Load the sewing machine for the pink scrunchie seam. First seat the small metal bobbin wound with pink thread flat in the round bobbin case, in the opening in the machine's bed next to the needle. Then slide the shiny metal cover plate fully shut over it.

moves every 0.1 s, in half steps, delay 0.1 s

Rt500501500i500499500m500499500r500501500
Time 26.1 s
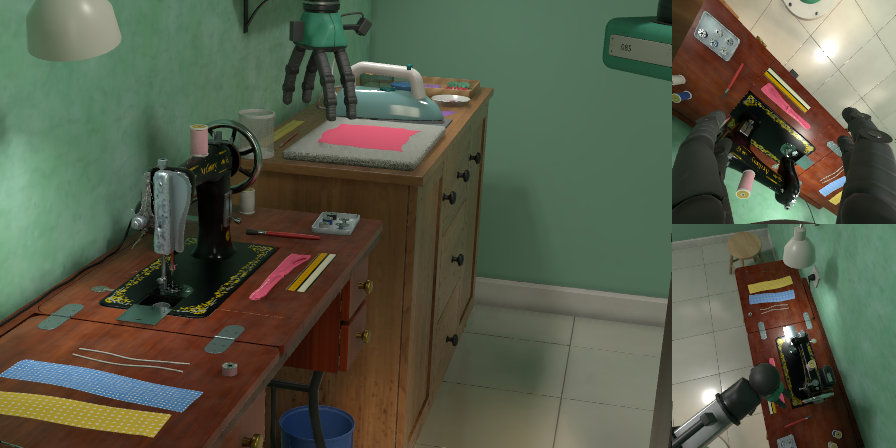C517 R495582692500600500550500414126t518426647i518574647m482574647r482426647e519520697

R498500491500502502500t500509500i500491500m500491500r500509500
R494500478499502504500t500512500i500488500m500488500r500512500
R491500462501504506500t500511500i500489500m500489500r500511500
R486500444500508510500t500507499i500490499m500490499r500510499
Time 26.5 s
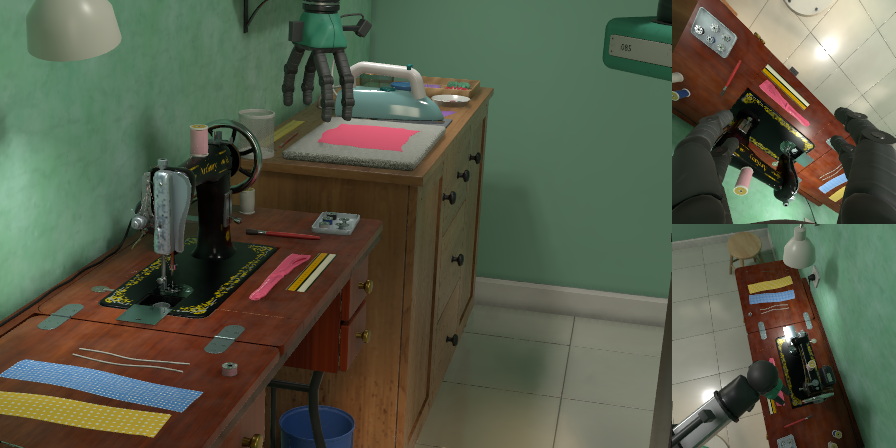C517 R494582688497600500549501413108t518438647i518562647m482562647r482438647e520520693

R483498428499510514500t500506500i500489500m500489500r500511500
R479498417499510516500t500505500i500489500m500489500r500511500
R477496408497512518500t500506500i500488500m500488500r500512500
R476494402496514520500t500507500i500489500m500489500r500511500
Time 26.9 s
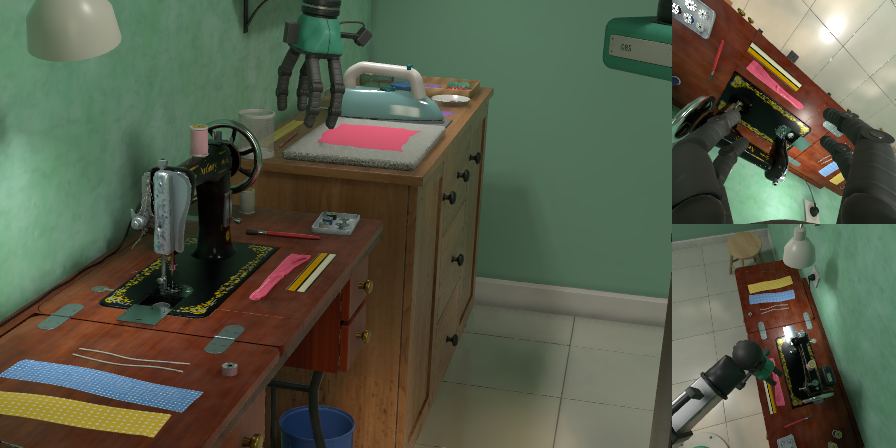C517 R489581669485599500541506409087t518445647i518549647m482549647r482451647e522520678

R477492400496512520500t500508500i500489500m500489500r500511500
R475490397496512520500t500509500i500488500m500488500r500512500
R475490399496514520500t500509500i500488500m500488500r500512500
R477488400494512519500t500509500i500488500m500488500r500512500
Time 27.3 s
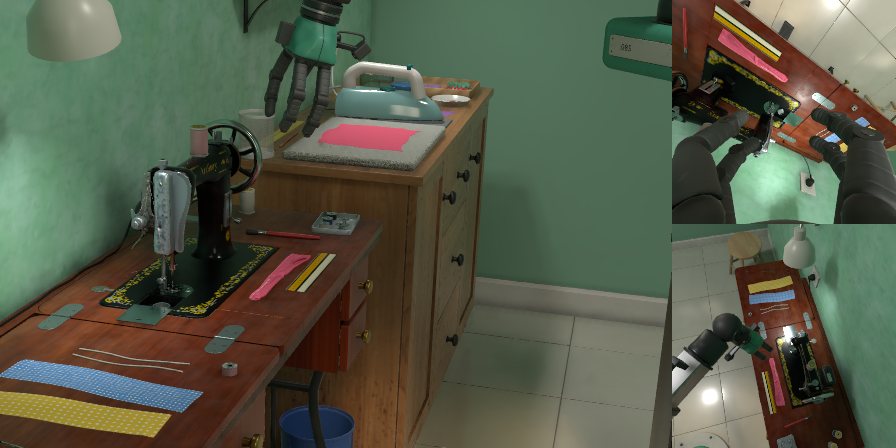C517 R483579647471596500530509405062t518456647i518535647m482535647r482465647e524520658

R477486398494512519500t500511500i500495500m500495500r500505500
R477486398494512519500t500512500i500494500m500494500r500506500
R477484400492512519500t500512500
R477482400492512519500t500503499i500491498m500491498r500509498
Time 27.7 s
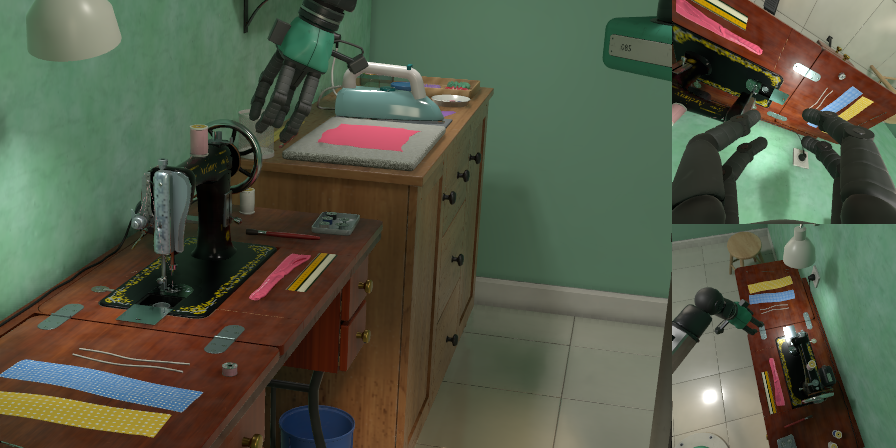C517 R478576624457590499519508402040t518470647i518527647m482527647r482473647e525520638

R477480400492510519500t500510497i500482494m500482494r500518494
R477480400492510519500t500504499i500496499m500496499r500504499
R478480404492510519500t500508499i500494499m500494499r500506499
R479478408492510519500t500498502i500510503m500510503r500490503
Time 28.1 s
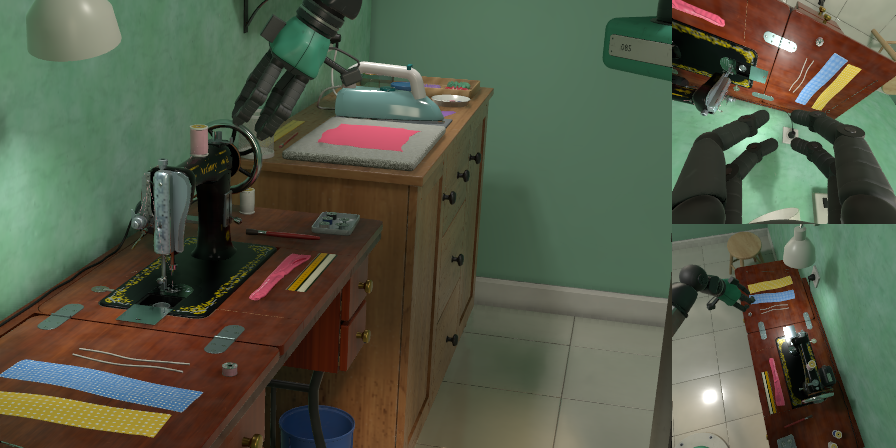C517 R472571601444583498510505401023t518478645i518517644m482517644r482483644e526520618

R481480419493508517500
R485484432493506513500
R488488449496506509500
R492490466497504507500
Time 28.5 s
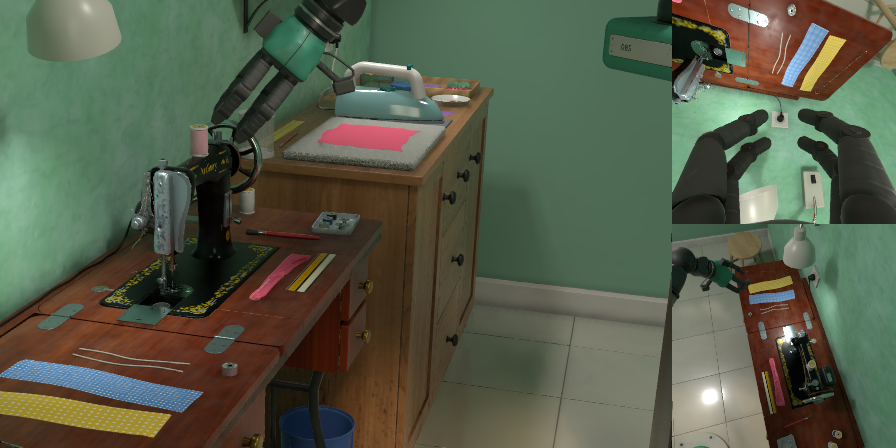C517 R469568586436577499504501400033t518475647i518524646m482524646r482476646e526520604

R496494481
R499498494
hold
hold
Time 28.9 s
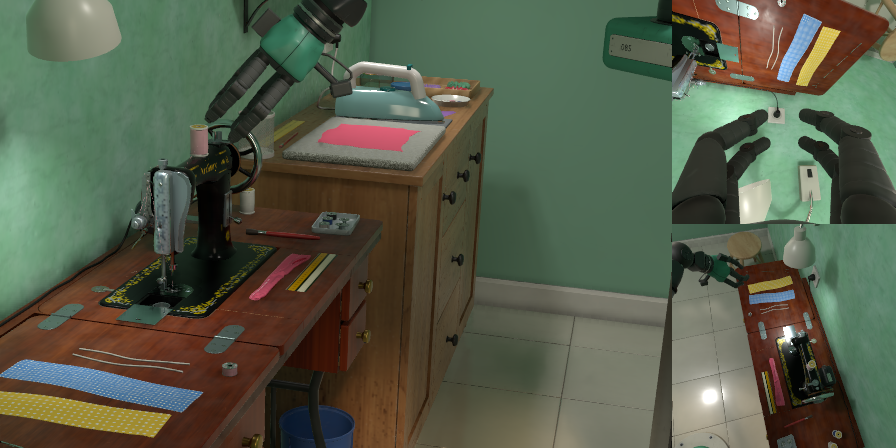C517 R468567583435576498503500400034t518475647i518525646m482525646r482475646e527520602

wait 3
R500504500
R500512500e500512500
R500522500e500522500
R500530500e500530500
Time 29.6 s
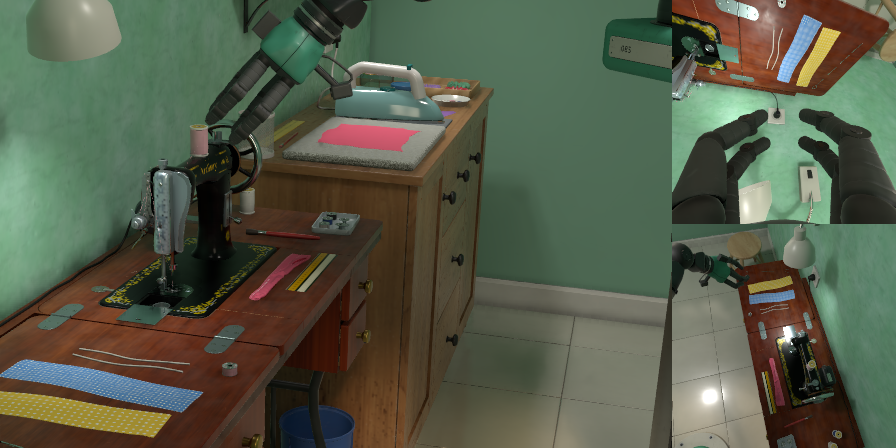C517 R468569583435576498503500400034t518475647i518525646m482525646r482475646e527523602

R500536500e500536500
R500544500e498540500
R500552500e496542499
R498556500e494544501
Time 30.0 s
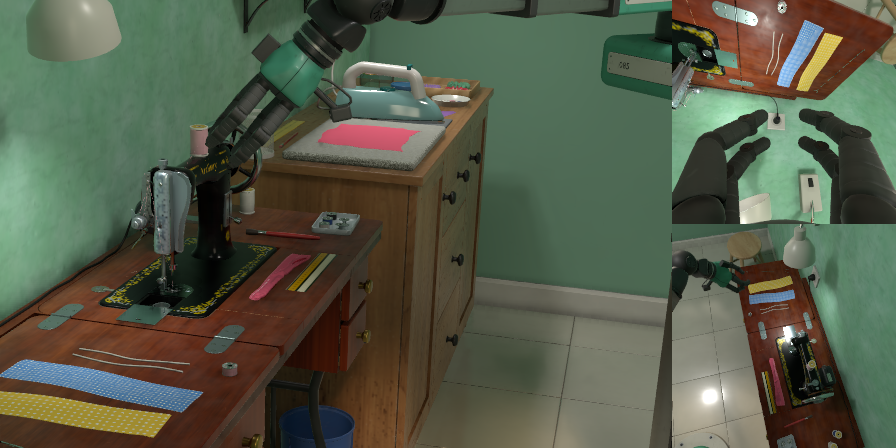C517 R468577583435576498503500400034t518475647i518525646m482525646r482475646e526532602

R498552500e496542499
R500550500e500542500
R502550500e500542500
R500552500e500542500
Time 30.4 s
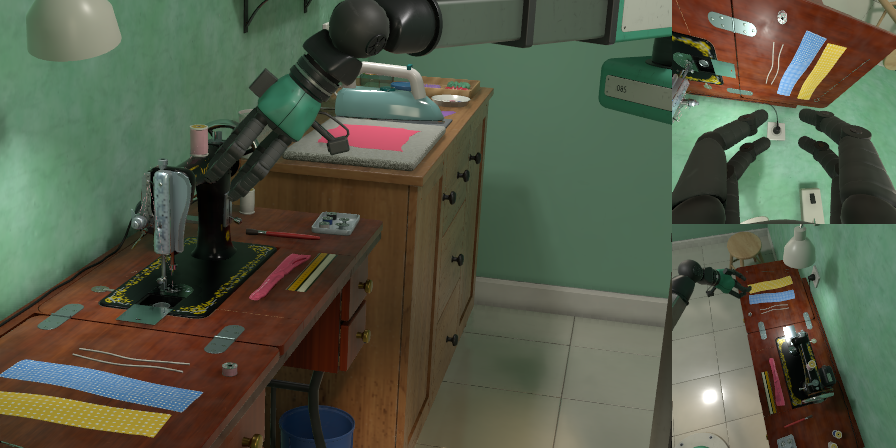C517 R468588583436577498503500400034t518475647i518525646m482525646r482475646e526542602

R500552500e498542500
R500550500e500542500
R500550500e500542500
R500550500e500542500
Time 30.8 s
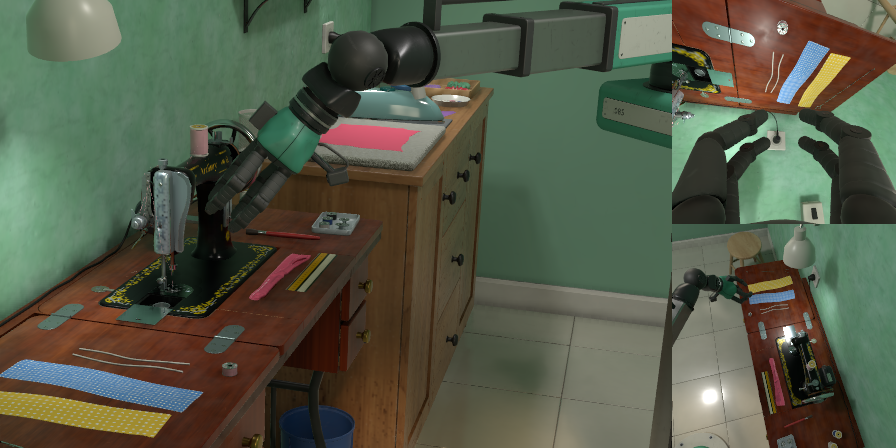C517 R468598583436577498503500400034t518475647i518525646m482525646r482475646e526552602

R500550500e500542500
R500550500e500542500
R500550500e500542500
R500550500e500542500
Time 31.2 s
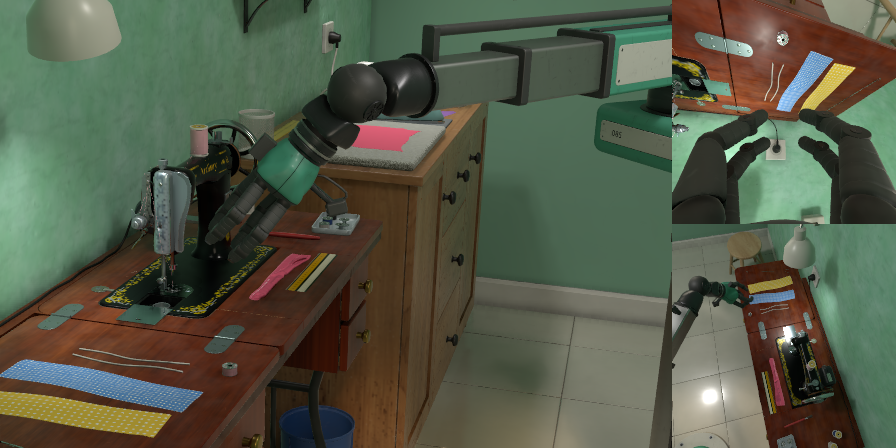C517 R468608583436577498503500400034t518475647i518525646m482525646r482475646e526562602

R500550500e500542500
R500548500e500542500
R500550500e500542500
R500552500e498542500
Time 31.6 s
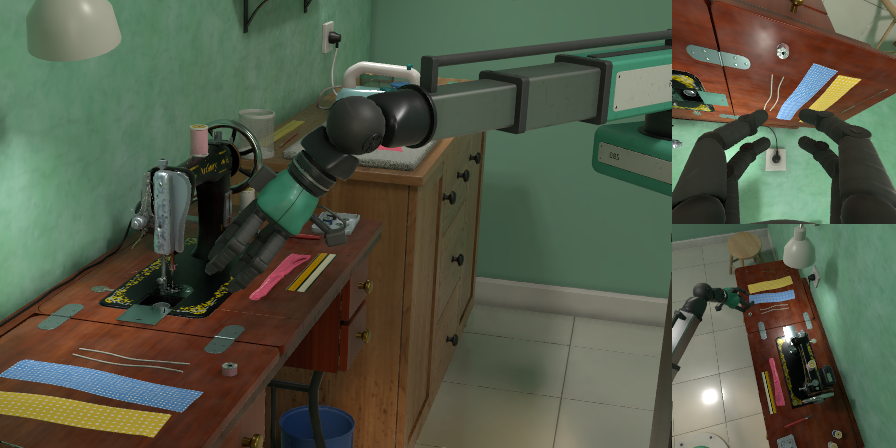C517 R468616583436577498503500400034t518475647i518525646m482525646r482475646e526569602

R500550500e498542500
R500550500e500542500
R500550498e500542500
R500550500e500542500
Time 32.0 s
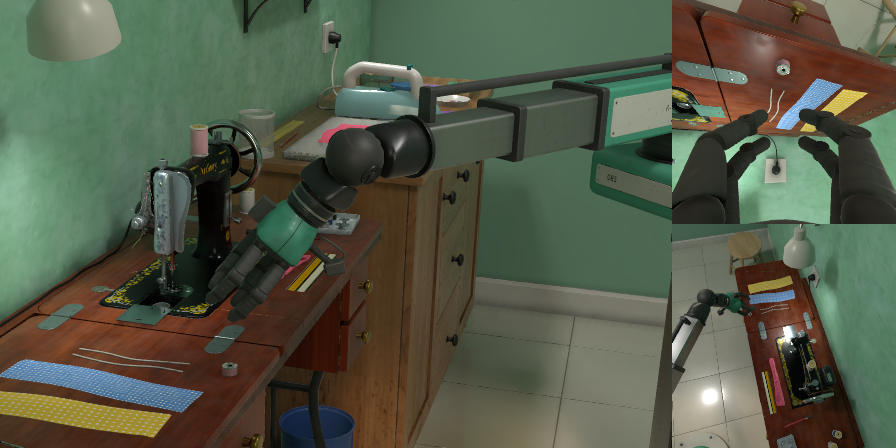C517 R468628583436577498503500400034t518475647i518525646m482525646r482475646e526582602

R500548500e500542500
R500544500e502542500
R500536500e506542501
R500526500e504530501
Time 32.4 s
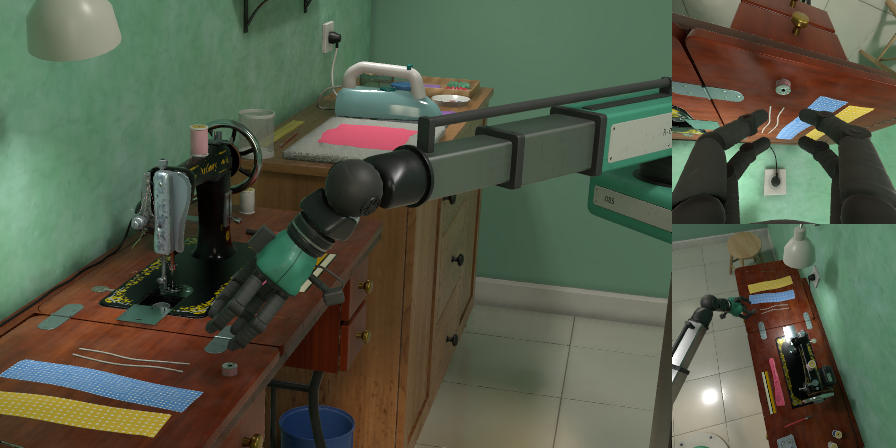C517 R468637583435576498503500400034t518475647i518525646m482525646r482475646e526591602

R500516500e502518500
Re500508500
hold
hold
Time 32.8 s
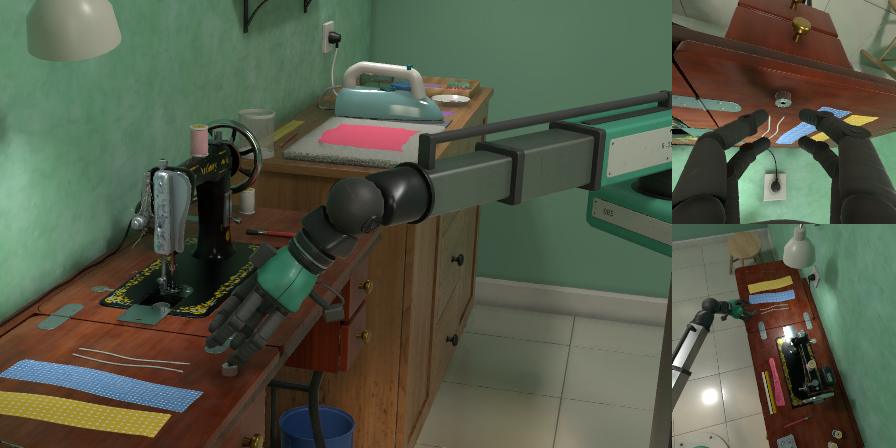C517 R468640583435576498503500400034t518475647i518525646m482525646r482475646e527594602

hold
R496508499499500496500
R494514501500500490500
R494518501501500486500
R494516499501500486500
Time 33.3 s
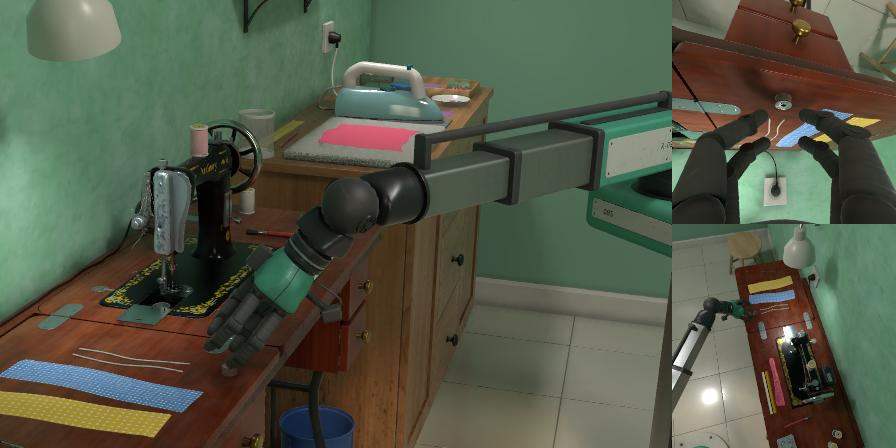C517 R467642583438579498503500400034t518475647i518525646m482525646r482475646e523594602

R496514499500500488500
R496512499500500488500
R498508500500500492500
R498504500499500496500
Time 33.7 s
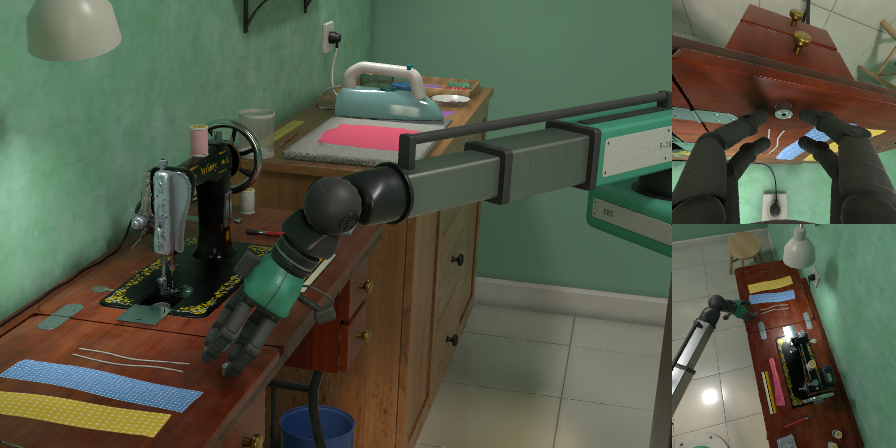C517 R467645583445584498503500400034t518475647i518525646m482525646r482475646e519594601

R500502502500500498500
R500502500
R500502500
Rt500505500i500496500m500496500r500504500
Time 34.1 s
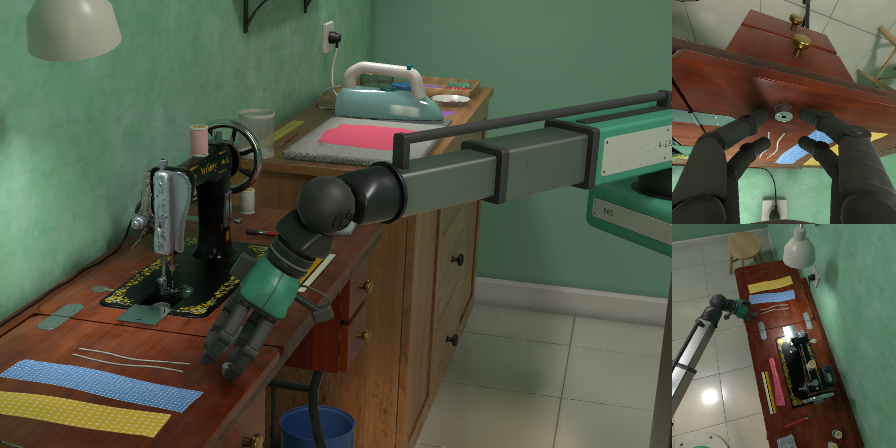C517 R467646583447585498503500400034t518475647i518525646m482525646r482475646e518594601

Rt500506500
Rt500506500i500495500m500495500r500505500
Rt500505500i500495500m500495500r500505500
Ri500496500m500496500r500504500
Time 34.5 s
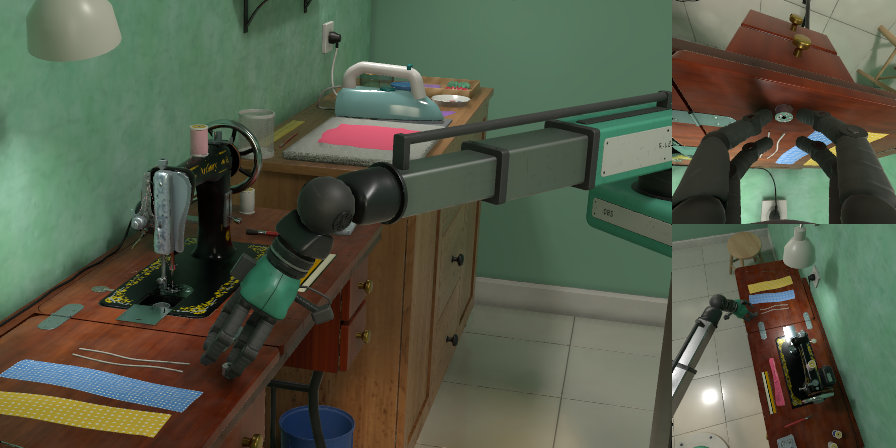C517 R467646583447585498503500400023t518481647i518520646m482520646r482480646e518594601

Rt500503499i500497499m500497499r500503499
Rt500506498i500492498m500492498r500508498
R500498500t500502500i500498500m500498500r500502500
R500496500500500502500t500505498i500494498m500495498r500505498
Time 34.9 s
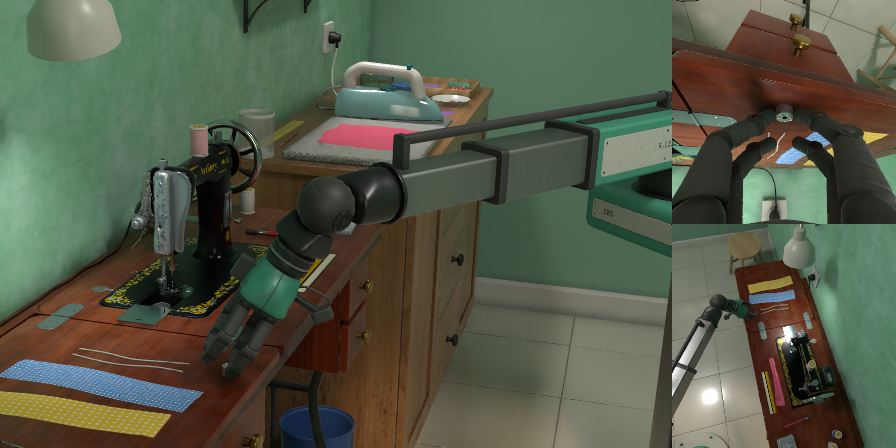C517 R467646583447585498503500400016t518485646i518517646m482514645r482486645e518594601

R502494500499500506500t500505498i500492497m500496498r500504498
R502490498500500510500i500493498m500497499r500503499
R502486498501500515500t500503500i500495499m500500501r500500501
R504482499499500516500i500496499m500502501r500498501
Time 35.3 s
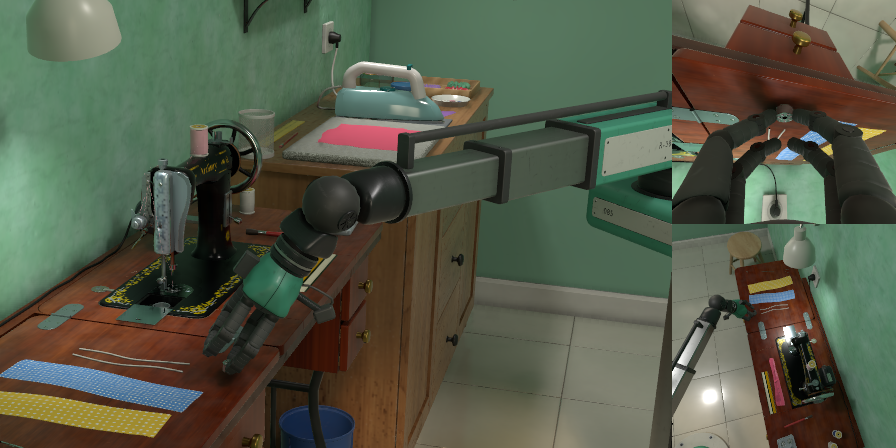C517 R467644583442582498503500400015t518486646i518517646m482511644r482489644e521594601

R504480501499500514500t500502499m500502501r500498501
R504482501500500512500t500502499i500497499m500503501r500497501
Ri500498499
R500498500t500501500m500502501r500498501
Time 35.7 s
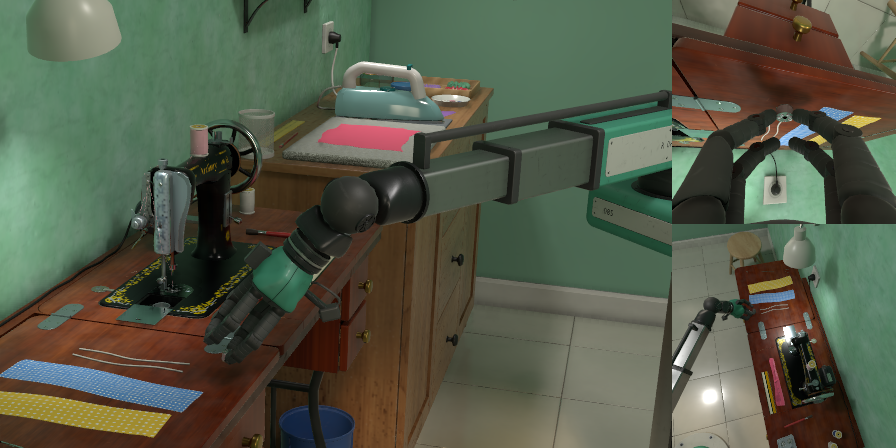C517 R467640583435576498503500400016t518485647i518517646m482513645r482486645e526594602

Ri500498500m500502501r500498501
Ri500499500
R500500502
R494500509500506500500m500501500r500499500
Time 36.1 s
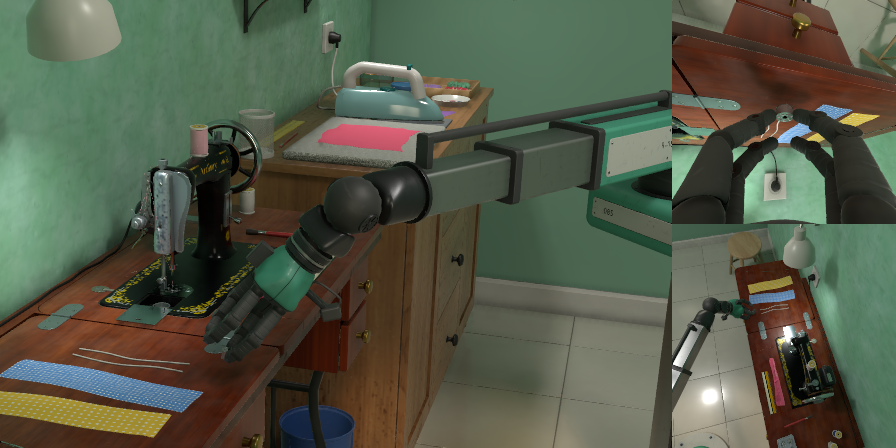C517 R467640583434575498503500400017t518485647i518518647m482515646r482485646e526594602

R488500518500514502500
R483500527500522500500
R479500535500526500500
R474500540502530500500
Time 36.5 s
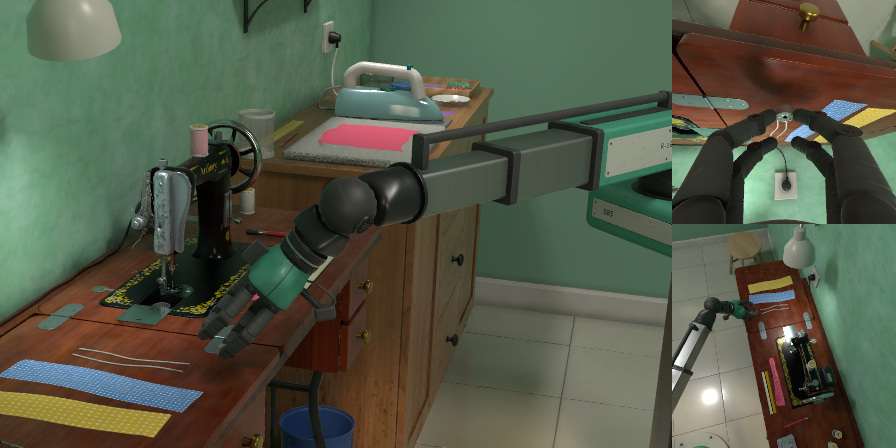C517 R464640588435575506491500400017t518485647i518518647m482516646r482484646e522594602

R473500544502534500500
R473500546500534500500
R473498546500534502500
R473498546502534502500
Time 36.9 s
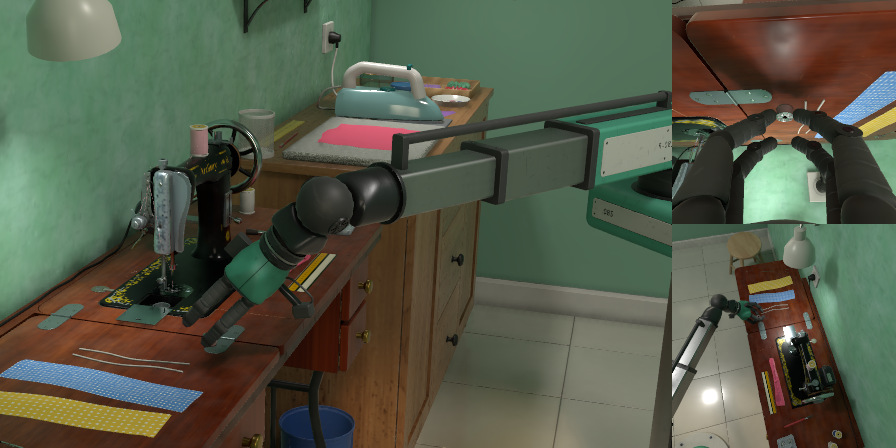C517 R458640599438575522466500406017t518485647i518518647m482516646r482484646e514594601

R473498544502534500500
R473498544502534500500
R473498546500534502500
R475496546502534502500
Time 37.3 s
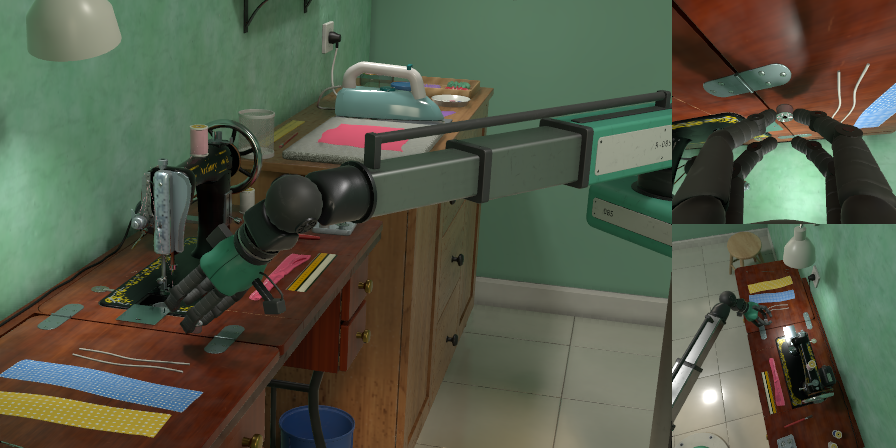C517 R452639609445574538443500418017t518485647i518518647m482516646r482484646e504594602

R475496544502534500500
R475498544502534500500
R475496546502534500500
R477496544502532502500
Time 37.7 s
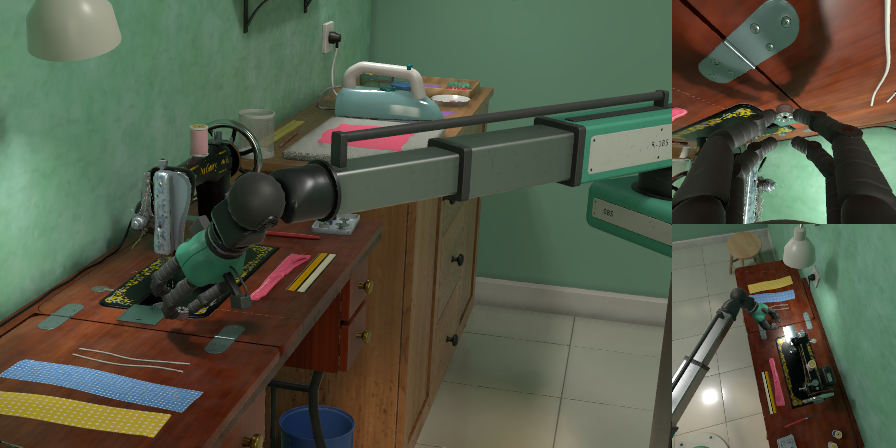C517 R447639620456573552423500436017t518485647i518518647m482516646r482484646e492594603

R477496544502532502500
R477496546502534500500
R477496546504534501500
R479494547504534501500
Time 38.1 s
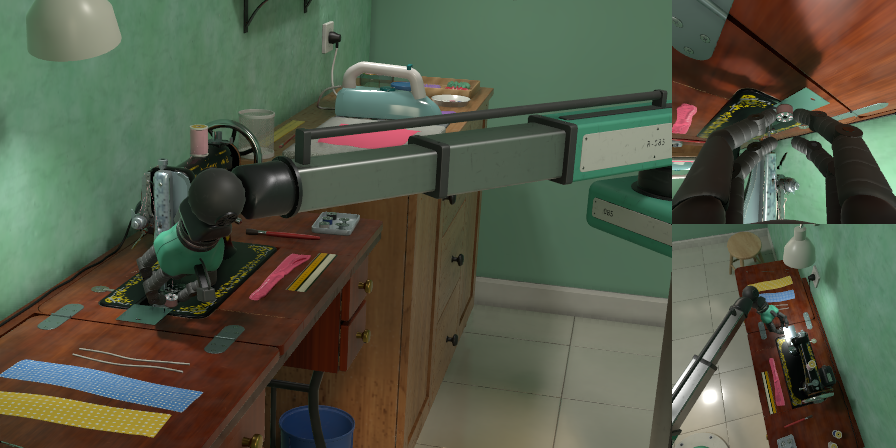C517 R442638630470572563410500457017t518485647i518518647m482516646r482484646e479594606

R481494547504532501500
R484496542502528500500
R487496538502522500500
R490498531502512500500
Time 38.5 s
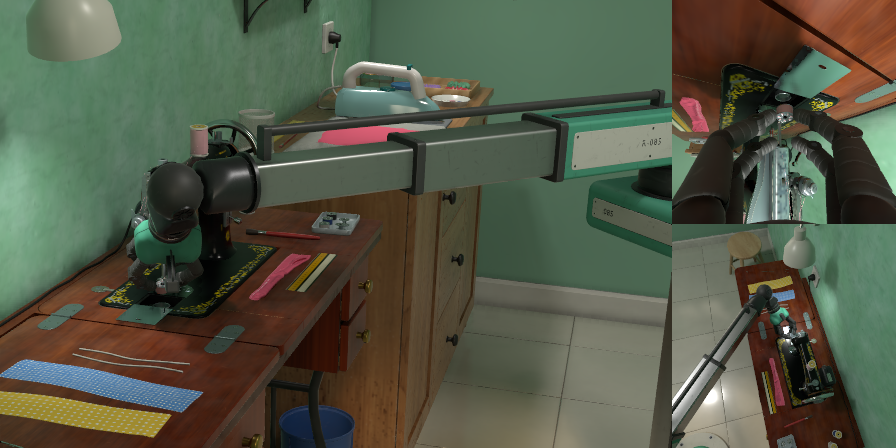C517 R438637640485570570402500479017t518485647i518518647m482516646r482484646e468594611

R493498527
R497500516
R499500504
hold
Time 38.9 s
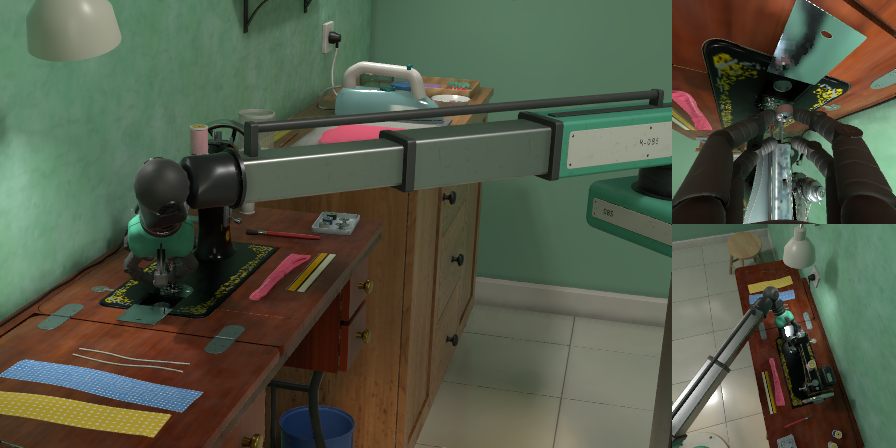C517 R437637645488570570402500483017t518485647i518518647m482516646r482484646e466594614

hold
R500506500
R500518500e500516500
R500532500e500530500
R500538500e500536500
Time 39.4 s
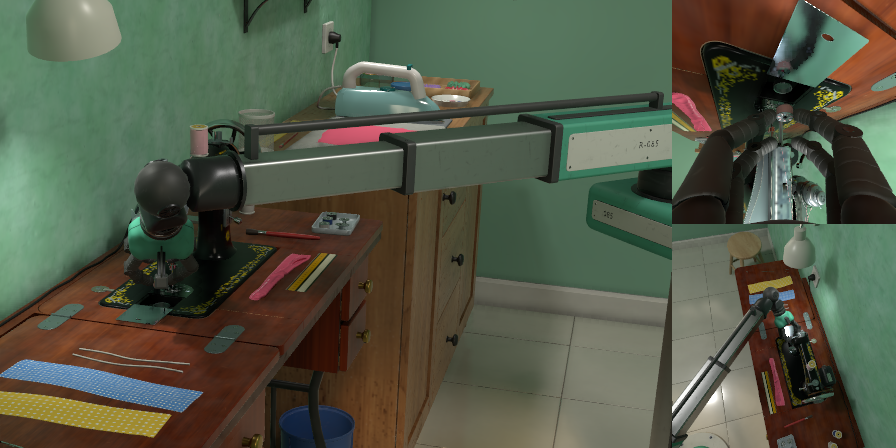C517 R437639645487570570402500482017t518485647i518518647m482516646r482484646e467598614

R500532500e500532500
R500518500e500516500
Re500504500
hold
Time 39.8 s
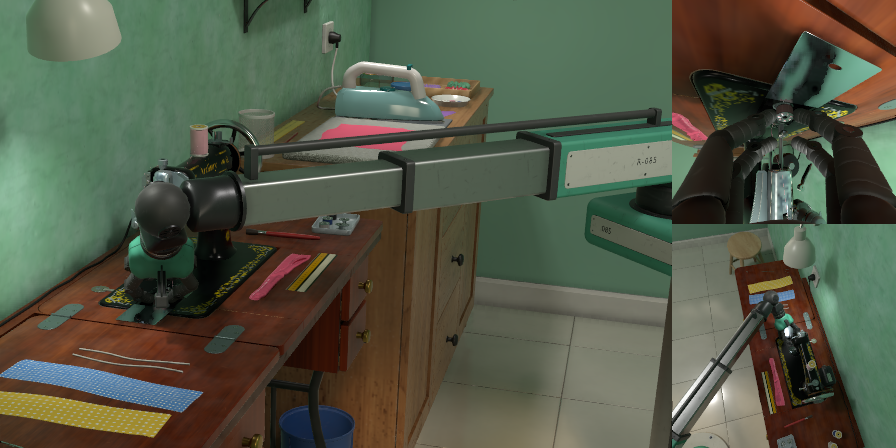C517 R437645645487570571402500482017t518485647i518518647m482516646r482484646e467602614

hold
hold
R501500506498500500500
R500500510
R499502514
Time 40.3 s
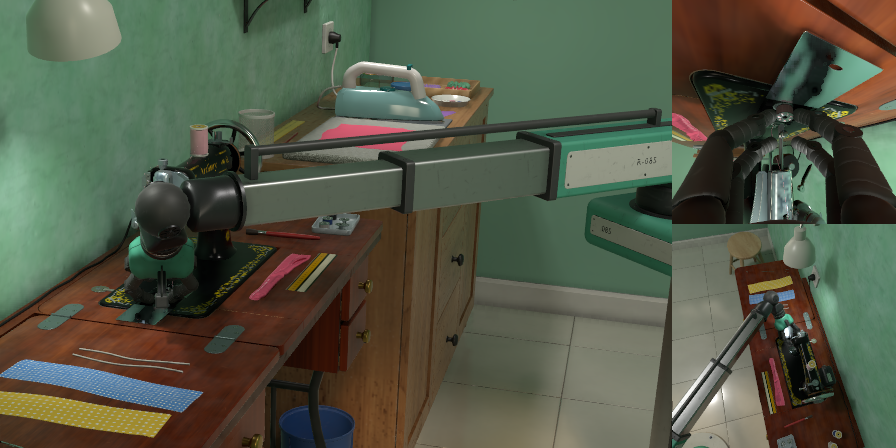C517 R437645646488570570402500482017t518485647i518518647m482516646r482484646e467602616

R500504512498500500500
R500504510496500499500
R499504506496500499500
R499506504496500499500
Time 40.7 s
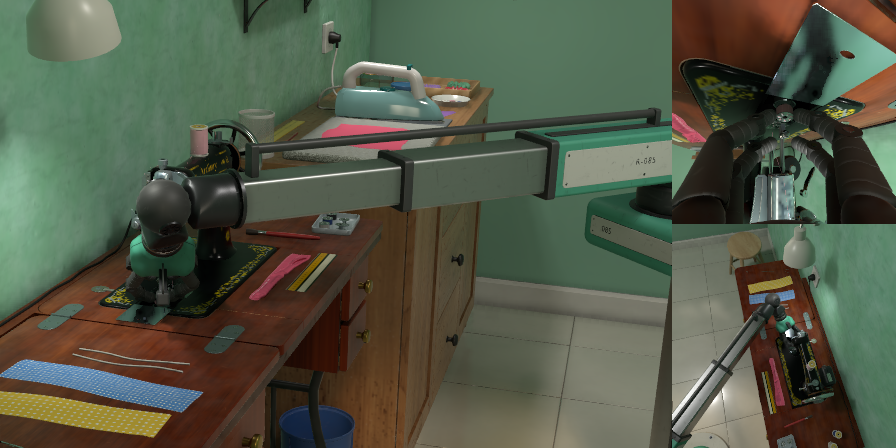C517 R437646648488572569402500482017t518485647i518518647m482516646r482484646e466602618

R500506502
R500504500498500500500
R500504498496500499500
R500504500
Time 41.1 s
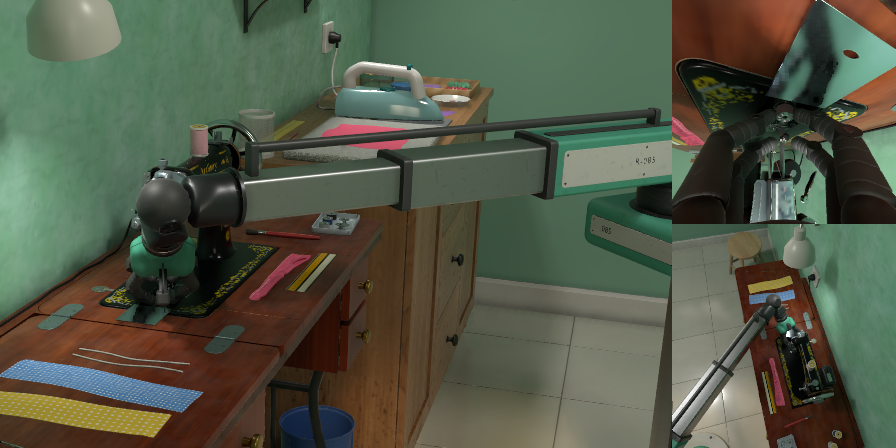C517 R437647648488573567402500482017t518485647i518518647m482516646r482484646e466602619

R500504500498500500500
hold
hold
Rt500501500
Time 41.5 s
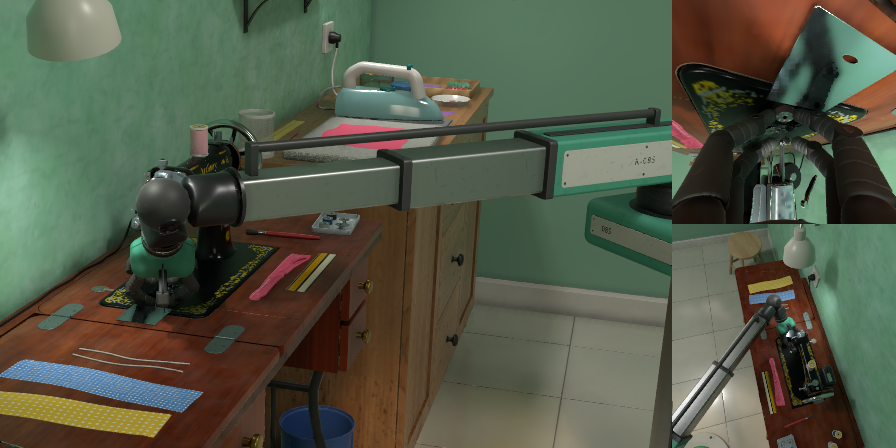C517 R437648648488574566402500482017t518485647i518518647m482516646r482484646e466602620

Rt500501500i500499500
Rt500499500i500501500m500501500r500499500
Rt500498500i500502500m500503500r500497500
Rt500496500i500504500m500504500r500496500
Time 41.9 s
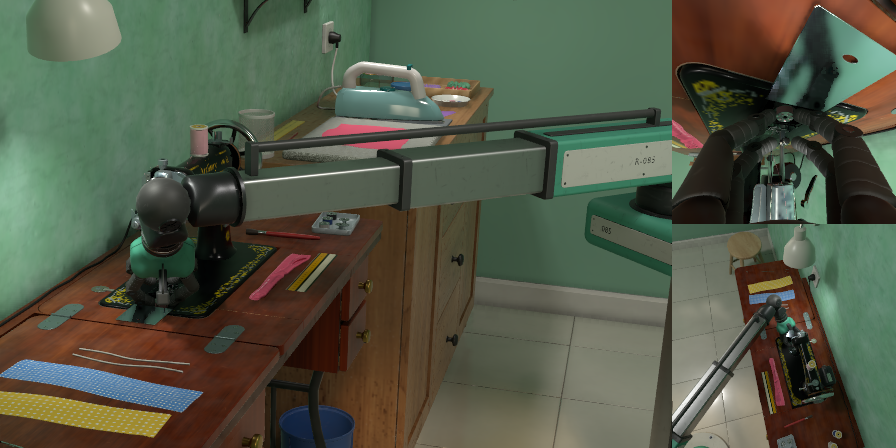C517 R437648648488574566402500482018t518484647i518518647m482517646r482483646e466602620

Rt500495500i500503500m500503500r500497500
Ri500501500
hold
Rt500498500
hold
Rt500498500
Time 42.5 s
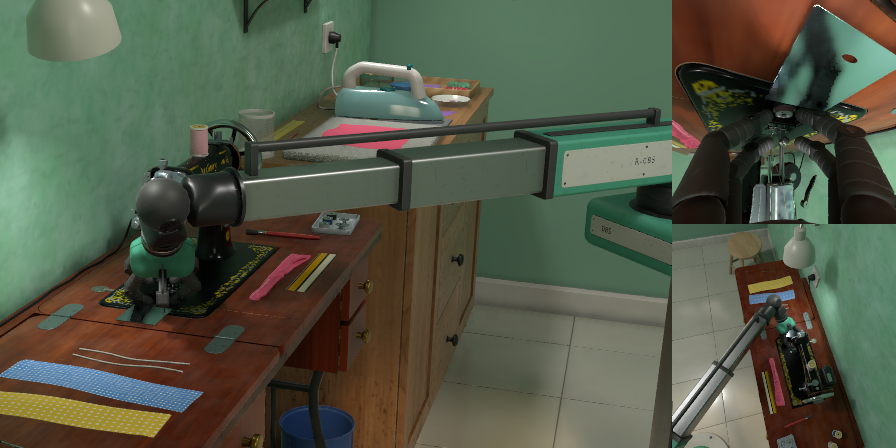C517 R437648648488574566402500482025t518480646i518521647m482520646r482480646e466602620

hold
Rt500497500
R500498500
R501494494504500501500
R503486486508500502500
R500482478512500502500t501498501
R495482471512500502500
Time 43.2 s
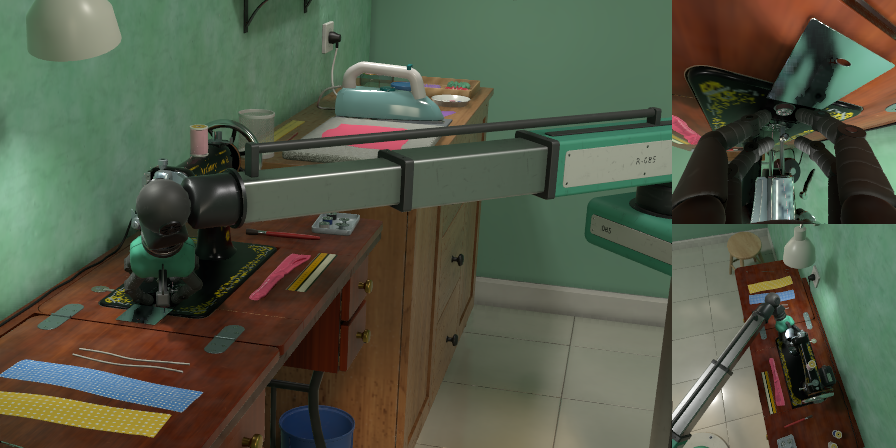C517 R437645646488570570402500482027t518478646i518521647m482520646r482480646e467602615

R486488459510498500500t500501500
R479492451507498497500t500502500
R477498449503498496500
R480500447501496496500t500501500
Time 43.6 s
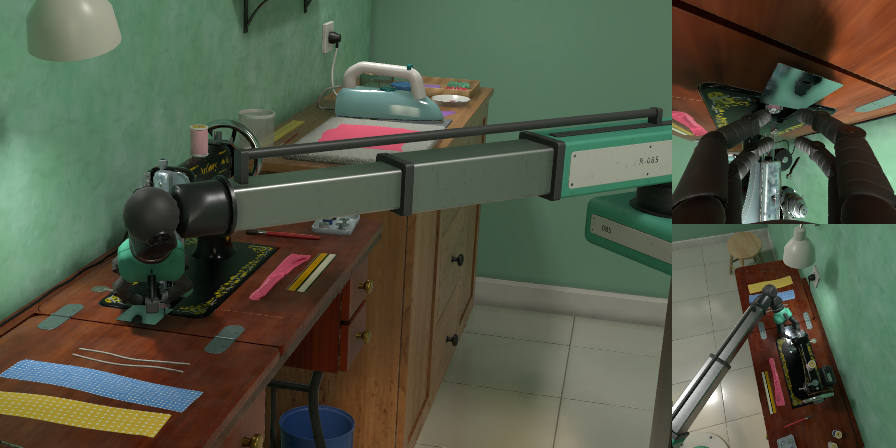C517 R433643635488567573402502481026t519479647i518521647m482520646r482480646e462602604

R483502450501496496500
R484504456499496496500
R489506471496496497500
R494508487494498499500
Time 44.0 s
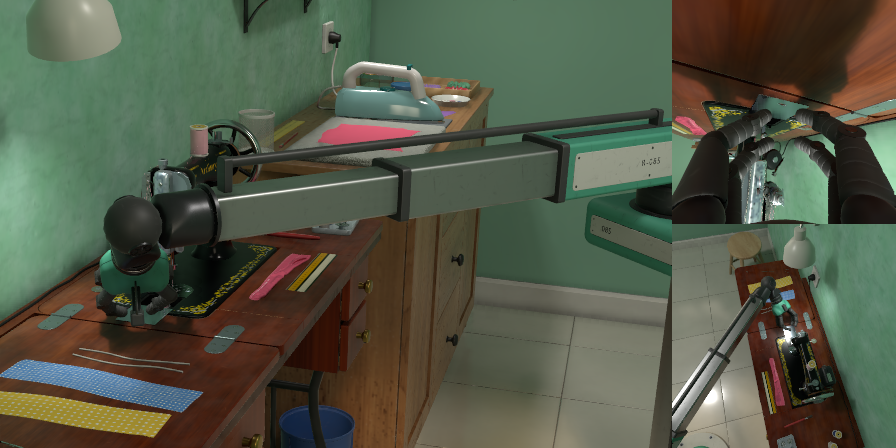C517 R430644626487568572403505478026t519479647i518521647m482520646r482480646e459602595

R498508498494500499500
R500506502
R503502507498500500500
R504502513
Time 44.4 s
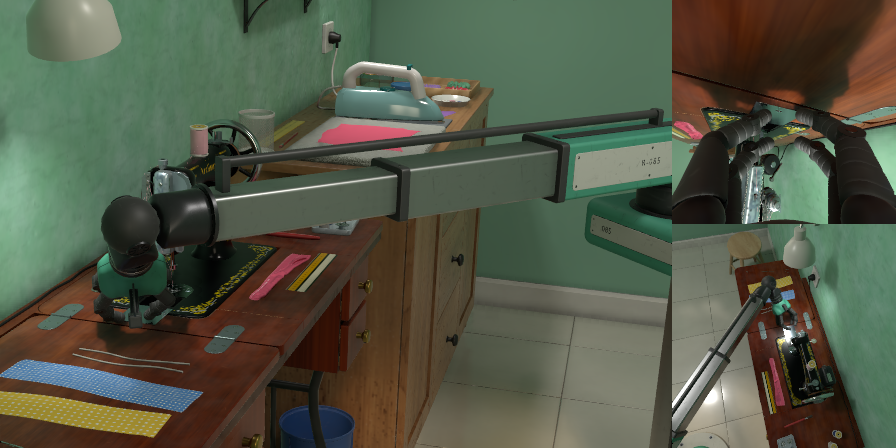C517 R430645626488570570403505478026t519479647i518521647m482520646r482480646e459602597

R506500520
R507500526
R508500532
R508500534i500498500
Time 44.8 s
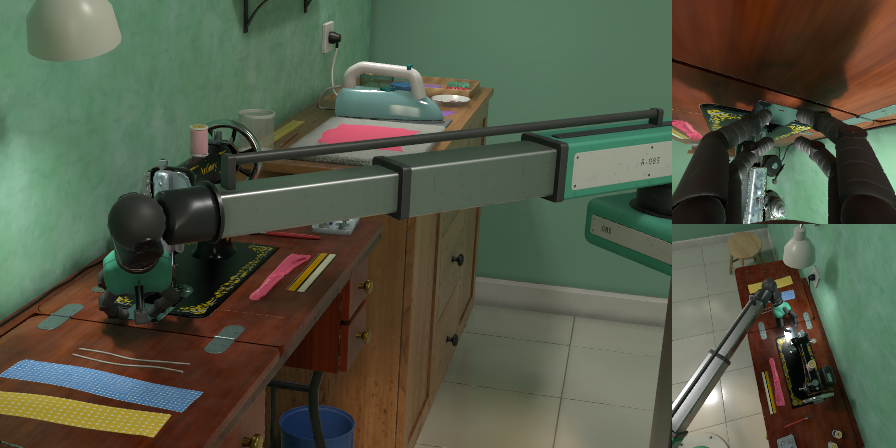C517 R432645631487570570403505478026t519480647i518522647m482520646r482480646e461602601

R508500532
R508500532
R508500532i500497500
R506500530
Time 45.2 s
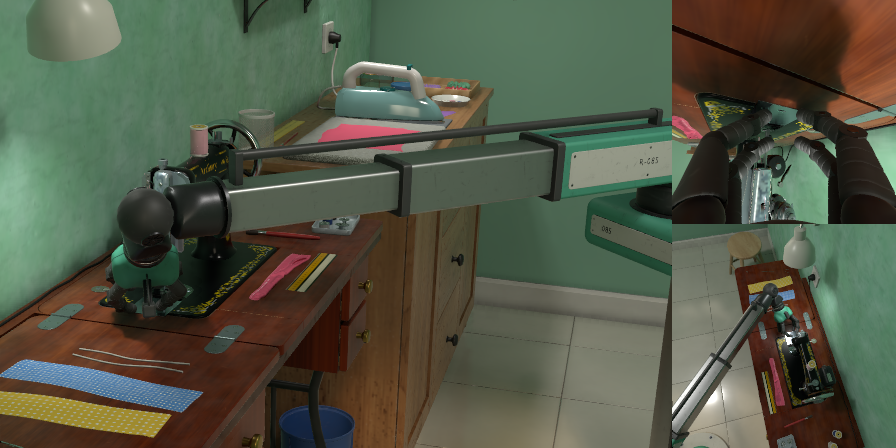C517 R433645636487570570403504478026t519480647i518522647m482520646r482480646e462602606

R506500523500504502500
R505498517501506504500
R504498513501506506500i500496500
R502498513501506506500
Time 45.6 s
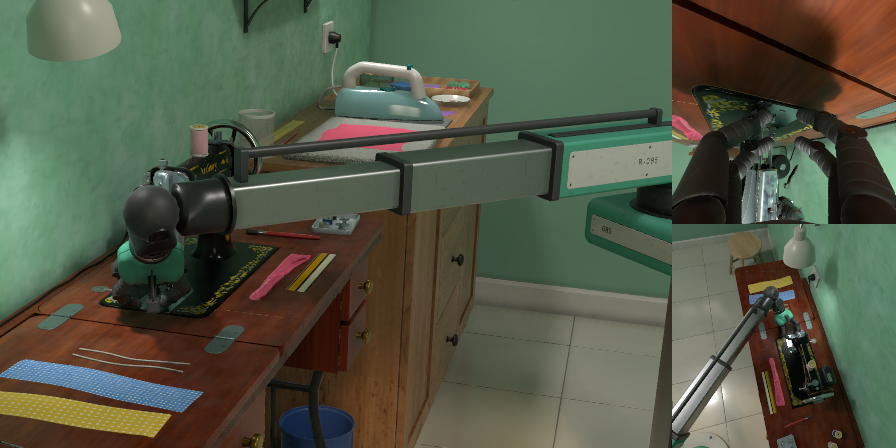C517 R434645640487570570402501480026t518480646i518522647m482520646r482480646e464602610

R500494508504506503500
R501490506506504501500t500495500i500500499m500505500r500495500
R501486496508502502500t500486500i500511500m500513500r500487500
R504486480510500502500t500483500i500518500m500517500r500483500
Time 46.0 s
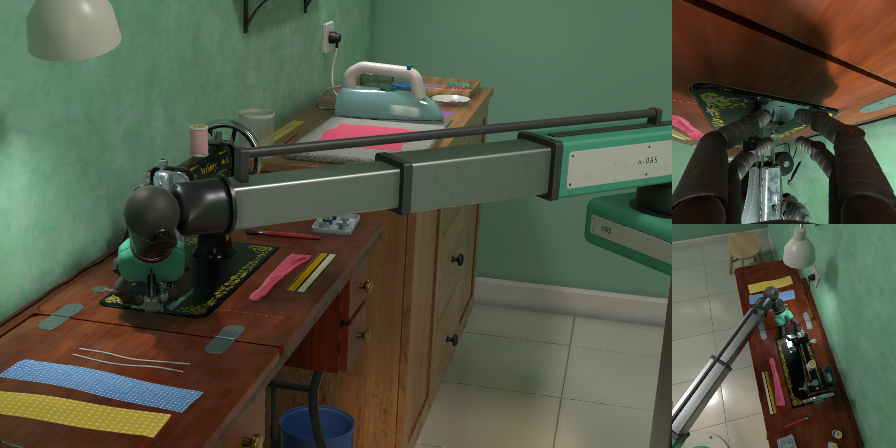C517 R435643640487568572402500483033t518474647i518522646m482525647r482475647e464602608

R503490464508500502500t500488500
R505492454i500509500
R507496454502500500500
R507498465
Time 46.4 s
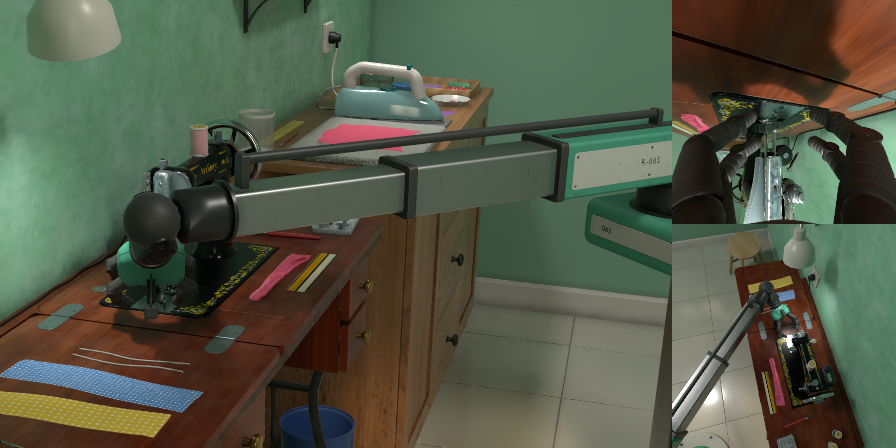C517 R436642631487565575402500483059t518462647i518537647m482537646r482463646e465602599

R504500478
hold
R500500500
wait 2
R500490500e498490502
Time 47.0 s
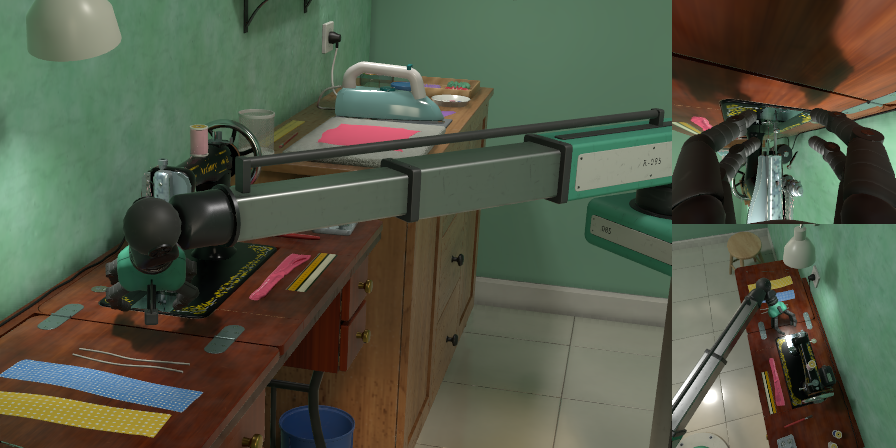C517 R436642628487565575402500483060t518462647i518538647m482538646r482462646e465602596

R500476500e498474502
R500460500e498464500
R500450500e499458496
R500444500e499456496
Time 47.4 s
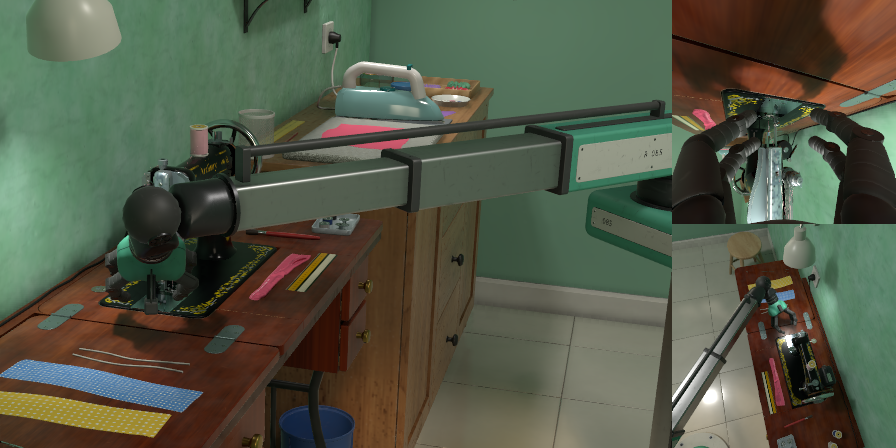C517 R436635628487564575402500483060t518462647i518538647m482538646r482462646e465594596

R500446500e499458496
R500450500e498458498
R500456500e498458502
R500468500e497460506
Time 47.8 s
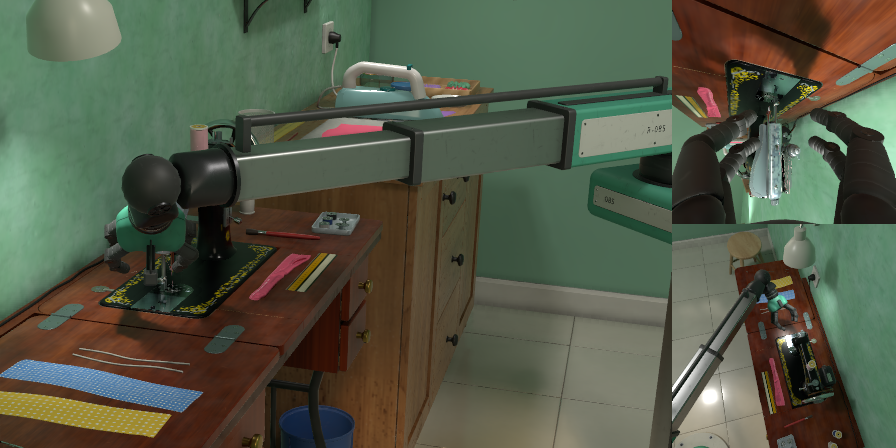C517 R436625628486563576402500483060t518462647i518538647m482538646r482462646e465584596

R500484500e497480504
hold
hold
hold
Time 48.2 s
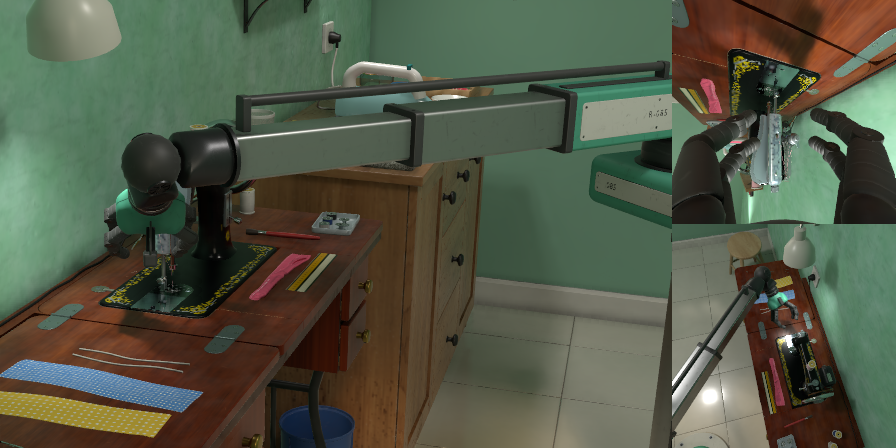C517 R436622628487565575402500483060t518462647i518538647m482538646r482462646e465582596

R500500500
hold
hold
hold
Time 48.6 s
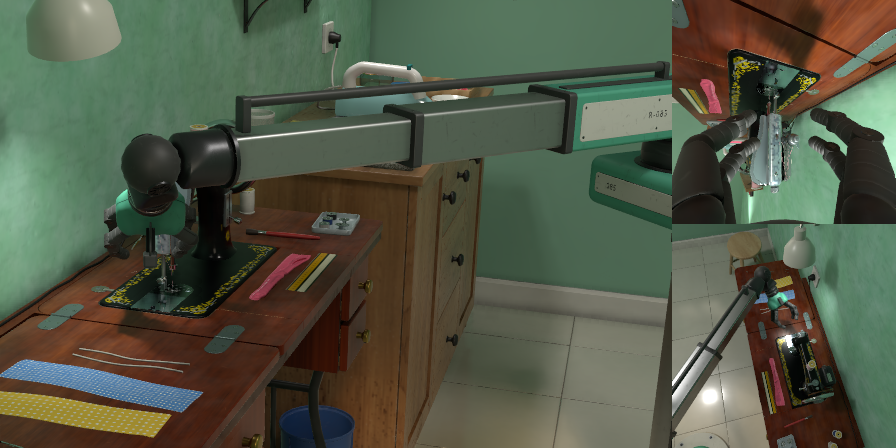C517 R436622628487565575402500483060t518462647i518538647m482538646r482462646e465582596

hold
hold
hold
hold
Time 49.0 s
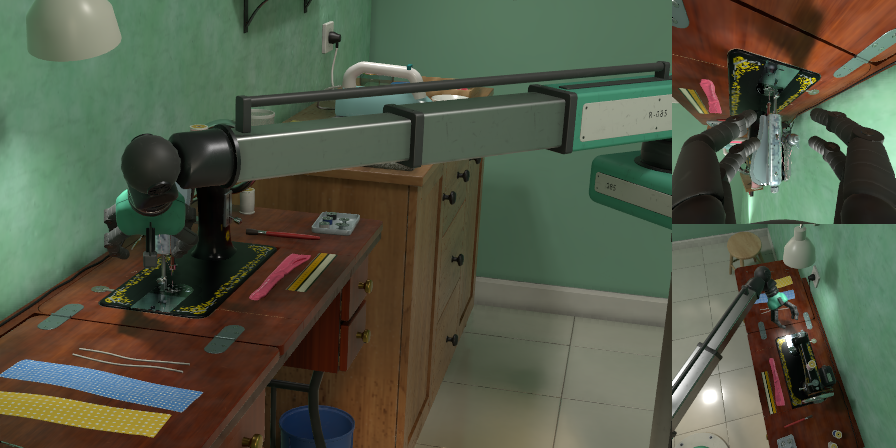C517 R436622628487565575402500483060t518462647i518538647m482538646r482462646e465582596

done
